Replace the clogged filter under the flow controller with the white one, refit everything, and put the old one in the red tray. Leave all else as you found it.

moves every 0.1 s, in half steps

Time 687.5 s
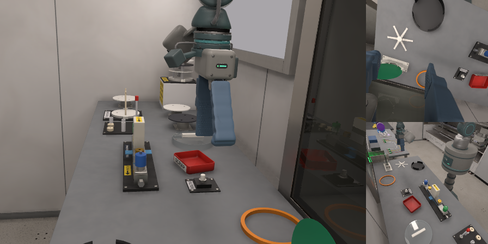C518 R512550390500600500480500598090e436426398

R498498502500500500460
R494498509500504500460
R490496518500512500460
R482496539500524500460
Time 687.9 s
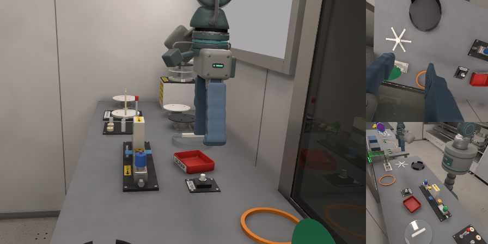C518 R511550393500600500487500599056e436426399

R474498560500538500469
R467498579500550500500
R462498589500556500500
R461498593500560500500
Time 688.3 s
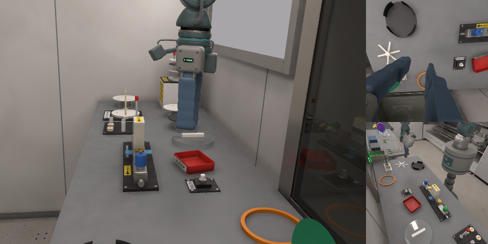C518 R504550410500600499525501597038e432422406

R461500593500560500500
R461498594500560500500
R458498593502560499500
R460500593502562499500
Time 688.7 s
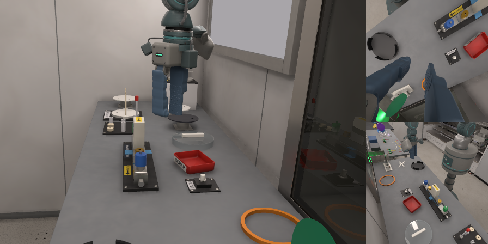C518 R496550431500600499565501576038e428420416

R460500593502562499500
R462498593501560499500
R461498592500560500500
R459498593502560501500
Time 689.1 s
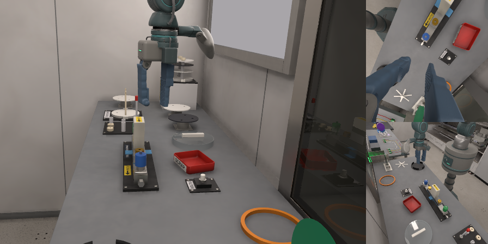C518 R488550451500600499592500539038e424419426

R461500592502562501500
R461500590500562500500
R460500591500560500500
R465510581502554498500
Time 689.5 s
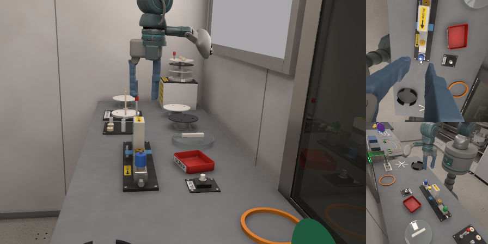C518 R480551471500600499600500494038e420419436

R472528564502544498500
R482538540502528500500
R491536518502512502500
R497522503502504500500
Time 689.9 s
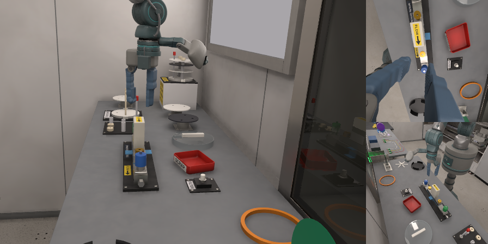C518 R477559479500600500597500476038e422424443

hold
R497498497500500500500
hold
R500498498
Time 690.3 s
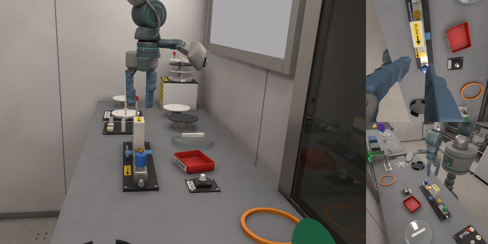C518 R476559479500600500597500476038e422424444

hold
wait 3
R497496497
R497494495
hold
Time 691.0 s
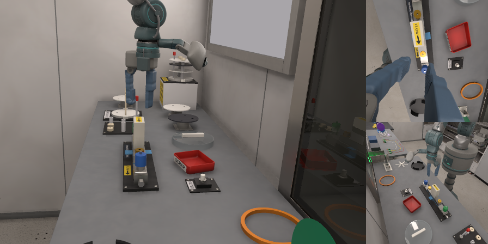C518 R476559479500600500597500476038e422424443

hold
hold
R498514499
R498532499
R497562497
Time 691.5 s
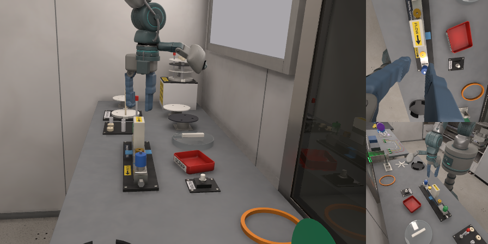C518 R476563479500600500597500476038e424426445

R497584495
R495596495
R495590497
R495568497
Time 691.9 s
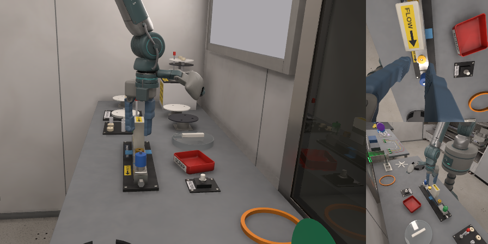C518 R476582479500600499597500476038e432438450

R497542497
R497518497
hold
hold
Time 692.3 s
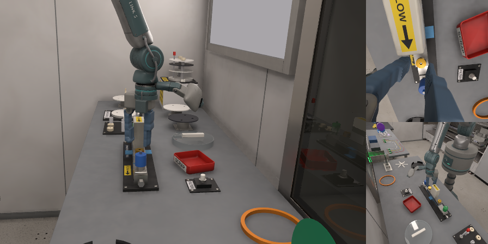C518 R475589478500600500597500476038e434442452

hold
hold
R500510498
R498524499
R498534499
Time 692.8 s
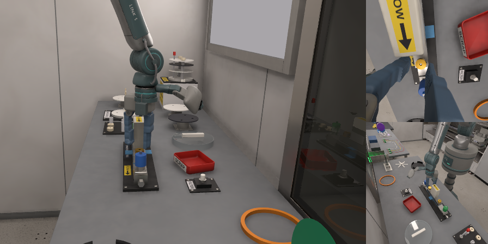C518 R475591478500600499597500476038e435444453

R500532500
R500526498
R498516499
R497506497
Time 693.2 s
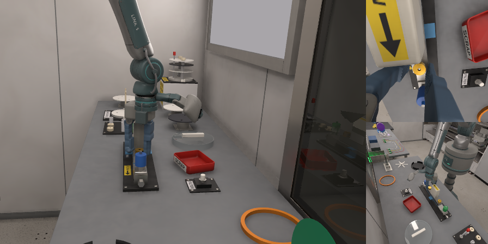C518 R475597479500600500597500476038e437448454

hold
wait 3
R494502499
R492498500500500500462
hold
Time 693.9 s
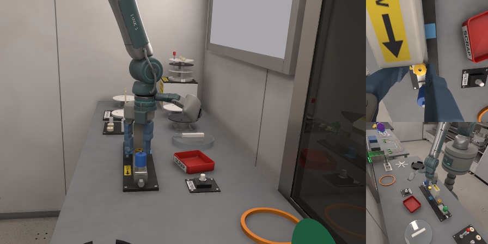C518 R475597479500600500597500476038e437448454

hold
hold
hold
R500496498
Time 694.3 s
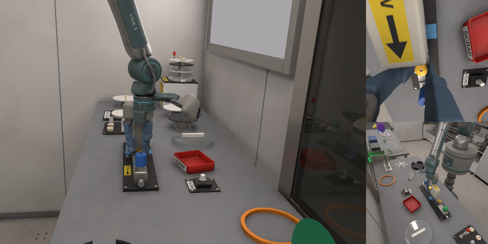C518 R474597479501600500597499476025e437447454

R500496498500494502500
R499496502500470502500
R499496504500440500500
R499498506502426500500
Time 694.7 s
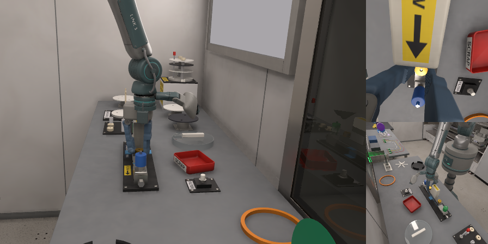C518 R474597480500600499600500505025e437448455

R498498508502424500500
R495498507502426500500
R496498505502432501510
R497498503502458501506
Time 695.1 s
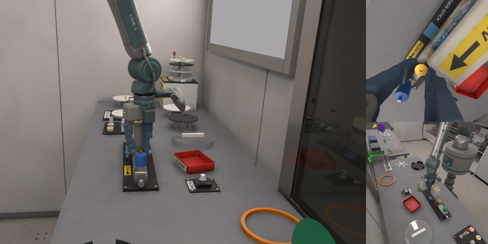C518 R474597481500600500584500554025e436448456

R497498501502486501500
hold
R500496497500508500500
R503496495500538500500
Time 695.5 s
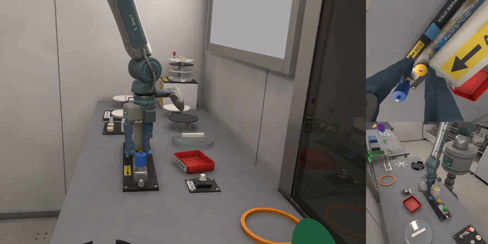C518 R474597482500600500586500552031e436448456

R506496487500568500500
R502498467500562500500
R494498458500538500500
R482498506500518500500
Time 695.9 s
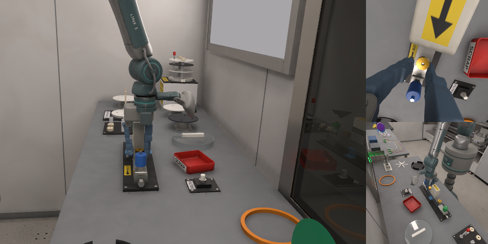C518 R475597477500600501599500515031e438447453

R475498556
R491498559
R513498522
R530496464
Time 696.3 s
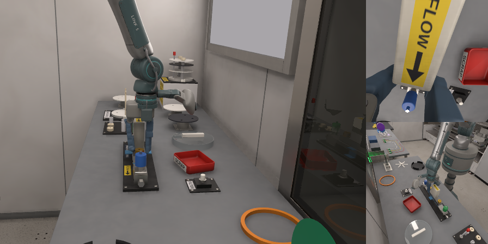C518 R476597485500600499599500515033e436449457

R526496421
R504496434
R481496479
R464498537
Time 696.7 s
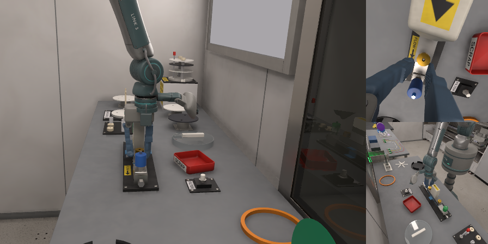C518 R475597476500600500599500514031e438447452

R472496577
R490498561
R515498519
R529496460
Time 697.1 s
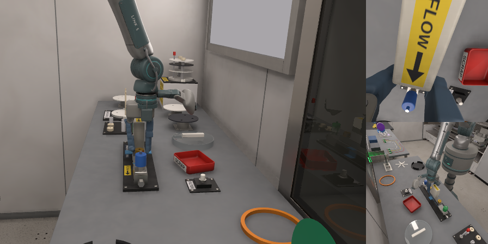C518 R476597485500600499599500515033e436449458

R527496421
R506496434
R481496479
R464498537
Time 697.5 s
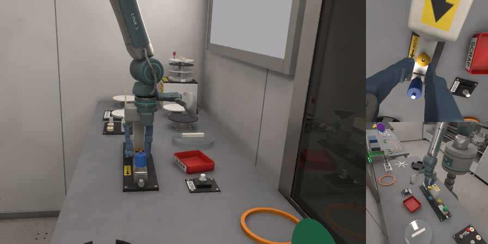C518 R475596476500600500599500515031e438447452

R472496575
R491498559
R515498519
R530498460
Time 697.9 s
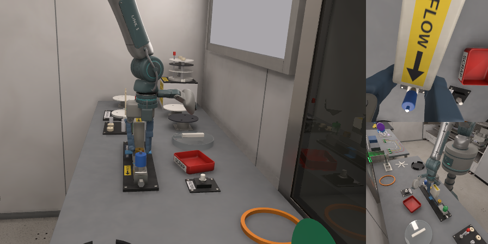C518 R476596485500600499599500515033e436449457

R527496421
R504496434
R481496479
R466498537
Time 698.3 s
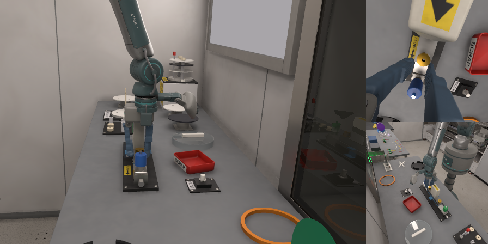C518 R475596476500600500599500515031e438447452

R472496575
R490498561
R513498518
R530496460
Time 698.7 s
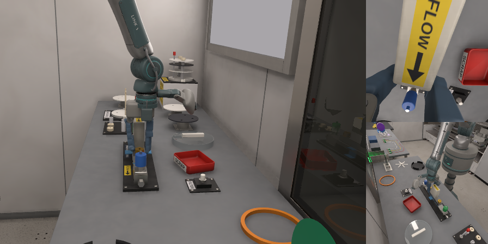C518 R476596485500600499599500515033e436449458

R527496419
R504498434
R481498479
R466498537
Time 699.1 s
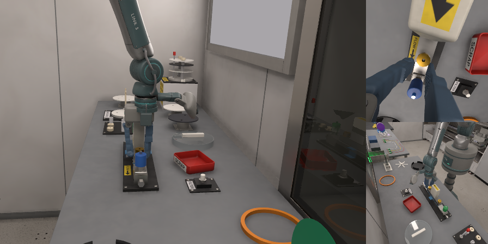C518 R475597476500600500599500515031e438447452

R472496575
R490496561
R515496519
R531496460
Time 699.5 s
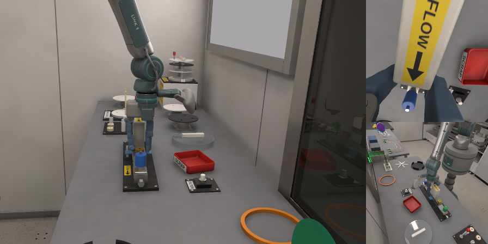C518 R476596485500600499599500515033e436449457

R527498419
R504498434
R481498479
R466498537
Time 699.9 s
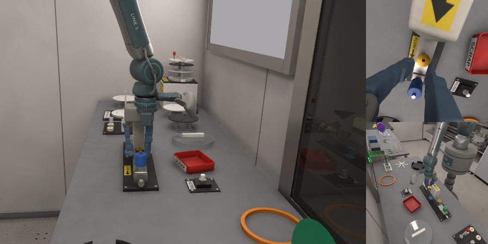C518 R475596476500600500599500515031e438447452

R472496575
R490496561
R515496519
R529496460
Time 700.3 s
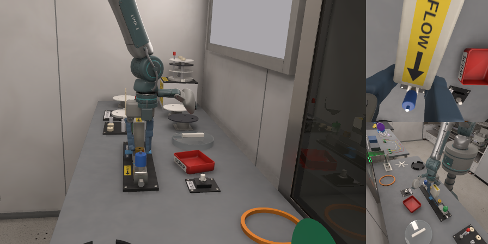C518 R476596485500600499599500515033e436449457

R527498419
R506498434
R481498479
R464498537
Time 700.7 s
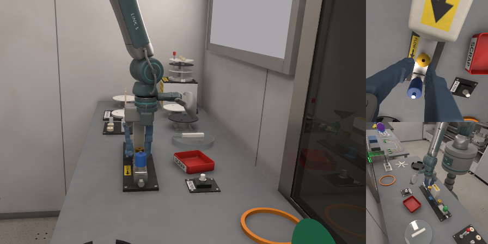C518 R475596476500600500599500515031e438447452

R472496575
R491498559
R516498517
R533496459
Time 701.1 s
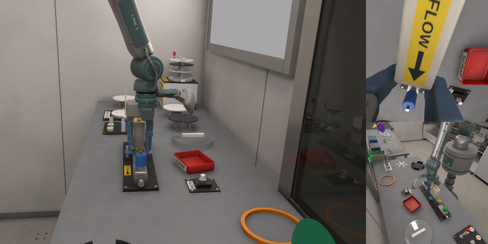C518 R476596485500600499599500515033e436449457

R527496419
R504496436
R479496481
R464498537
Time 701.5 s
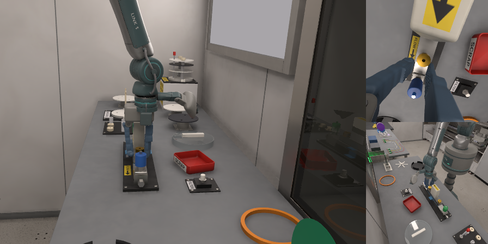C518 R475596476500600500599500515031e438447452

R470496574
R485500554
R502498511500502502500
R510496473502516502500
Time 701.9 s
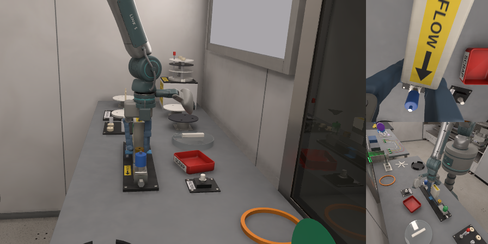C518 R474596484500600500599500513031e435448457

R508496461502530500500
R501498470500544500500
R497498486500548500500
R496498494500532500500
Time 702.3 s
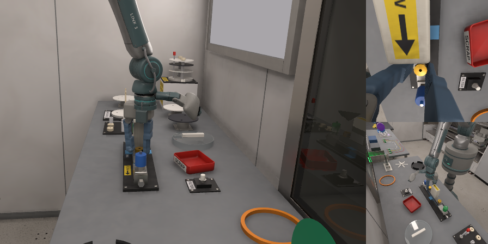C518 R475596479500600501598500482031e437447454

hold
hold
hold
hold
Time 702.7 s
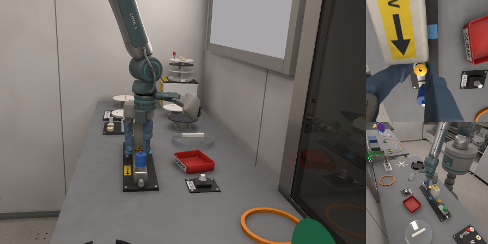C518 R475596479500600500598500480031e437447454

R498496498500500500469
hold
hold
hold
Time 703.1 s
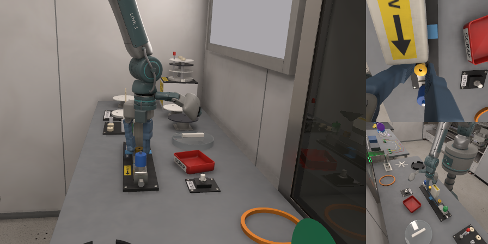C518 R475596479500600500598500480027e437447454

hold
hold
R498496500500484500500
R498494502500456500500
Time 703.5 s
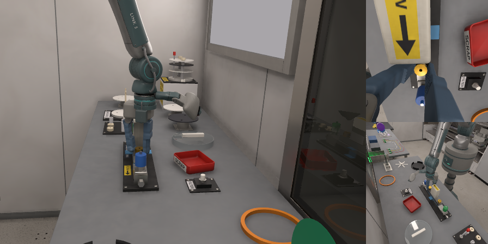C518 R475596479500600500599500489026e437447454

R497494505500436500500
R496494506500432500500
R495494506500432500500
R495492505502432500500
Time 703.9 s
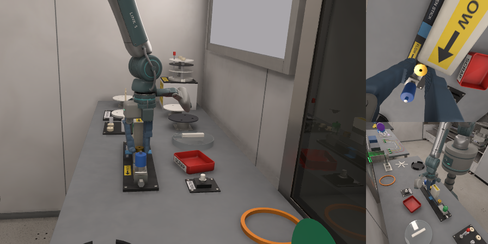C518 R474595481500600499592500540026e436447455

R497492503502448501500
R497496501500476500500
R498496499500494500500
hold
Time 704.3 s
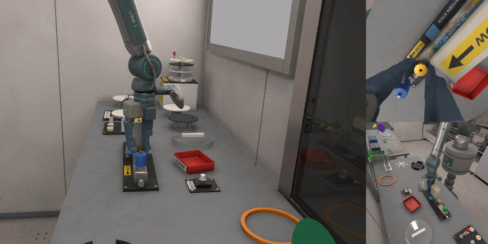C518 R474595482500600500583500556026e435446455

hold
hold
R499484497
R499466497
R507450497
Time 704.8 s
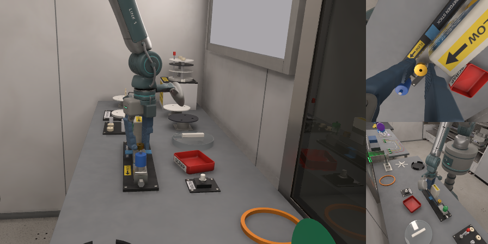C518 R474592482500600500583500555026e434444454

R519448496
R546474497
R567508497
R580534496
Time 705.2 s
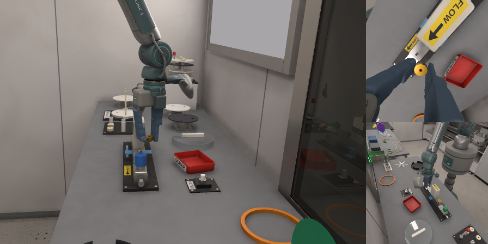C518 R483587481499600499583501555026e437444452

R583546495
R568560495
R550574497
R526580498
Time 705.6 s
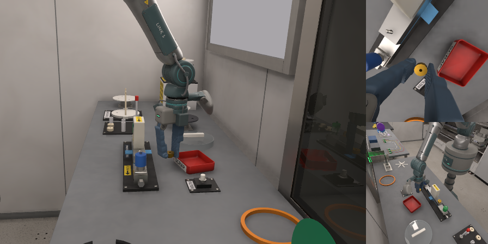C518 R498600481499600499583501555026e446461452

R508574498
R498552499
R497528498501500498511
R498510499
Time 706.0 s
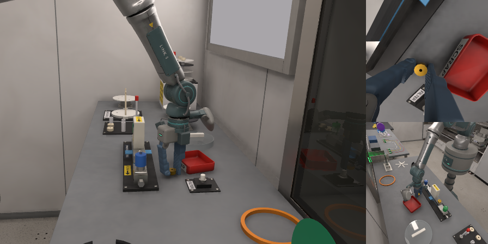C518 R499613481500600500583500555027e449471453

hold
hold
hold
hold
R501482498
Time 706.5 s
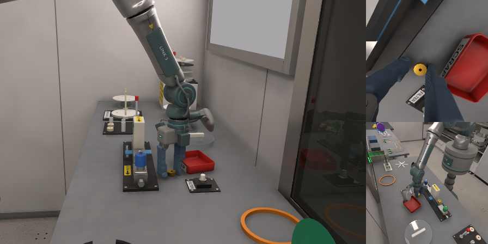C518 R500613481500600500583500555038e449471453

R503462499
R502432501
R500408500
R497394498
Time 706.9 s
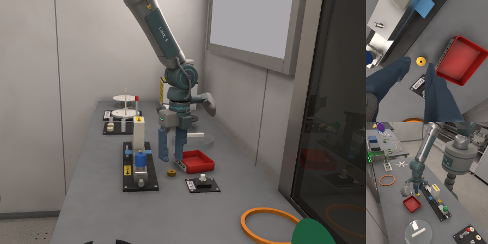C518 R500597481501600500583500555038e447461451

R494394501500502500500
R485398514500510500500
R471408529499522502500
R453428548499534502500
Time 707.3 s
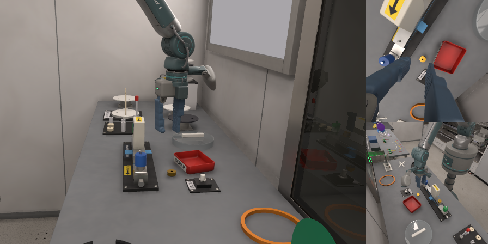C518 R496577486500600500589500545038e439446450

R441450563500544500500
R434466571500550500500
R430476575499552502500
R431482575501552502500
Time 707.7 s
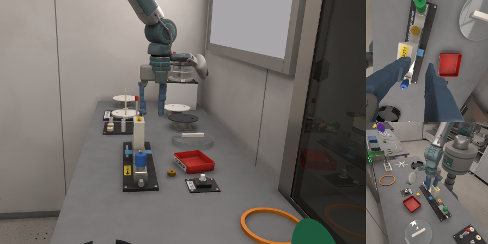C518 R482570502500600500600500509038e429440457

R432490573502552500500
R439516563500546500500
R452546550500536500500
R474576530500522502500
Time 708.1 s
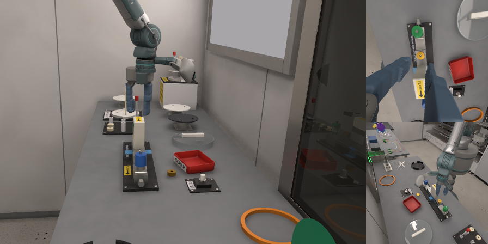C518 R471577515500600499598499478038e423443466

R488590511
R496588499502502500500
R497572497
R497548497
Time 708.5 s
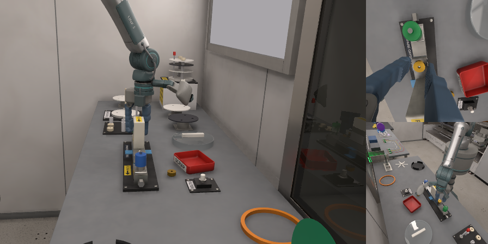C518 R470595516500600500597500476038e427455472

R500528498
R500510498
hold
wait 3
R493500498
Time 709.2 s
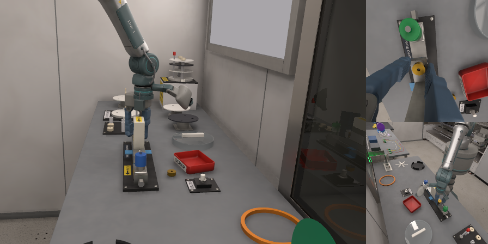C518 R470597516500600500597500476038e428458473

R489498498500498500462
R489496498
hold
hold
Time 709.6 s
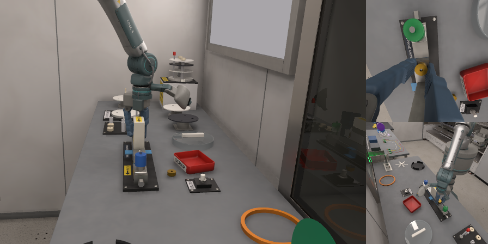C518 R468597516500600500597500477025e427457473

hold
hold
R500496498500496500500
R498496500500470502500
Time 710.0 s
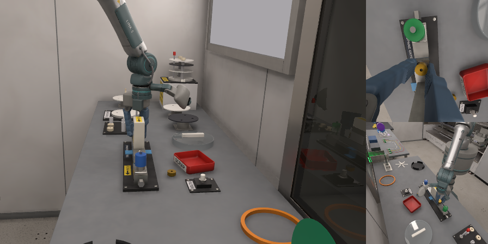C518 R468597516500600500598500480025e427457473

R499496504500440502500
R497496507500426500500
R496496506502424500500
R495496505502424500500
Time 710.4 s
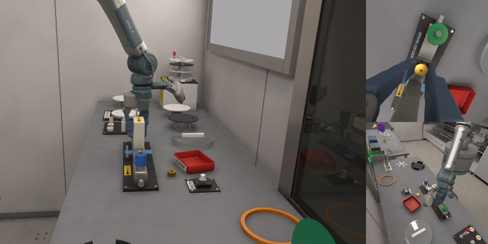C518 R468597518500600500594500533025e427457473

R495496505502430501510
R495498502502458501506
hold
hold
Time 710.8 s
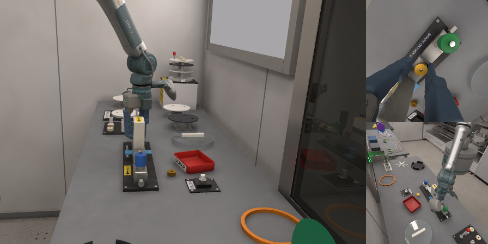C518 R468597519500600500582500557031e426458474

R498496496500508500500
R502496494500538500500
R506496487500568500500
R501496469500564500500
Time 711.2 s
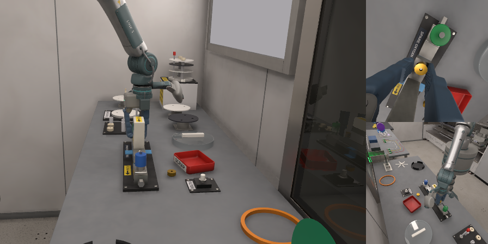C518 R469597517500600500596500528031e427458473

R494496464500540500500
R482498508500518500500
R475498556500506502500
R490498559
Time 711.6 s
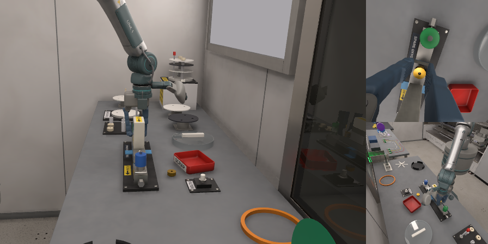C518 R468597522500600501599500515031e426458474

R513498522
R531498460
R527498419
R503496432
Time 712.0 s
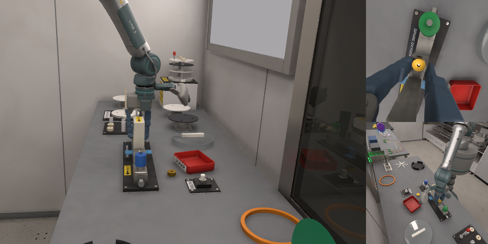C518 R471597513499600500599501515032e429458472

R479496479
R463498539
R470498576
R488498561
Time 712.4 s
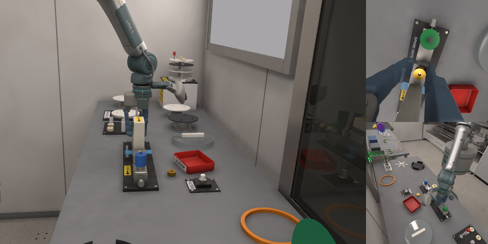C518 R468597522500600500599500515031e426458474

R515498519
R531496458
R528496419
R503496434
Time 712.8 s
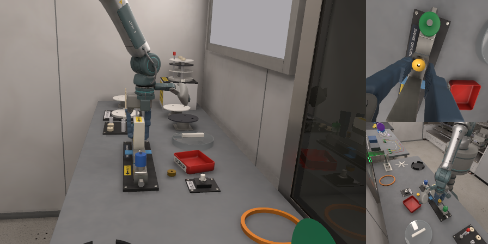C518 R471597513500600500599500515032e429458472

R479496478
R464498537
R472498574
R488498561
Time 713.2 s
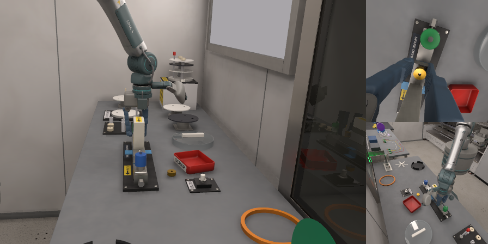C518 R468597522500600500599500515031e426458474

R515496521
R531496460
R528496419
R503498432
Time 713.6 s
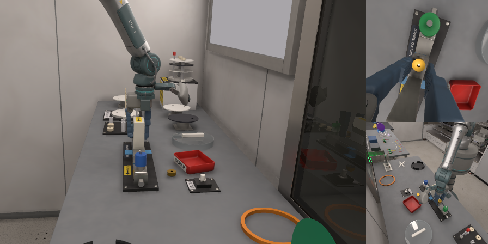C518 R471597513499600500599501515032e429458472

R479496477
R466498537
R472498576
R488498563
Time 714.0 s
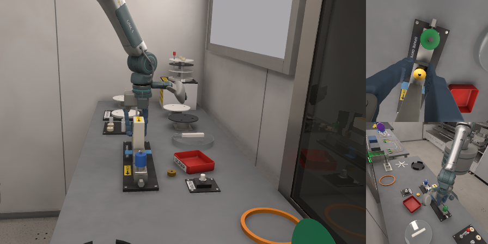C518 R468597522500600500599500515031e426458474

R515498519
R533496459
R528496419
R502496434
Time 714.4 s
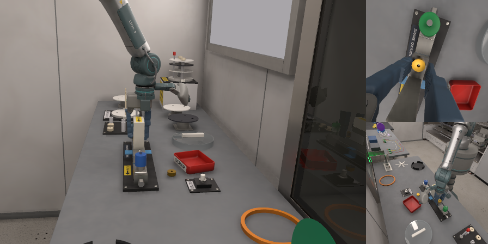C518 R471597513499600500599500515032e429458472

R479496478
R466496537
R472496574
R488496561
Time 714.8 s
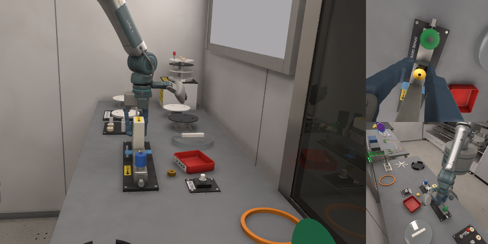C518 R468596522500600500599500515031e426458474

R515498519
R533496461
R527496421
R503496434
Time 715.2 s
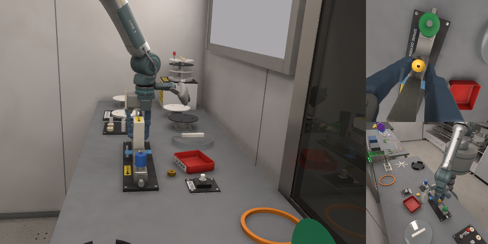C518 R471597513499600500599500515032e429458472

R479496477
R466498537
R472496576
R488496561
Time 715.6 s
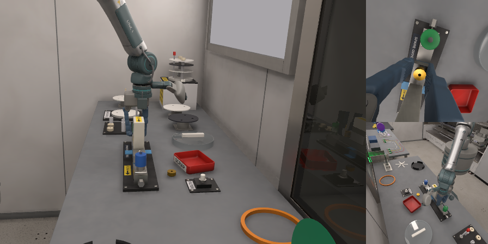C518 R468596522500600500599500515031e426458474

R515496519
R533496459
R528498419
R503496434
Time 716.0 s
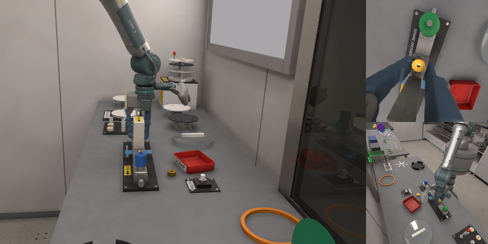C518 R471596513499600500599501515032e429458472

R479496477
R464498537
R470498576
R492498562
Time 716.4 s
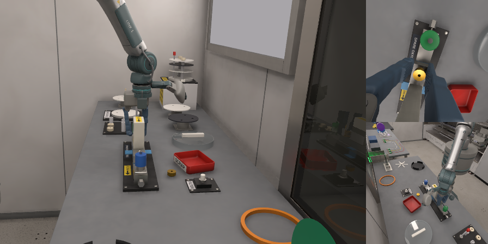C518 R467596522500600500599500516031e426458474

R515498517
R533494457
R526496419
R502496436
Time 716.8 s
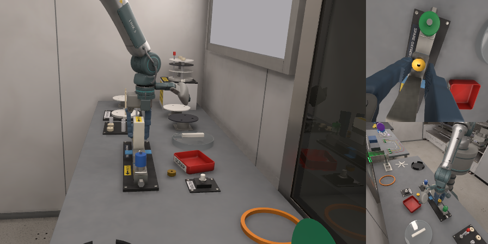C518 R471596513499600500599501516032e429457472

R479496480
R465498539
R470498574
R485498552
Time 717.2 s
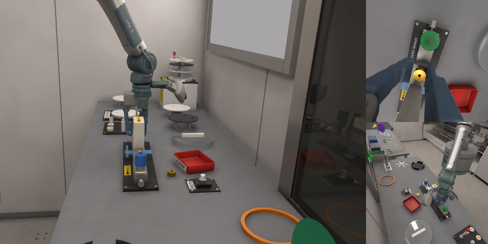C518 R467596522501600500599499516031e426457474

R503498509498502502500
R512496474500516500500
R509496457502532500500
R502496466502544500500
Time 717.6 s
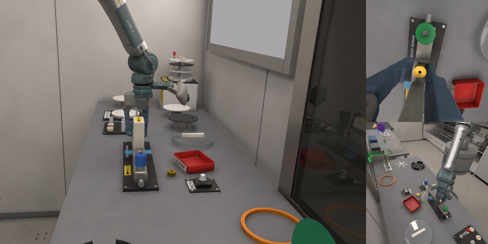C518 R469596517500600500600500499031e427457473

R497496484500548500500
R496498494498530500500
R495498497500510500500
hold
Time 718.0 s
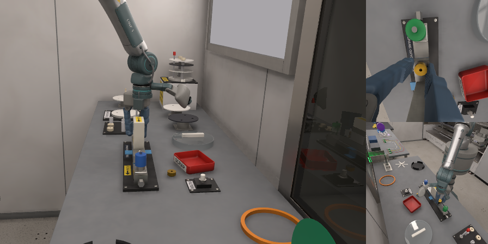C518 R468596516500600500598500480031e427456472

hold
hold
R498496498500500500469
hold
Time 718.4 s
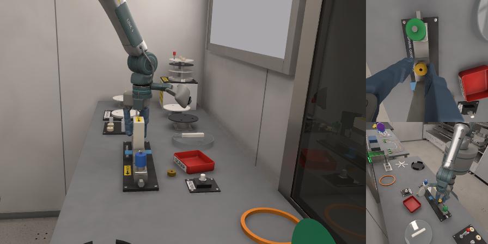C518 R468596516500600500598500481027e427456472

hold
hold
R500496500500494500500
R498496502500470500500
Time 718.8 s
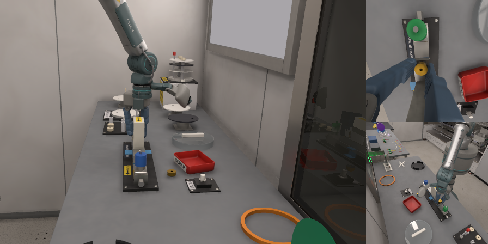C518 R468596516500600500599500485026e427456473

R497494505500446500500
R497492506500434500500
R496492506500432500500
R495492505502430500500
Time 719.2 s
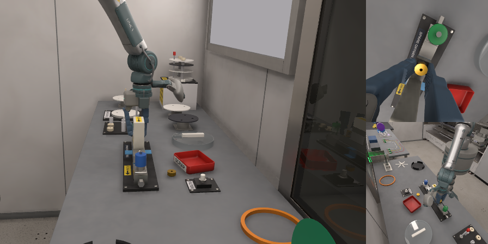C518 R468595518500600499594500534026e426457473

R494492505502436501500
R495494502502462501500
R497496501502486501500
hold
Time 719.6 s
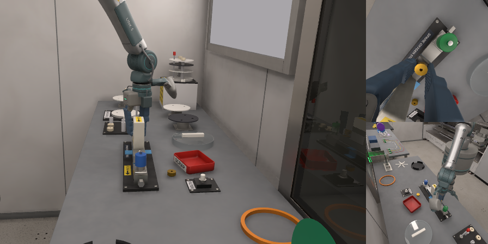C518 R468595518500600500582500557026e426456473

R497496498500502500500
hold
hold
R497480498
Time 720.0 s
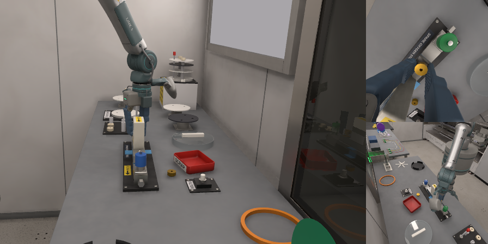C518 R468595518500600500583500556026e426456473

R499462497
R510444500
R528440502
R556462507
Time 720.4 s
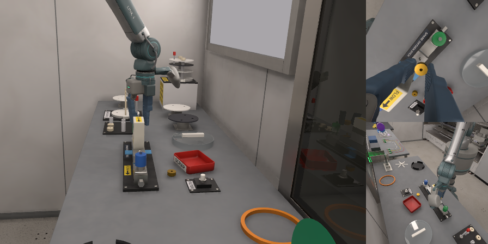C518 R472584519500600500583500556026e425451471

R580492511
R589526512
R581548512
R556572506
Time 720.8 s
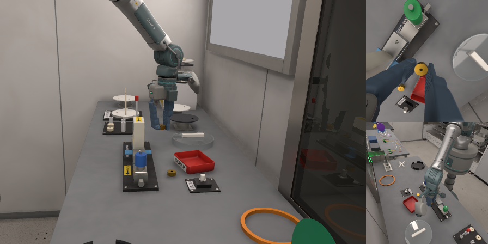C518 R490591522499600499583501556026e434465471

R531588504
R512590501
R501580498
R497556498
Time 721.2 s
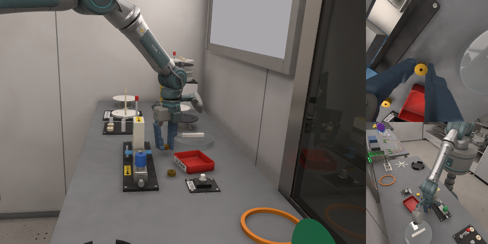C518 R493610522500600500583501556026e438483473

R497532498501500498512
R498512499
hold
hold
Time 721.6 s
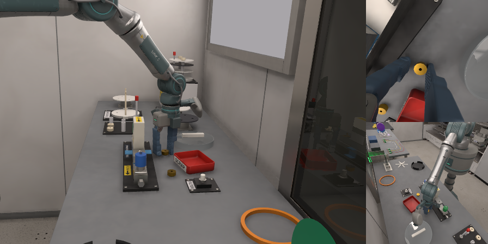C518 R493613523500600500583500556038e438487473

R498496496
hold
hold
hold
R500480500
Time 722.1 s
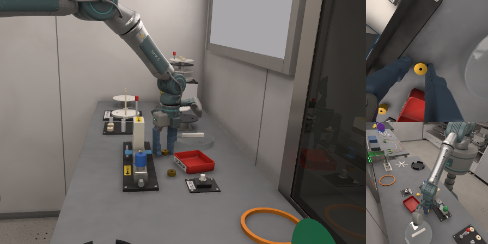C518 R493613522500600500583500556038e438486473

R502460501
R502430501
R499406497
R496390495
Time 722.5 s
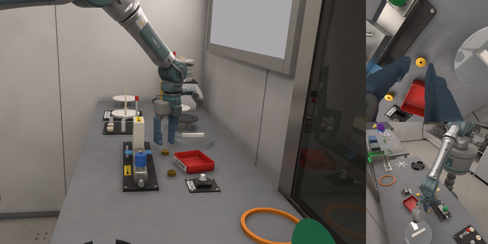C518 R493600523501600500583499556038e437476472

R491390489499504502514
R478398475499512502500
R467408459500520500500
R453422442500528500500
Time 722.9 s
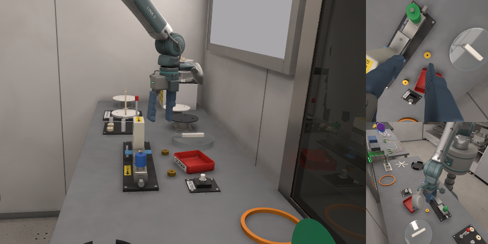C518 R489578518501600500587499549052e432455467

R445436431499534502500
R440450428499538502500
R442464430499536502500
R455500445497528501500
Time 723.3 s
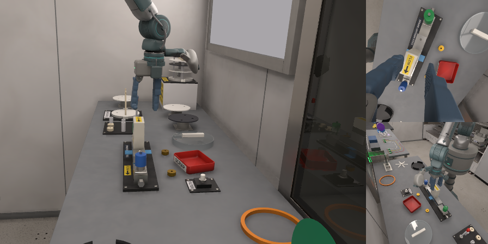C518 R477567504501600501597499524052e425436458

R470538463498518501500
R485570483498508502500
R493580493
R492564497500500500500
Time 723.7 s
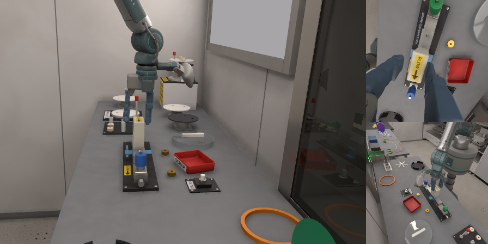C518 R474580499500600500599500516052e428441460

R490538496
R492514497
R496502497
hold
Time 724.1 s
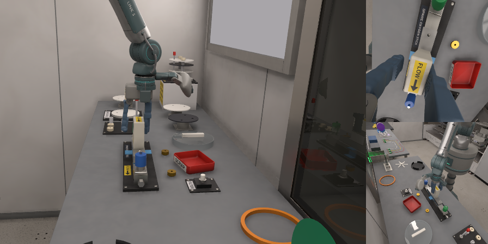C518 R472586499500600500599500516052e429444462

R498498498500500500460
R498496498500500500460
R498496498500500500460
R498496498500500500460
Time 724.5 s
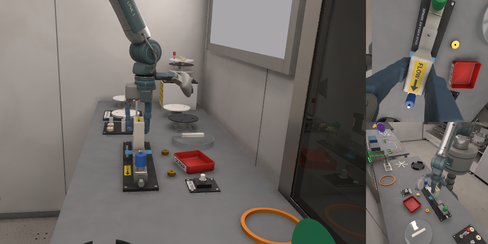C518 R472586499500600500599500516033e429444462

R498498498500500500490
R500498498500500500490
R500498498500500500490
hold
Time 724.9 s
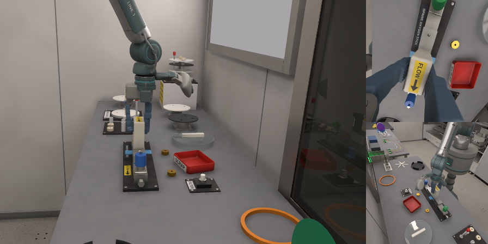C518 R472586499500600500599500516033e429444462

hold
R498498498
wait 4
R498484498
R498468498
R498444498
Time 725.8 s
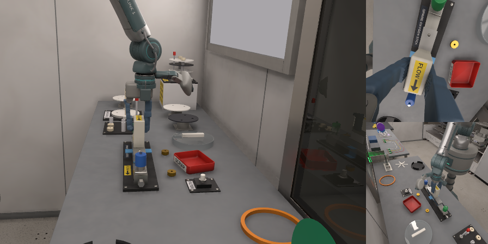C518 R473583499500600500599500516033e428442461

R496426497
R490426496
R481440495
R461478493
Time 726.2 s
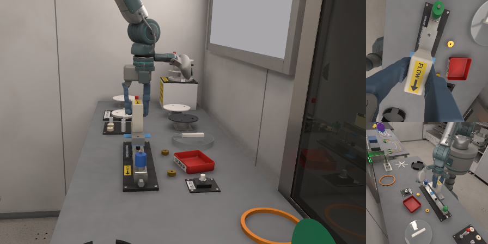C518 R471570499500600500599500516033e423433457

R441514490
R429542488
R427552486500498502500
R431562486
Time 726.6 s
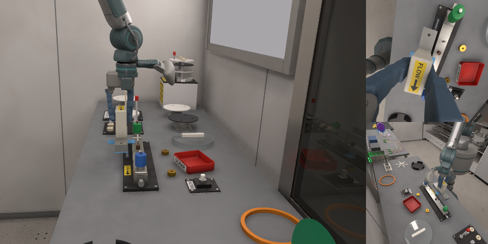C518 R457578497501600500599499516033e419433460

R443566488
R463564491
R483552495
R492534497
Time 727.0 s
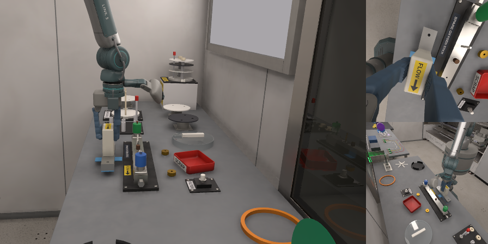C518 R448593495500600500599500517033e421441467

R496522497500500500519
R498508498
hold
hold
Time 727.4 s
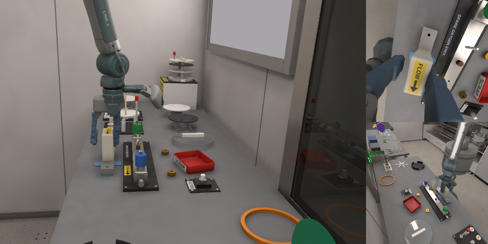C518 R448596495500600500599500517052e422444468

hold
hold
R500482498
R502462498
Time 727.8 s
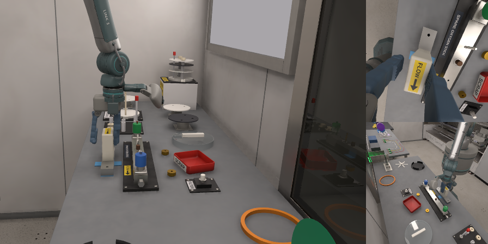C518 R449594495500600500599500517052e422443468

R502442498
R502430498500496500472
R506434503500482500500
R513450508500464500500
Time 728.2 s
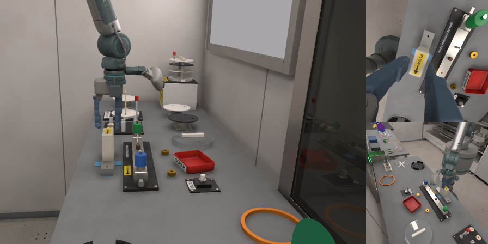C518 R450581496500600500597500526029e418434462

R519476515500446500500
R525498519500434500500
R527514519500430500500
R528518520502430501500
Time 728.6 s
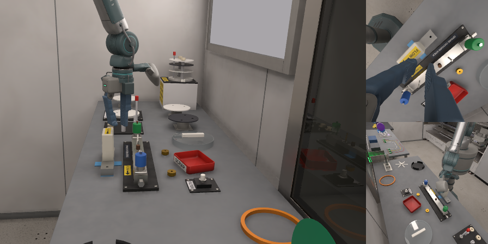C518 R456582501500600499573500569024e419436463

R526520519502430501500
R526520519501428499500
R527520520502428499500
R526524520500430500500
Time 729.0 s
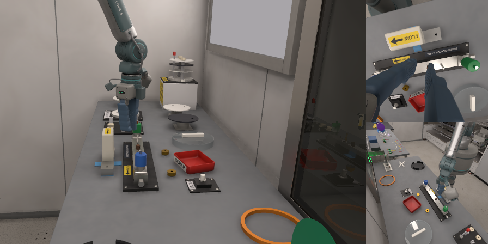C518 R462587505500600500527500596024e423442466

R526534519500430500500
R524546517502434500500
R517556511502454500500
R508560504502478500500
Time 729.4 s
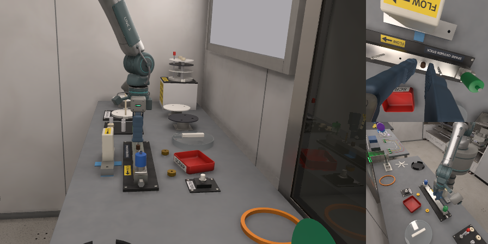C518 R466598509500600499486500599024e428453470

R502546502502492500500
R498528500
R498510498500500498500
hold
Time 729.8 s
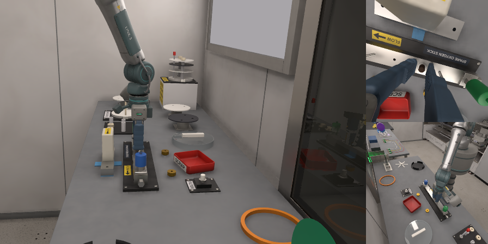C518 R467603509500600500484500599024e429458472

hold
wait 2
R497500491
R498500488500500500476
R498498488
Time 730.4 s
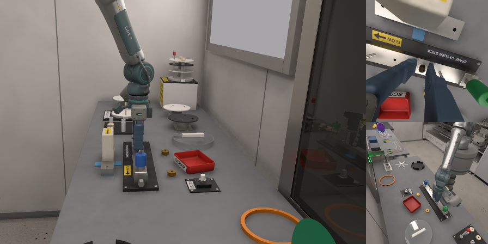C518 R467603509500600500484500599024e429458471

R498498489
hold
hold
hold
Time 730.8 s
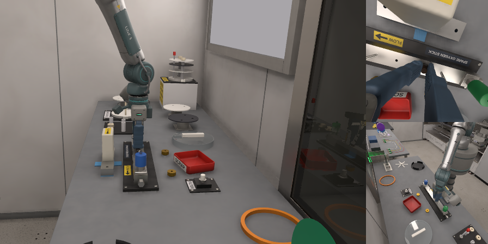C518 R467603508500600500484500599012e430458471

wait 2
R497490495
R497482495
R497472495
R499464496
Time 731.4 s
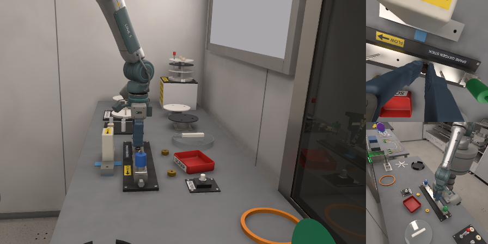C518 R466601508500600500484500599012e429456470

R501452494
R504442489
R516448468
R530460444
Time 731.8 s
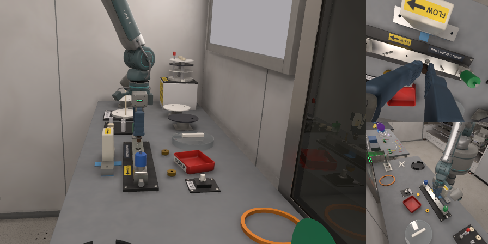C518 R468590505500600500484500599011e427448466

R543480424
R549496415
R550502411
R548502411
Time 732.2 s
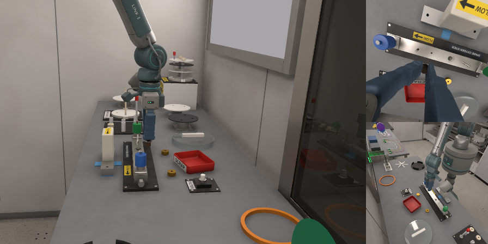C518 R478589487500600500484500599011e434445456

R548502409
R550502409
R550502409
R550502411
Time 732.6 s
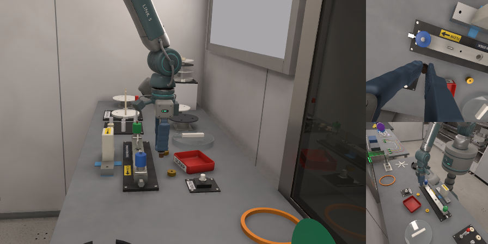C518 R489589468500600500484500599011e442445444

R550504411
R549508415
R541528428
R528550446
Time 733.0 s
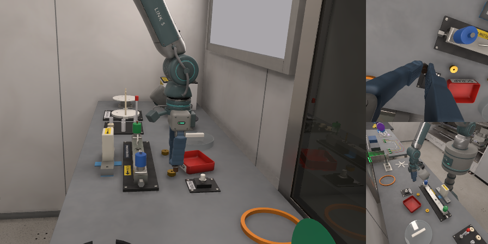C518 R500593450500600500484500599011e449449433

R513566472
R504570490
R498552500
R498530500500500498513
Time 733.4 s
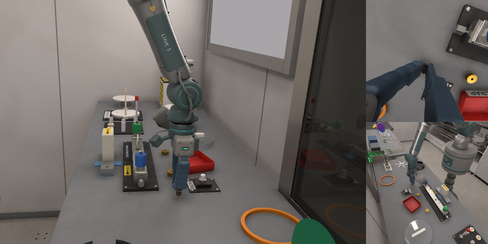C518 R502607447500600500484500599011e454460433

R498510500
hold
hold
hold
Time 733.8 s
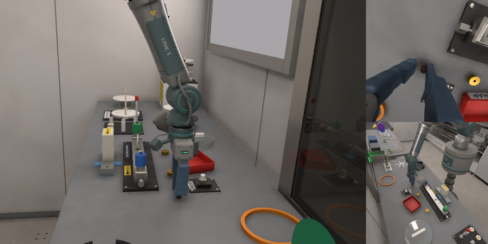C518 R502609447500600500484500599024e455461433

hold
hold
hold
R498498500
hold
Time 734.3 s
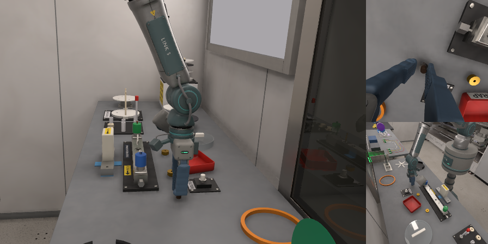C518 R502609447500600500484500599024e455461433

hold
R498498500
R498492502
R497480504
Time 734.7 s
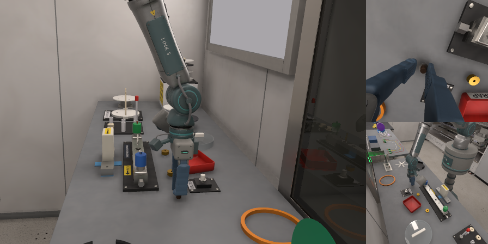C518 R502608447500600500484500599024e455461433

R501460506
R505438509
R517434521
R536446541
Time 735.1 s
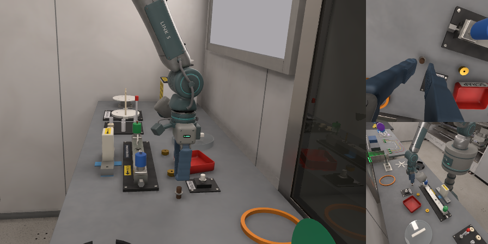C518 R503597450501600500484500599024e451454433

R552464555
R558478563
R553496558
R541518547
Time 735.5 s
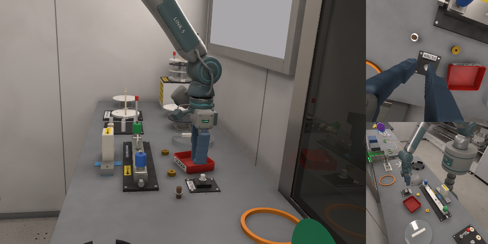C518 R515593462500600499484501599024e452460439

R526530529
R512530512
R502522502
hold
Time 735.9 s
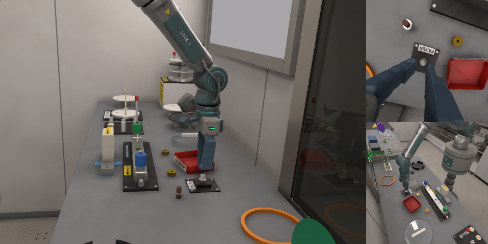C518 R519599466500600499484500599024e454469441

hold
hold
hold
hold
R499510496
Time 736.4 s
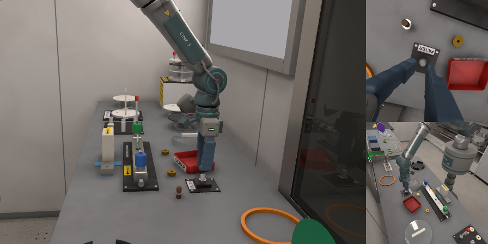C518 R519600466500600500484500599024e454469441

R497522493
R499530492
R499528494
R497522493
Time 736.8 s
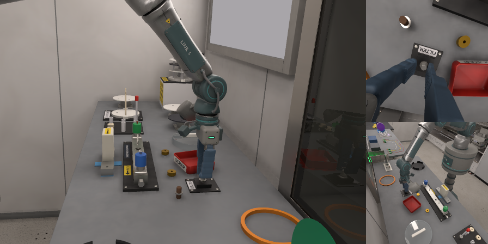C518 R519606465500600500484500599024e456473441

R499512496
hold
hold
R498498498500502500484
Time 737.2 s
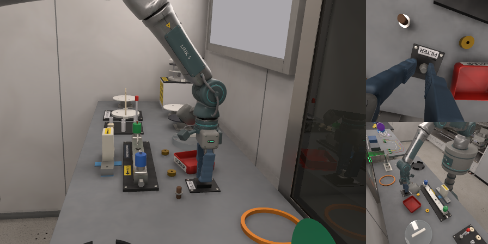C518 R519608465500600500484500599024e456475441

hold
hold
hold
hold
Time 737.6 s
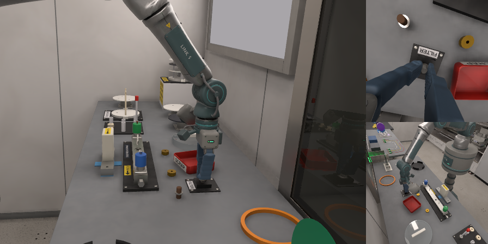C518 R519608465500600500485500599012e456475441

hold
R498486498
R498474498
R498458498
R496448499
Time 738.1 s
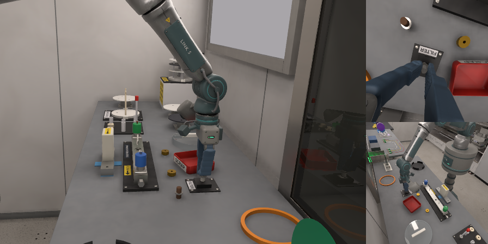C518 R519603465500600500485500599012e455471441

R485436508
R468432521
R447450540
R428474555
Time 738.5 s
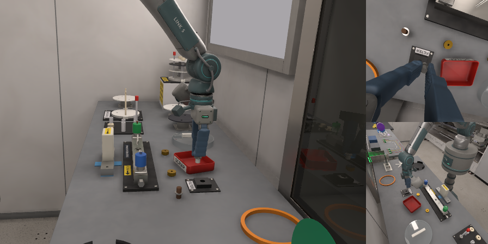C518 R513591470501600500485500599012e450459443

R419490562
R419494564
R417494562
R418494562
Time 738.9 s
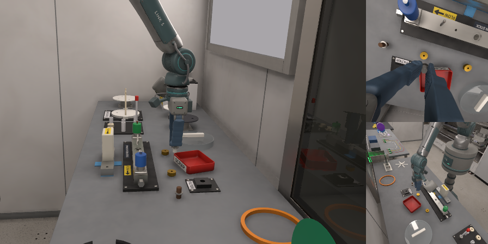C518 R496590484501600499485501599012e442452452

R418494562
R418494562
R418494562
R420498560
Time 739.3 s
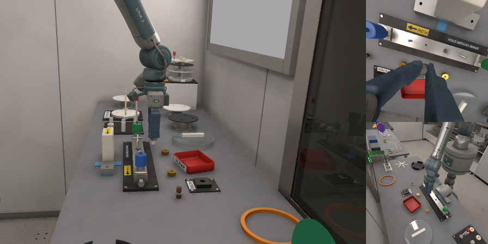C518 R478589498501600499485501599012e432449461

R431514552
R448532538
R469540519
R487534506
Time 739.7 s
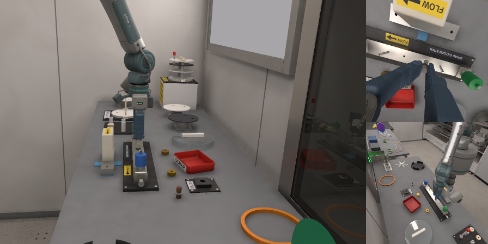C518 R467595507500600499485501599012e428452469

R496518499
hold
hold
hold
hold
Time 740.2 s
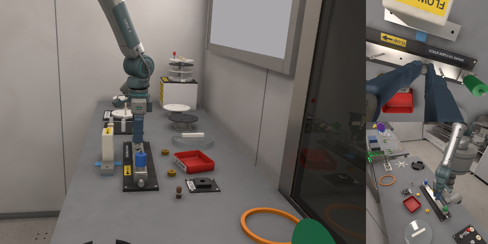C518 R467598507500600500485500599012e428454470

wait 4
R500496498
hold
R498496498
hold
hold
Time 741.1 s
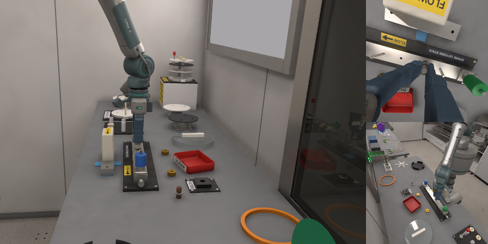C518 R467598507500600500485500599012e428454470

R498500498
R500502498
R500504500
R498504500
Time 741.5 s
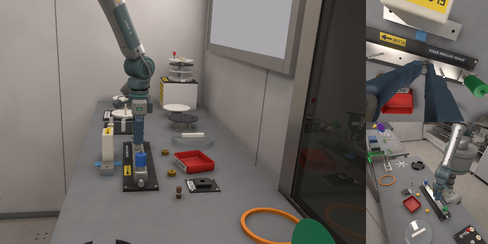C518 R467599508500600500485500599012e429455470

R498506498
R498504498
hold
R498500498
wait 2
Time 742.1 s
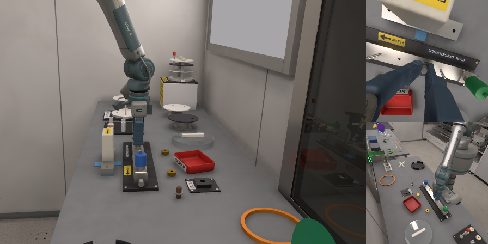C518 R467600508500600500485500599012e429456470

R498504498
R499510496
R499516496
R497518495
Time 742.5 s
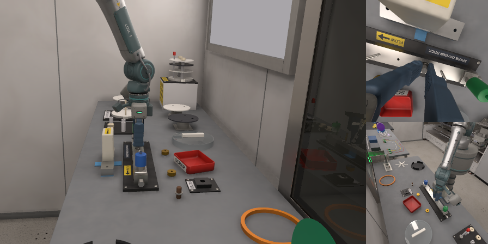C518 R467602508500600500485500599012e429457471

R497520495
R497520495
R497510495
R497502495500498500512
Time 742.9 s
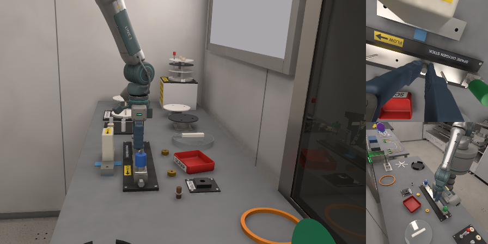C518 R467603508500600500485500599012e430458471

hold
R497500495500500500500
hold
hold
hold
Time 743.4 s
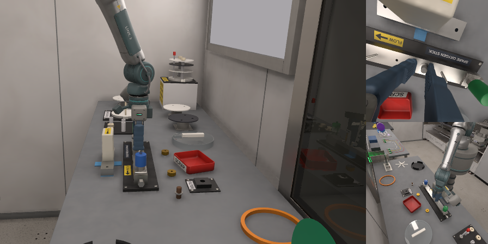C518 R467603508500600500484500599024e430458471

R496486497
R496470499
R496440499500506500500
R493422495500514500528
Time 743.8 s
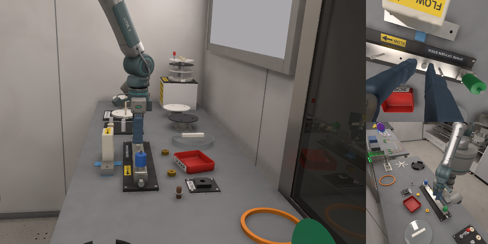C518 R466595508500600500488500599024e428453470

R486426488500536500500
R478446481500556502500
R475462479500564500500
R474472478500566500500
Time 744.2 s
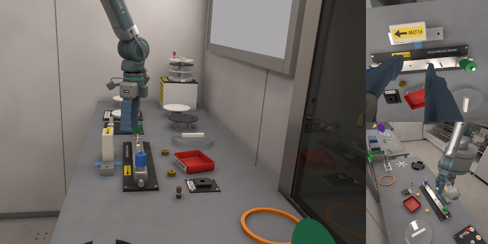C518 R462584504500600500528500596052e423442465

R473478479500566500500
R474478480500566500500
R473478478498566501500
R475478478498566501500
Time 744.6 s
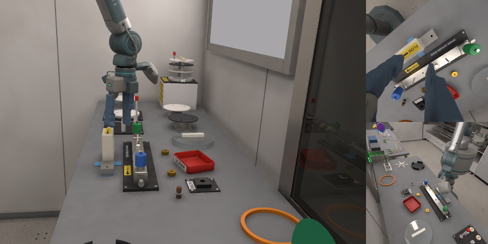C518 R456580500500600500571500570052e420436463

R475482477500566500500
R474484478500566500500
R475494480500564500500
R478508482500558500500
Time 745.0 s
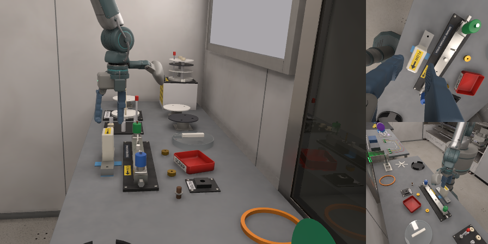C518 R451578496500600501596500528052e417431460

R484520486498538499500
R492524492498518500500
hold
R498502498
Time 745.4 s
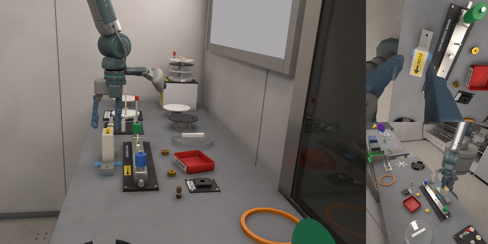C518 R450582495500600500599500515052e418434462

hold
hold
hold
R498512500
R498528500
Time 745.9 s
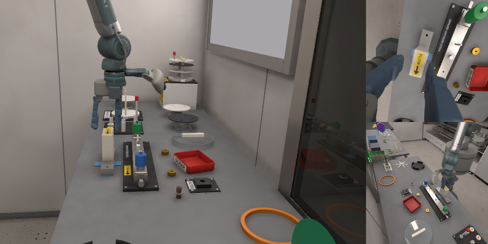C518 R450584495500600500599500516052e418434463

R496546499
R496556497
R492548497
R492528497
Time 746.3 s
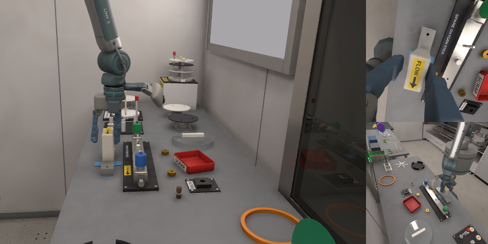C518 R449595495500600500599500516052e422442467

R492510497
hold
R498498498
R498498498502500500460
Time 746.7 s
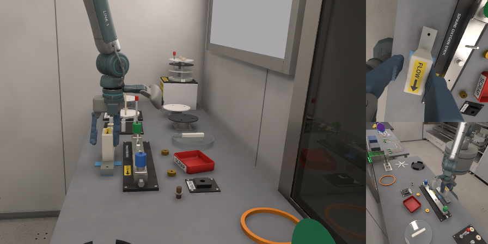C518 R448596495500600500599500516052e422443468

R498498498502500500460
R498496498500500500460
R498496498500500500460
R500496498500500500466
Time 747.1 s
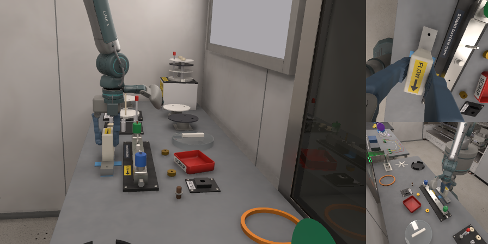C518 R448596495500600500599500516033e422443468

hold
hold
hold
R498484500
R500466500
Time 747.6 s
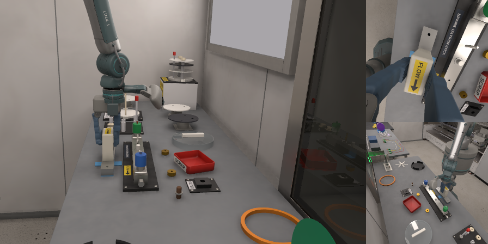C518 R449595495500600500599500516033e422443467

R508438499
R522416500
R544414505
R563424509
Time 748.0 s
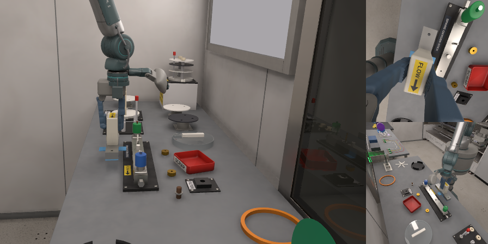C518 R454581496500600500599500516033e419434461

R573434510
R573442510
R560468508
R544496505
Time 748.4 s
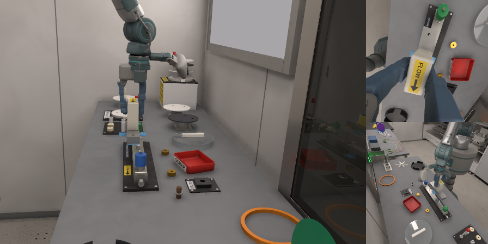C518 R469570498500600500599500516033e422433457

R524516502
R508520499
R500512498
hold
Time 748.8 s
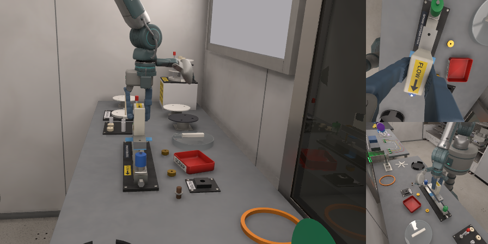C518 R473575499500600500599500516033e425437458

hold
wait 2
R498496498
R496498497
R497502495
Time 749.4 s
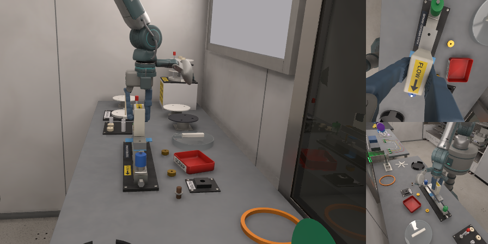C518 R473576499500600500599500516033e426437458

R499506496
R498508498
R498506498500500502500
R498500498
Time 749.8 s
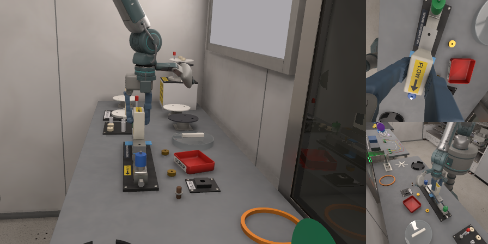C518 R472578499500600500599500516033e427439459

R498496498
hold
hold
hold
R498504498
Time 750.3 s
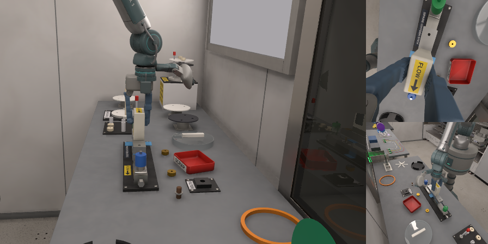C518 R472579499500600500599500516033e427439459

R498514498
R498524498
R498524498
R498518498
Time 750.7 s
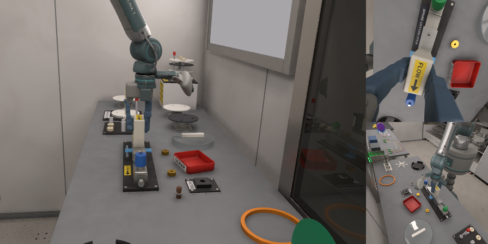C518 R472585498500600500599500516033e429443461

R498512498500500500519
R498504498
hold
hold
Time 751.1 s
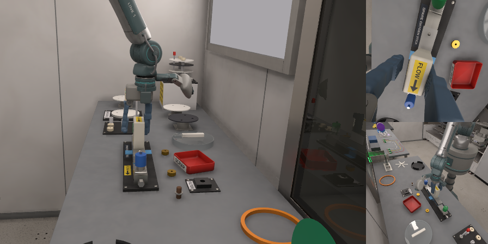C518 R473586499500600500599500516052e429445462

hold
hold
R500484498
R502468498
R502446498
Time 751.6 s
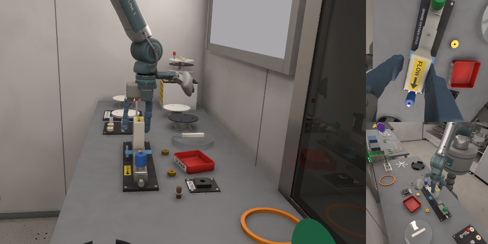C518 R473584499499600500599501516052e429443461

R500432498
R504426503500498500500
R508434511500492500485
R523460530500484500500
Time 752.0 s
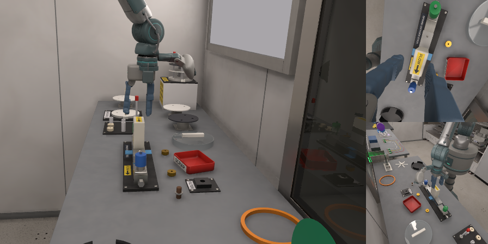C518 R474569500500600500598500518052e424435457

R540490548500476500500
R552516561500468500500
R556530568502464501500
R552544565503466499500
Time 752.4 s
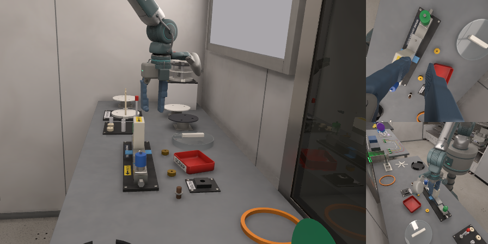C518 R485572513499600499592501540037e429447463

R546556556501470498500
R535572542501478498500
R524586527503486499500
R510592511504492498500
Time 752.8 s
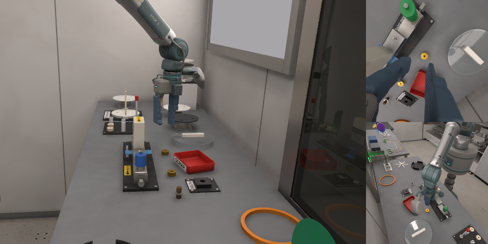C518 R493587523499600499584502555037e435468470

R502588501
R498566499
R498542499
R498518499
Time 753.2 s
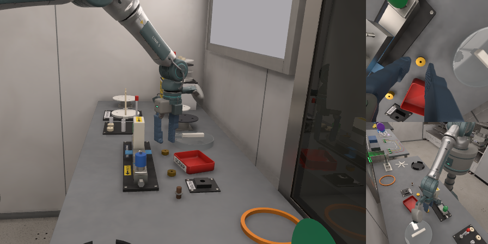C518 R494602523500600500583500556037e437479472

hold
hold
hold
hold
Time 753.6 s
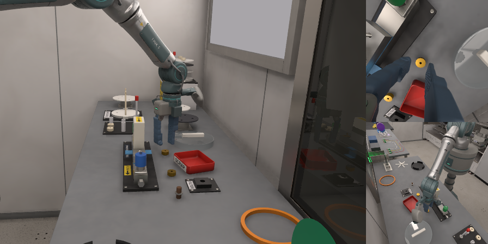C518 R493603523500600500583500556037e437479472

R498510496
R496524495
R496536495
R495538497500500500500
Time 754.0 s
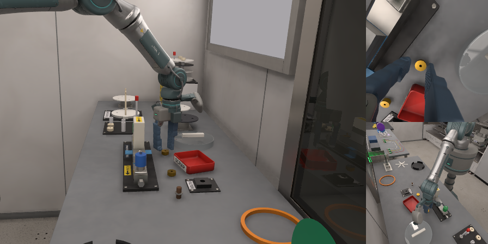C518 R493610523500600500583500556037e438483473

R495530497
R495518497
R498504496
hold
hold
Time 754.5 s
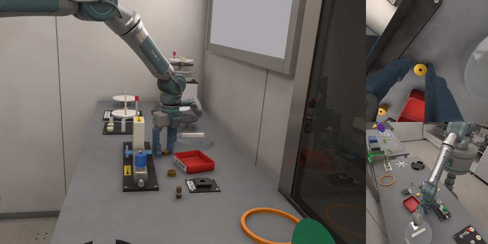C518 R493613523500600500583500556037e438487473

R498500496500500500463
hold
hold
hold
hold
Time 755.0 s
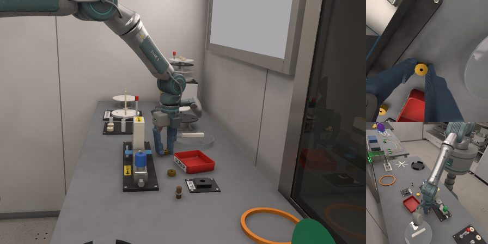C518 R493613523500600500583500556025e438487473

hold
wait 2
R498486496
R495468497
R486438495
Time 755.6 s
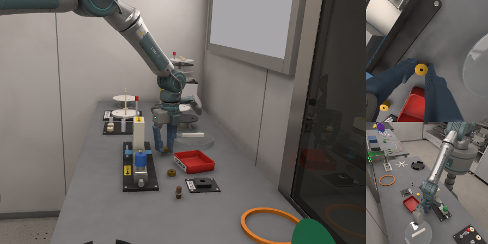C518 R492609522500600500583500556025e438484473

R473418494
R452416492
R433428488
R423436485
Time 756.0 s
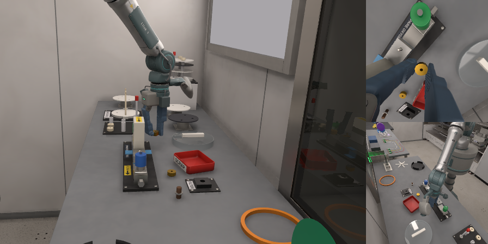C518 R481593521501600501583499556025e432464472

R424444484
R434470486
R449500489
R473520493
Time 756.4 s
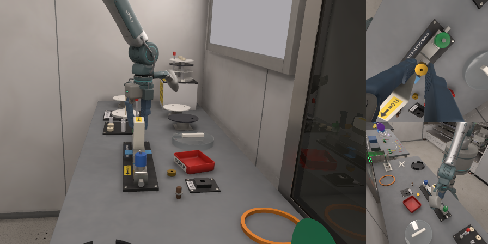C518 R468589518500600500583500556025e425452472

R489524498
R497516498
hold
hold
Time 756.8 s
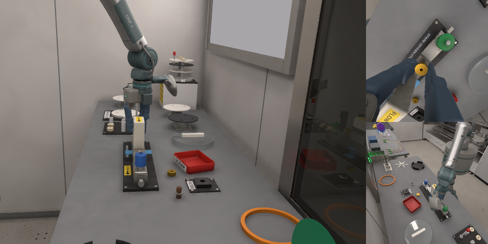C518 R468592518500600500583500556025e426455473

hold
hold
R499502497
R498506496
R498510496
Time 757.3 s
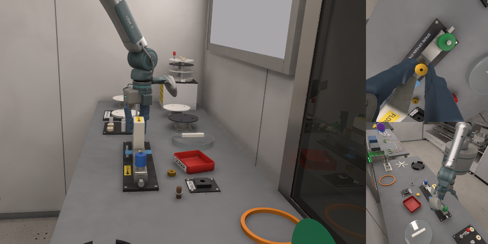C518 R468593518500600500583500556025e426455473

R498510499
R498510499
R498508496500504500500
R499502494500526500500
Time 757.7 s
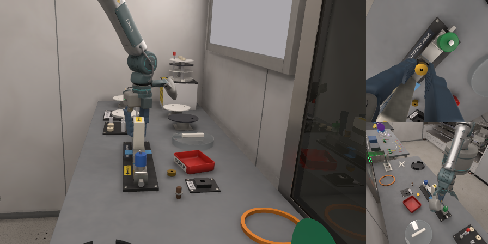C518 R468596518500600500583500555025e427457473

R500500493500548500500
R501500491500558500500
R500500491500556500500
R500500494500536500500
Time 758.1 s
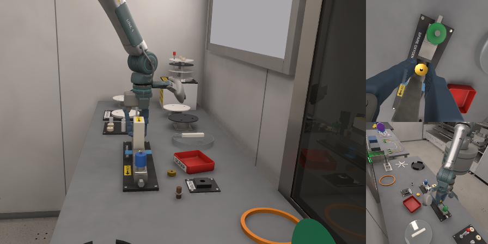C518 R468596517500600500598500520025e427457473

R499500496500514500500
hold
hold
R498500498500500500510
R498500498500500500506
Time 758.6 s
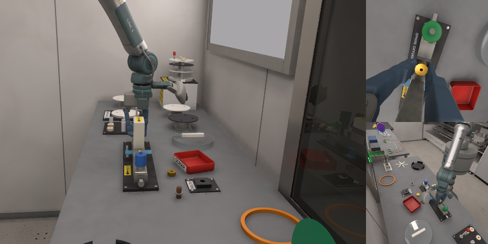C518 R468596517500600500599500514025e427457473

hold
hold
R496498501
R489496521500498500500
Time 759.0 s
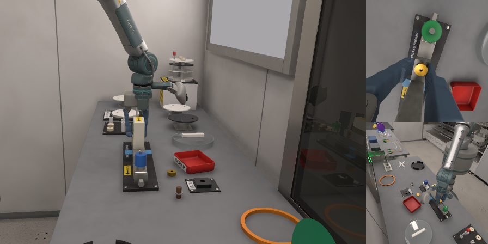C518 R468596517500600500599500514031e427457473

R483496532500496500500
R486496488
R499496431
R514498433
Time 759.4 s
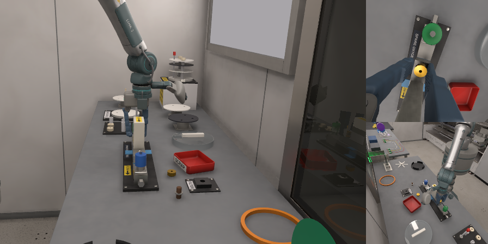C518 R469596516501600501599499516031e427455472

R520498479
R517496545
R499500579
R482498562
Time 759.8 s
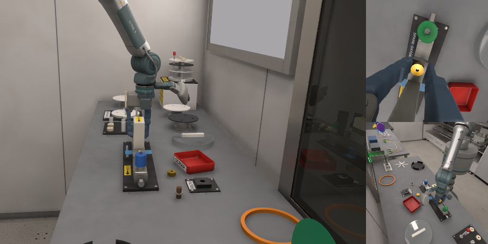C518 R470596520499600499599501516034e427460474

R476496512
R482496448
R497494417
R512498431
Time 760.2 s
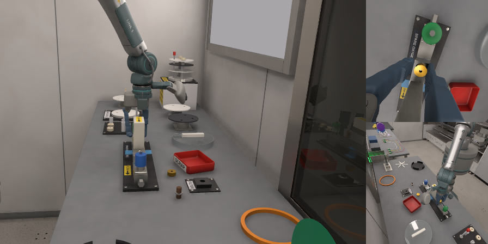C518 R469596515501600501599499516031e427456472

R519496481
R517496545
R499500579
R482498562
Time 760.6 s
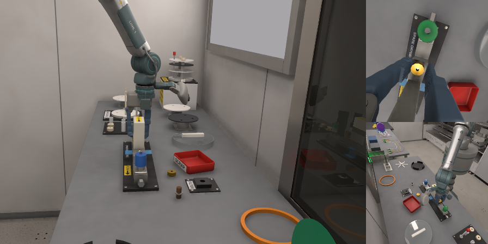C518 R470596520499600499599501516034e427460474

R473496514
R482496450
R499494417
R512496431
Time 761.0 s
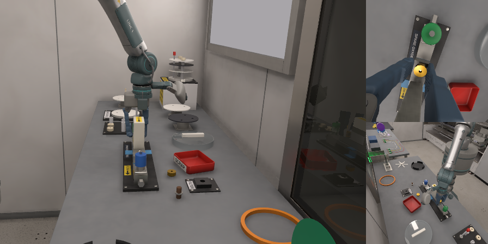C518 R469596515501600501599499516031e427455472

R519496481
R517496545
R499500579
R482500562
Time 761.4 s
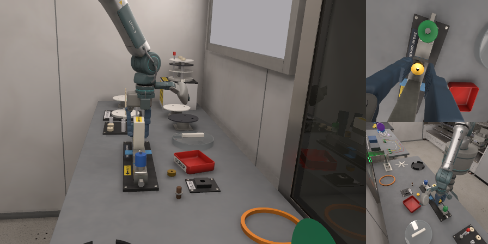C518 R470596520499600499599501516034e427460474

R474498512
R482496450
R499494417
R512498431
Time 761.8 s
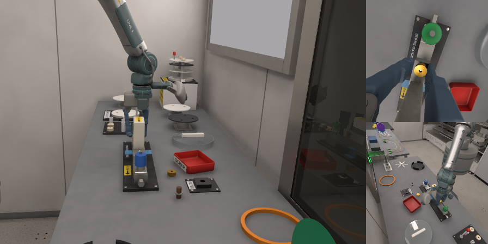C518 R469596515501600501599499516031e427456472

R519498481
R517498545
R499500579
R482496562
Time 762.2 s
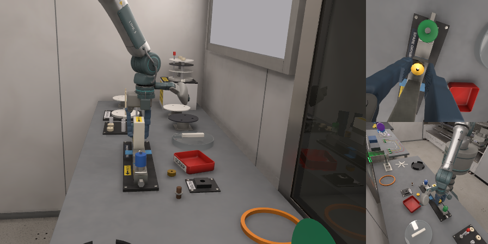C518 R470597520499600499599501516034e427460474

R473496514
R482496450
R499496417
R512498429
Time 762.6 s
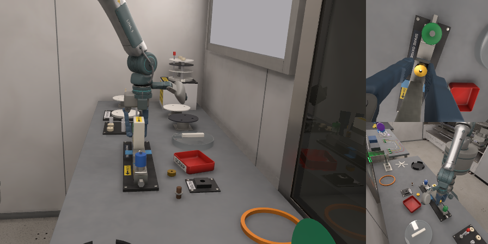C518 R469596515501600501599499516031e427456472

R519498481
R517496547
R499498579
R482498562
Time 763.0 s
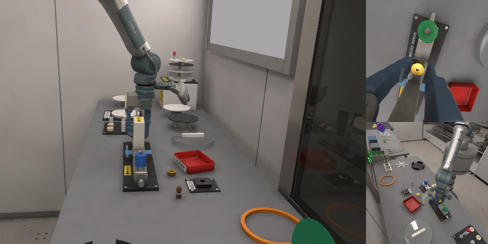C518 R470596520499600499599501516034e427460474

R473498514
R482496450
R498494415
R512496431
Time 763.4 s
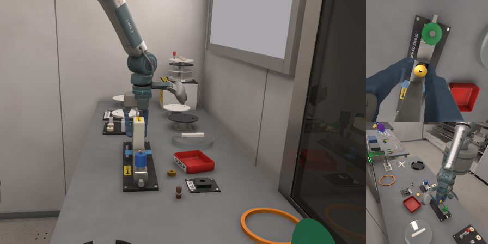C518 R469596515501600501599499516031e427455472

R519498481
R517498545
R499500579
R482498562
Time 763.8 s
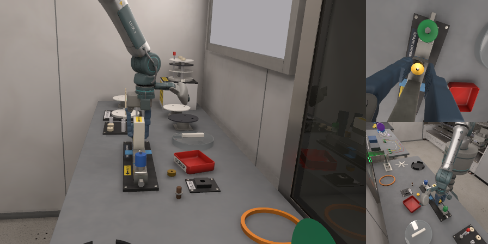C518 R470597520499600499599501516033e427460474

R473496514
R482496450
R497496416
R512498431
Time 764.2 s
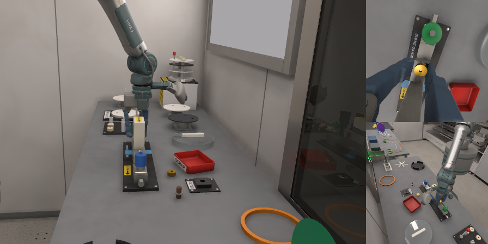C518 R469597515501600501599499516031e427456472

R521496481
R517496545
R497500579
R482498564
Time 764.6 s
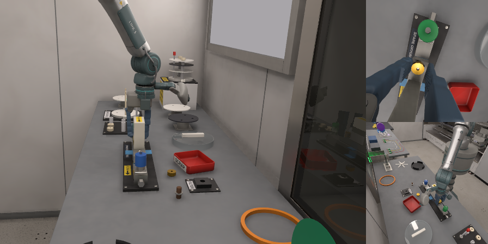C518 R470597520499600499599501516034e427460474

R475496514
R481496452
R497496416
R513500425
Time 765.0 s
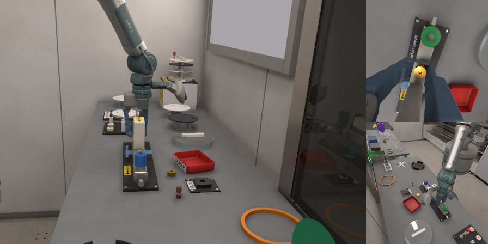C518 R469596516501600501599499516031e427456472

R521498471
R517496541
R499500579
R491496569
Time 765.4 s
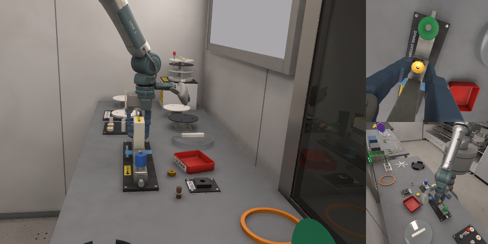C518 R470597519499600499599501516034e428460474

R489498520502498498500
R493496479502478498500
R496496463502456498500
R494496474500438500500
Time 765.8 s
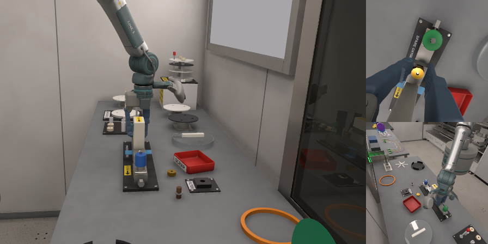C518 R469597519500600500595500532031e427458474

R492496493500432500469
R492498503500454500500
hold
hold
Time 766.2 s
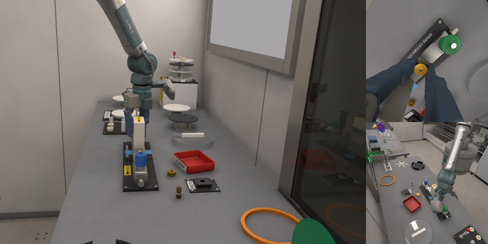C518 R468597519500600500579500562026e427458474

hold
hold
hold
R498496496499518502500
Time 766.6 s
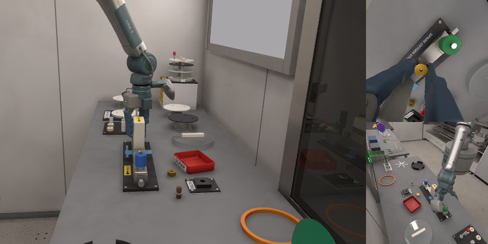C518 R468597519501600500580500561026e426458474

R499496494499536502500
R500498493500544500500
R501498491500544500500
R498498490500544500500
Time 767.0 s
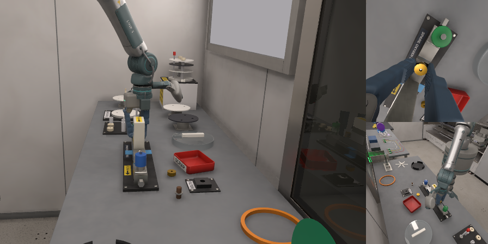C518 R468597518500600500594500534027e427458474

R497498492499542502500
R497496495499526502500
hold
hold
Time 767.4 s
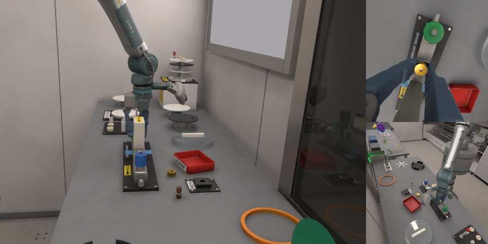C518 R468597517500600500598500519026e427457473

R497496495500512500500
R497496493500524500500
R497496493498530500500
R499496494498528502500
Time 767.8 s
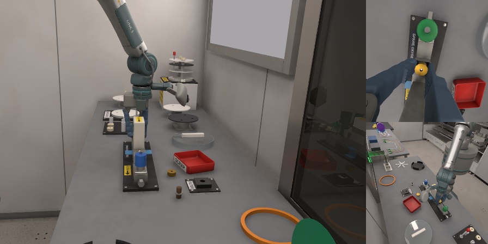C518 R468597517500600500600500502025e427457473

R498496496500518502500
hold
hold
R498496496500504500513
hold
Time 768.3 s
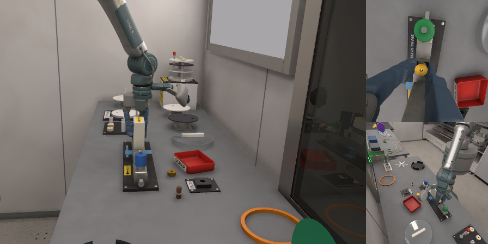C518 R468597517500600500600500498025e427457473

hold
hold
R498496498
R500484498
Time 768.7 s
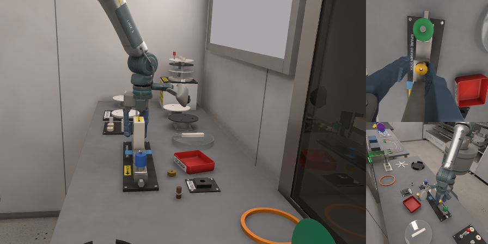C518 R469596516500600500600500497038e427457473

R502466498
R502436498
R502414496
R510406488500494500500
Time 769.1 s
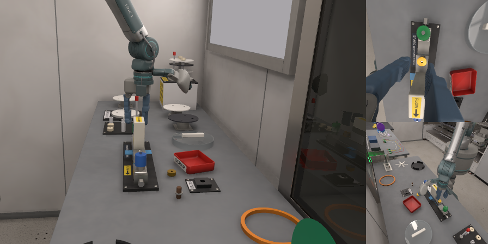C518 R469582516500600500600500497038e425449470

R519416473500488500500
R540442454500478500500
R555468437500468500500
R563488426498464502500
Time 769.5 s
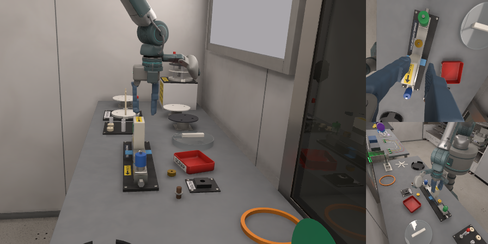C518 R479572505500600500599500516038e426441461

R565498422500464500500
R565504423500462500500
R562508424500462500500
R560522428501466498500
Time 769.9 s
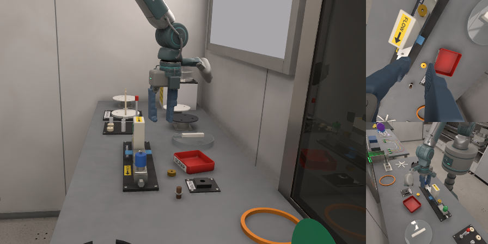C518 R493574489499600500590501543038e434442452

R552544436501470498500
R536568456498478499500
R520586475498488499500
R508592488
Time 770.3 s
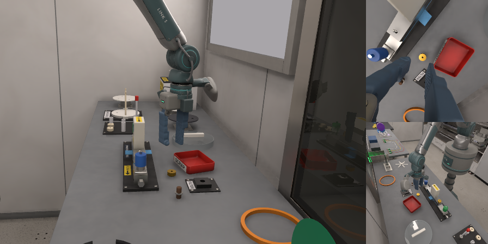C518 R500590481499600500583501555038e443453450

R501586496
R498564499501500498500
R497540498
R498516499
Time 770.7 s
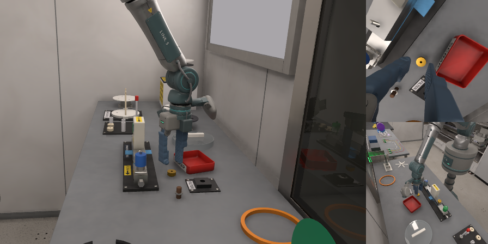C518 R500603481499600500583501555038e447463452

R498504499
hold
hold
hold
R498510499
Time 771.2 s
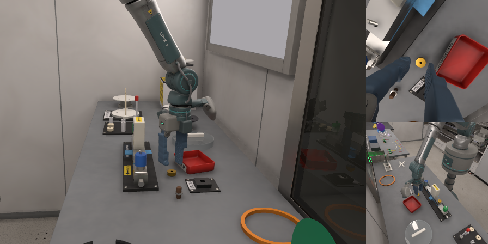C518 R500603481500600500583500555038e448464452

R497524498
R496536499
R497538498
R495530497
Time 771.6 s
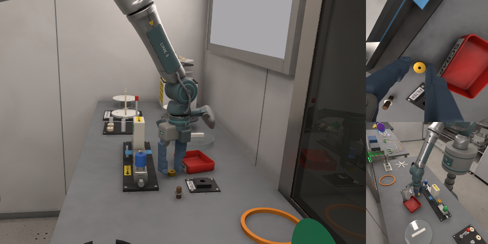C518 R500612481500600500583500555038e449470453

R496518495
R495506497
hold
R497500498500500500462
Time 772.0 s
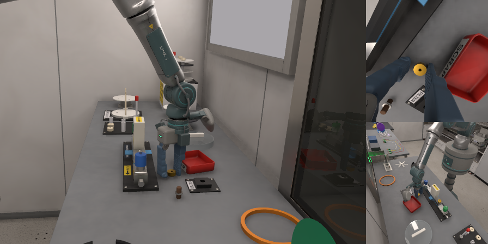C518 R500613481500600500583500555038e449471453

hold
hold
hold
hold
hold
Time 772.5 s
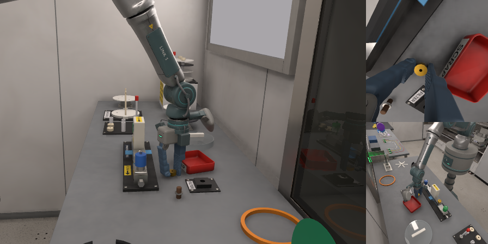C518 R500613481500600500583500555026e449471453

R497484498
R497464498
R497432498
R487410498
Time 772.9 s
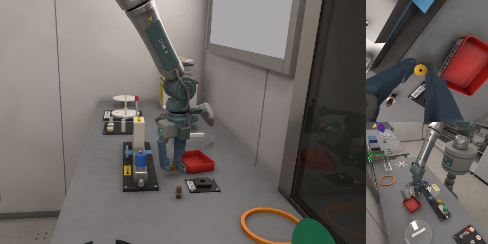C518 R499606481500600500583500555026e448465452

R462410499
R435424500
R417438502
R411452503499498502500
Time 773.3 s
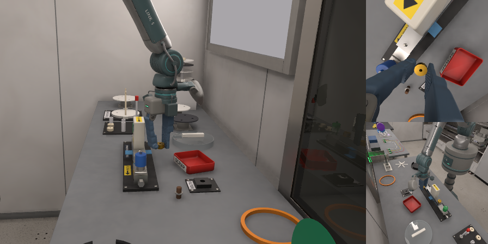C518 R487589481501600500583499555026e439447452

R422480500
R440506500
R467526499
R486530500
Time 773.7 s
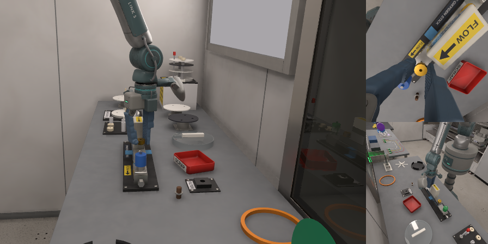C518 R474590482500600500583500556026e434443454

R495518497
hold
hold
R498498499
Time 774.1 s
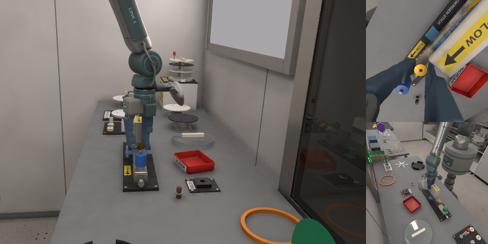C518 R474592482500600500583500556026e435445455

hold
hold
hold
R499500497
R499504497
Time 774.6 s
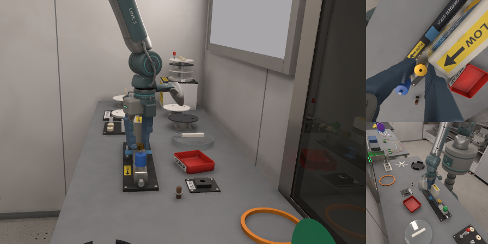C518 R474593482500600500583500556026e435445455

R499510497
R498510499
R498510499
R499506497501504498500
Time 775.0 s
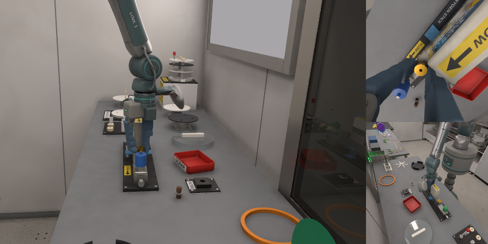C518 R474595482500600500583500556027e436447456

R501502496501526498500
R503500492500548500500
R502500492500558500500
R501500492500556500500
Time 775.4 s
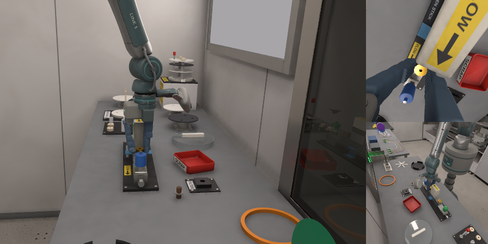C518 R474596481500600500596500529026e436447455

R500500494500536500500
R499500496
hold
hold
R498500498500500500510
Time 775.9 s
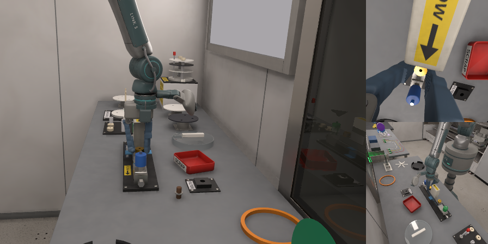C518 R475596480500600500599500514026e437447455

R498500498500500500504
hold
hold
R493498507500498500500
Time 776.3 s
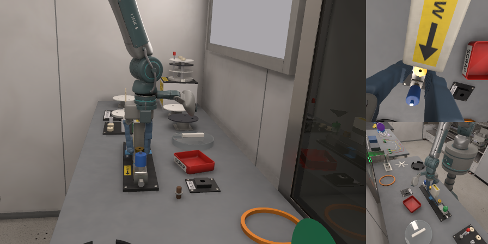C518 R475596480500600500599500513031e437447455

R484496526500496500500
R485496506
R492496450
R504498426
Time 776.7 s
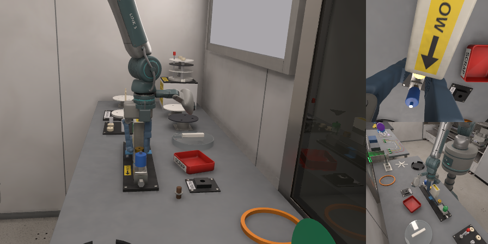C518 R474596480501600500599499516031e436446454

R520498455500500502500
R520496513
R511498571
R490500575
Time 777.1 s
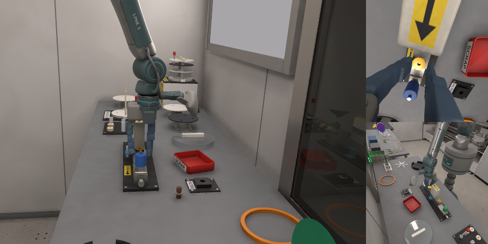C518 R476596480499600500599501516034e438449455

R477496541
R478496482
R487496427
R505496420
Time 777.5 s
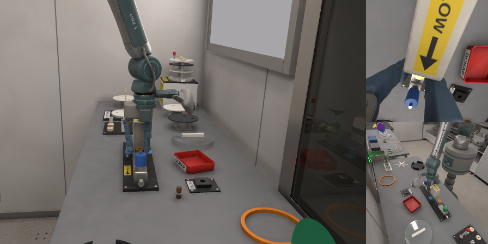C518 R475596480501600500599499516031e436447454

R518496454
R520498513
R511500571
R490500575
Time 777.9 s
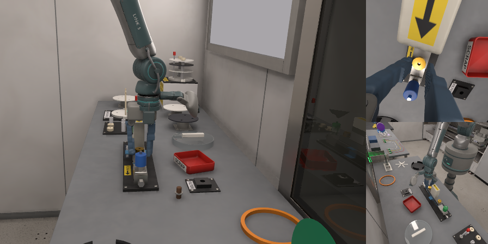C518 R476596480499600500599501516034e438449455

R477496541
R477496482
R487496427
R506496418
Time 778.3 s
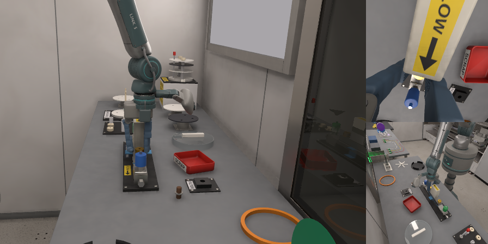C518 R475596480501600500599499516031e436447454

R518498452
R520498513
R511498571
R490498575
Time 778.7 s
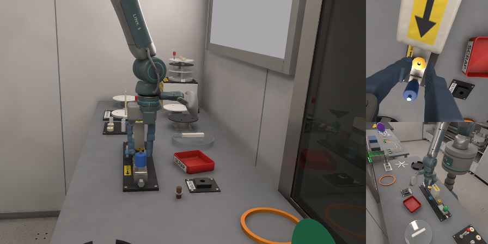C518 R476596480499600499599501516034e438449455

R477496543
R479496482
R488496425
R505496420
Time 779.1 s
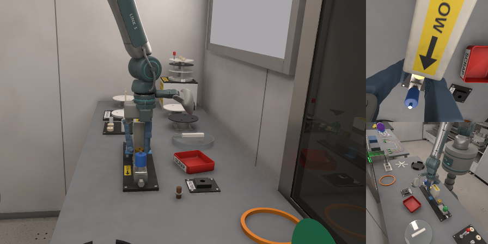C518 R475596480501600500599499516031e437447454

R518498454
R520498515
R511498571
R490498575
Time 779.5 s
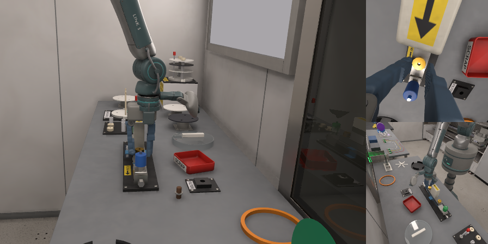C518 R476596480499600500599501516034e438449455

R477496541
R479496482
R488496427
R505496420
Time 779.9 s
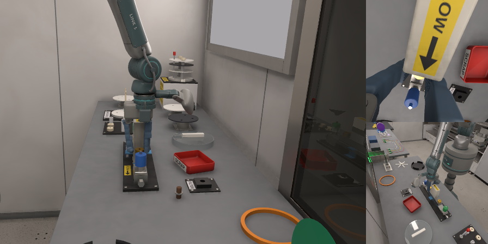C518 R475596480501600500599499516031e437447454

R518496452
R520498514
R511500571
R490500575
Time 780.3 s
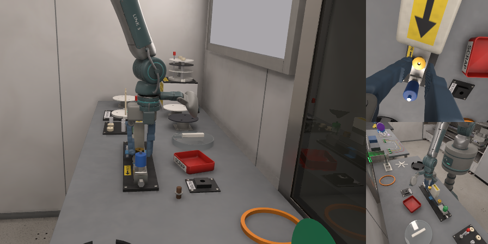C518 R476596480499600500599501516034e438449455

R477496543
R477496482
R488496427
R506496418
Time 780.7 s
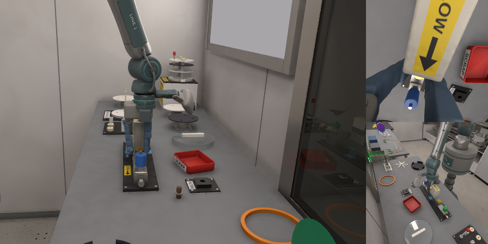C518 R475596480501600500599499516031e437447454

R518496452
R520496515
R511498571
R490500575
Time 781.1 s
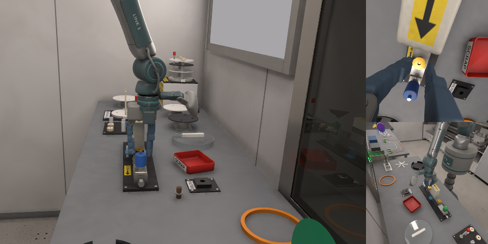C518 R476596480499600500599501516034e438449455

R477498541
R478496482
R487496427
R505496420
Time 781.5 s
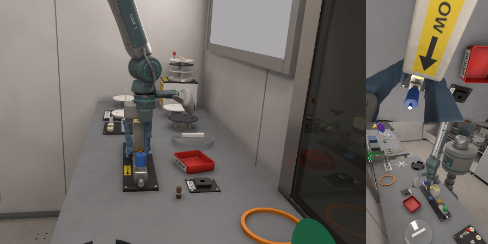C518 R475596480501600500599499516031e437447454

R518496452
R520498513
R511498571
R490500575
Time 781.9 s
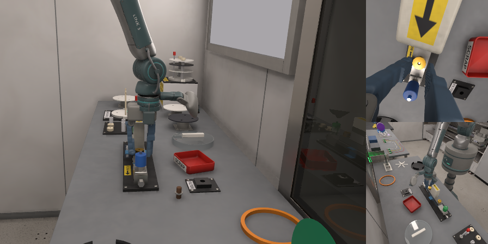C518 R476596480499600500599501516034e438449455

R477496543
R478496484
R490498427
R506498416
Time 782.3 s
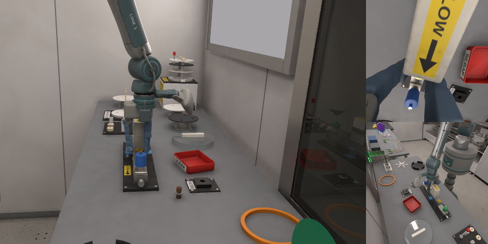C518 R475596481501600500599499516031e436447455

R517498448
R521498510
R511498571
R494498576
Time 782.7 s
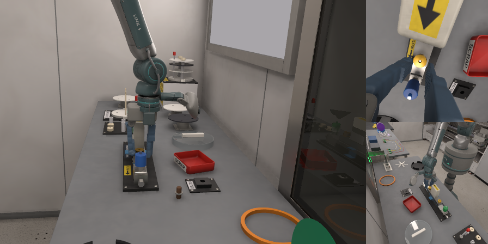C518 R477596478498600500599502516034e438449454

R488498549
R491498503503490496500
R496498475502468498500
R495496473502446500500
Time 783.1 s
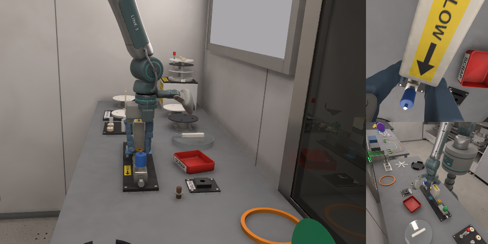C518 R475597483500600500596500527031e436449456

R493496488502430501500
R492498499500442500469
R495498501500472500500
hold
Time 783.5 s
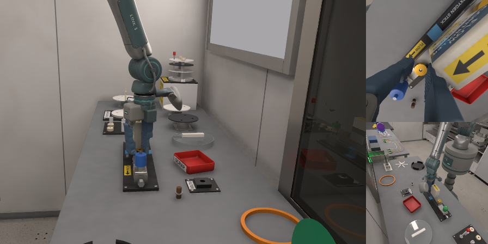C518 R474597482500600500579500562031e436448456

hold
R500496497500500500500
hold
R501496496500510500500
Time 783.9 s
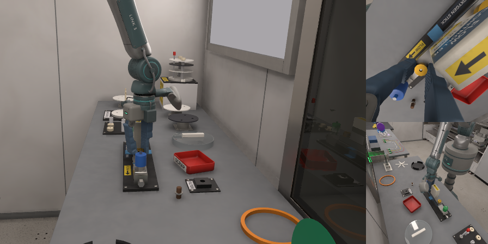C518 R474597482500600500579500562026e436448456

R501496493500526500500
R500496493500540500500
R500496493499546502500
R498498492499546502500
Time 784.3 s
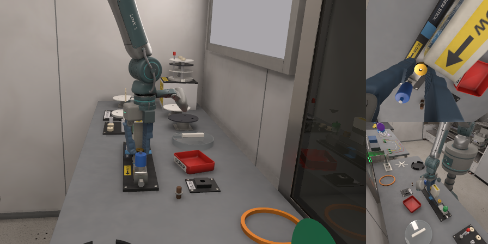C518 R474597481500600500591500541027e437448455

R499498493498544499500
R498498493498532499500
R497498497500514500500
hold
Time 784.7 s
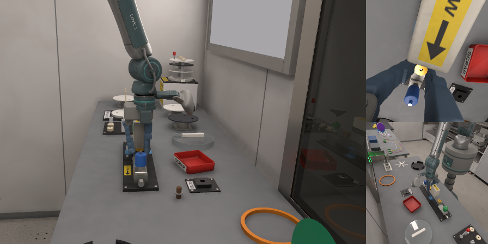C518 R474597480501600500598499519026e437448455

R498496498500500502500
hold
hold
R498496498500512500500
R499496496500524500500
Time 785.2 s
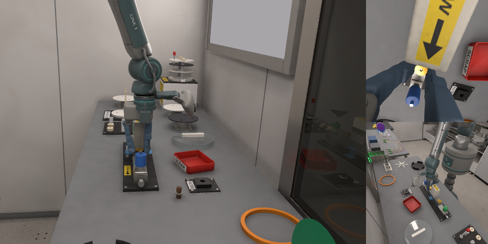C518 R474597480500600500599499512025e437447455

R499496494500530500500
R499496494500528502500
R498498494500520502500
hold
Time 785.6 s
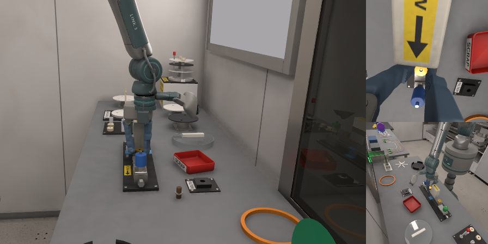C518 R475597480500600501600500498025e437447454

hold
R498498496498504500512
hold
R498498496500504500500
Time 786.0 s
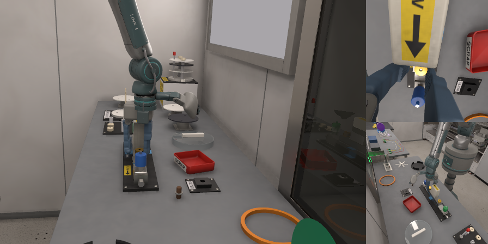C518 R475597480500600500600500497037e437448455

hold
R498494498
R500482498
R502466498500498500500
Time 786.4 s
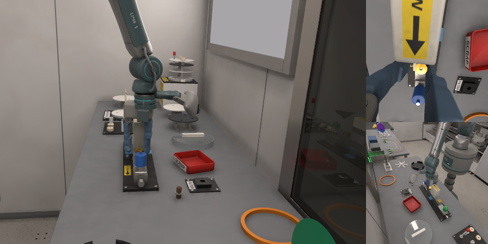C518 R475595479500600500600500497037e437447454

R508446492500490500500
R514438484500478500497
R522452472500458500500
R528474462500442500500
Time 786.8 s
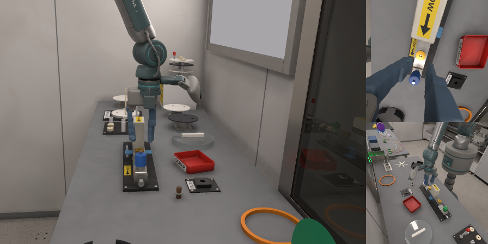C518 R479584475500600500598500520034e434439449

R533494458500436500500
R535502458500434500500
R535506458500434500500
R534506457500434500500
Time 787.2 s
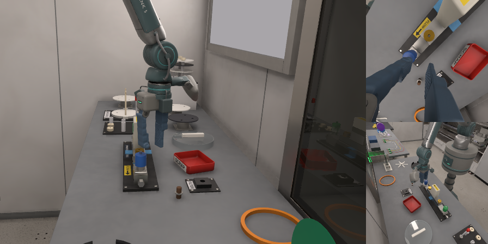C518 R486585467500600500576500565034e438440444

R532504457500432500500
R533504457500432500500
R532506457500434500500
R533506457500434500500
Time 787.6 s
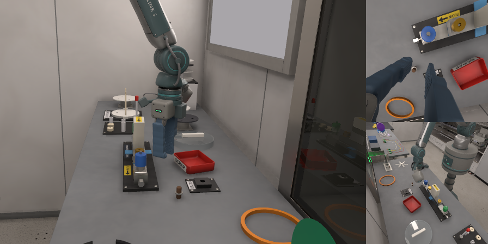C518 R494587457500600500535500594034e443443438

R534510459502434499500
R532518459502434499500
R527536465500444500500
R519552473498458500500
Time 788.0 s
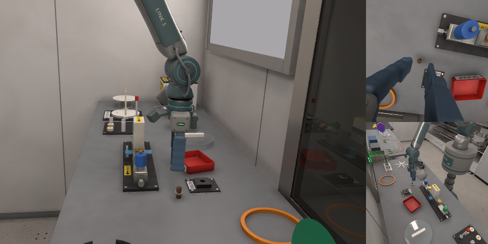C518 R500593450499600500491500600034e448448433

R511550485498478500500
R503536494500492498500
R498518500
hold
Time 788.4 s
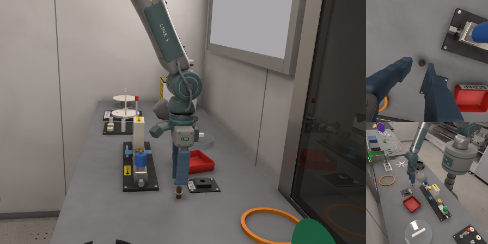C518 R501601448500600500484500599034e452455433

hold
hold
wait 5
R498510500
R498526498
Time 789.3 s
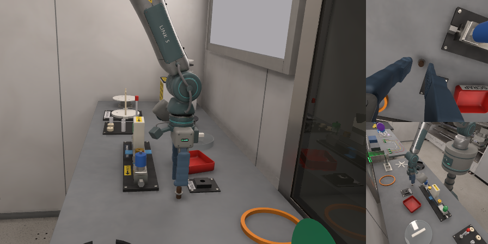C518 R501602449500600500484500599034e452456433

R498540498
R499546496
R499540494
R499526494
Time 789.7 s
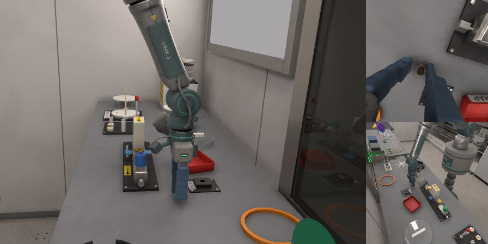C518 R501612448500600500484500599034e455463434

R499510496
hold
hold
R498498500500500500483
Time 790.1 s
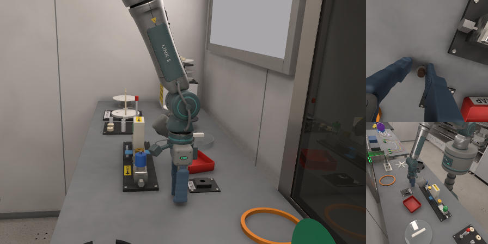C518 R501613447500600500484500599034e456465434

hold
hold
hold
hold
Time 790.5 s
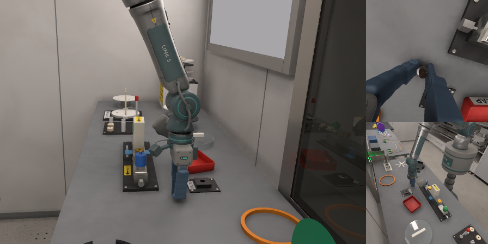C518 R501613448500600500484500599019e456465434

hold
R500482498
R500462500
R501438508
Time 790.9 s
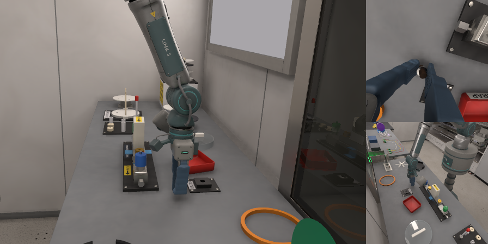C518 R502608448500600500484500599019e455462433

R502426523500498500500
R509436552500492500500
R516458580500488500500
R520474596500486502500
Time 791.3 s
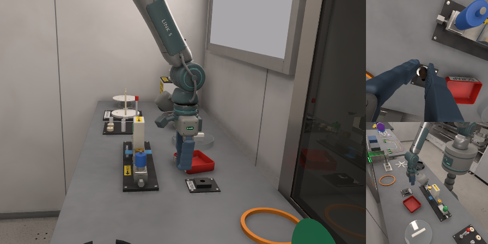C518 R505596461500600500478500598019e450455438

R519482598500486502500
R519484599500486500500
R519482598501486498500
R519482598502486499500
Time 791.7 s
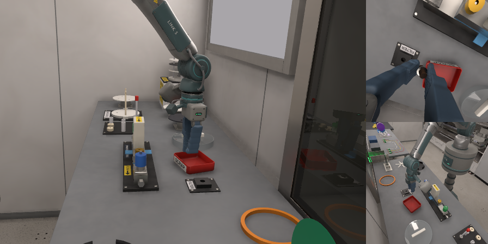C518 R509593483500600499468501595019e448462449

R519486595502486501500
R517504583502488501500
R513522565503490499500
R506532537
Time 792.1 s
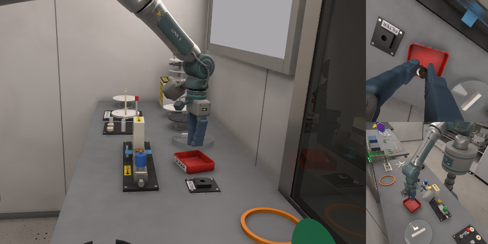C518 R513596500499600500460500592019e447473458

R501530512501498498500
R500518500
hold
hold
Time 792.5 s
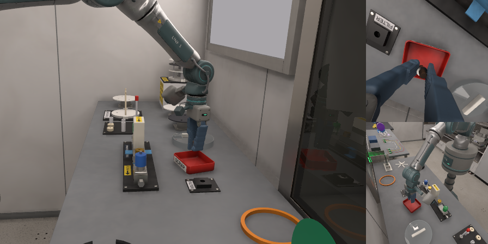C518 R513599500500600500460500592019e448478459

hold
hold
hold
R497496497
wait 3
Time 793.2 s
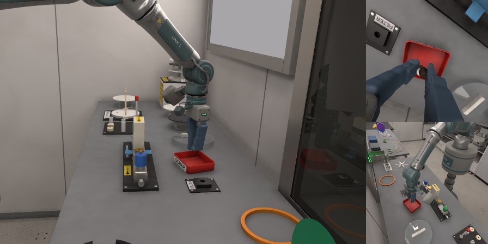C518 R513599500500600500460500592019e448478459

R499512497
R498528499
R498544499
R500548500
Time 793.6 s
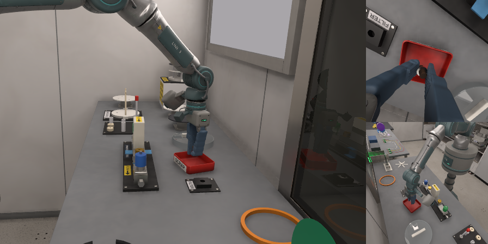C518 R513605501500600500460500592019e448483459

R499540497
R499524497502500501515
R497508497
R499500497501500498500
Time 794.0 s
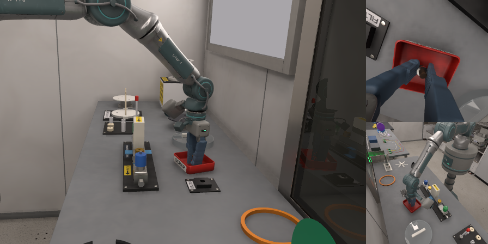C518 R514612500499600500460500592020e449489459

hold
R498496499
hold
hold
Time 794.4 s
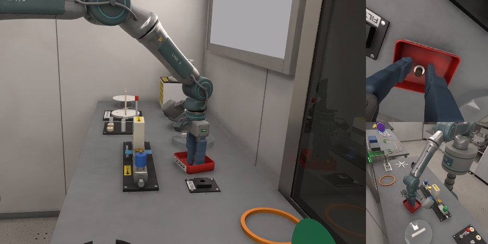C518 R514612501500600500460500592034e449489460

hold
hold
R496484500
R495468502
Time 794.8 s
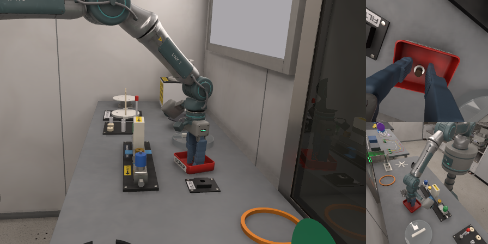C518 R513611501500600500460500592034e449488460

R497442503
R496424498
R497408497
R494404493499500502540
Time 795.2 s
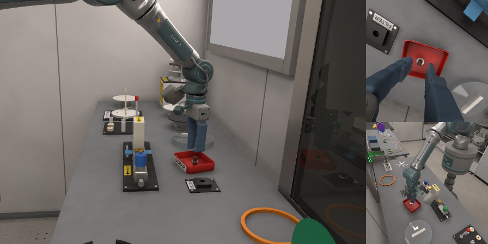C518 R513596501500600500460500591034e447475459

R485406489499500502540
R473412481500500500540
R461420474500500500533
R456432471
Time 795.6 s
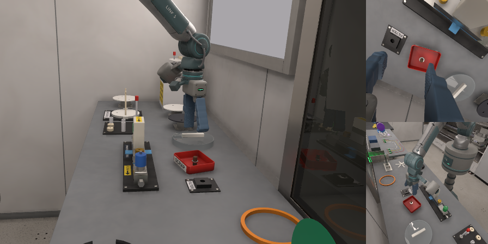C518 R508578498501600500460500591090e442457455

R462452476
R474470484
R487486490
hold
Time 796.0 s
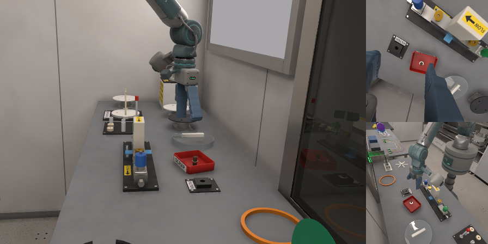C518 R503570495500600500460500591090e438448453

hold
hold
hold
hold
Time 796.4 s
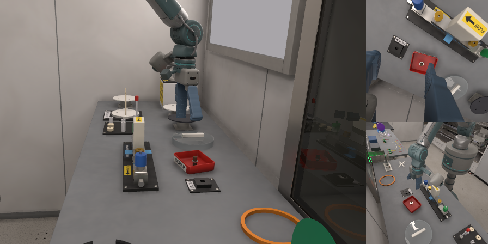C518 R503571494500600500460500592090e438448453

hold
hold
hold
hold
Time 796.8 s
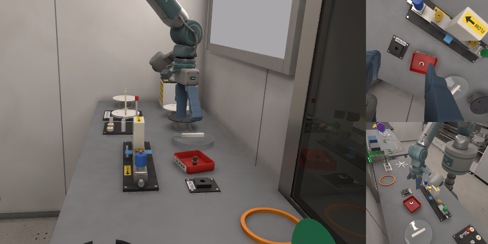C518 R503571494500600500460500592090e438448453

done
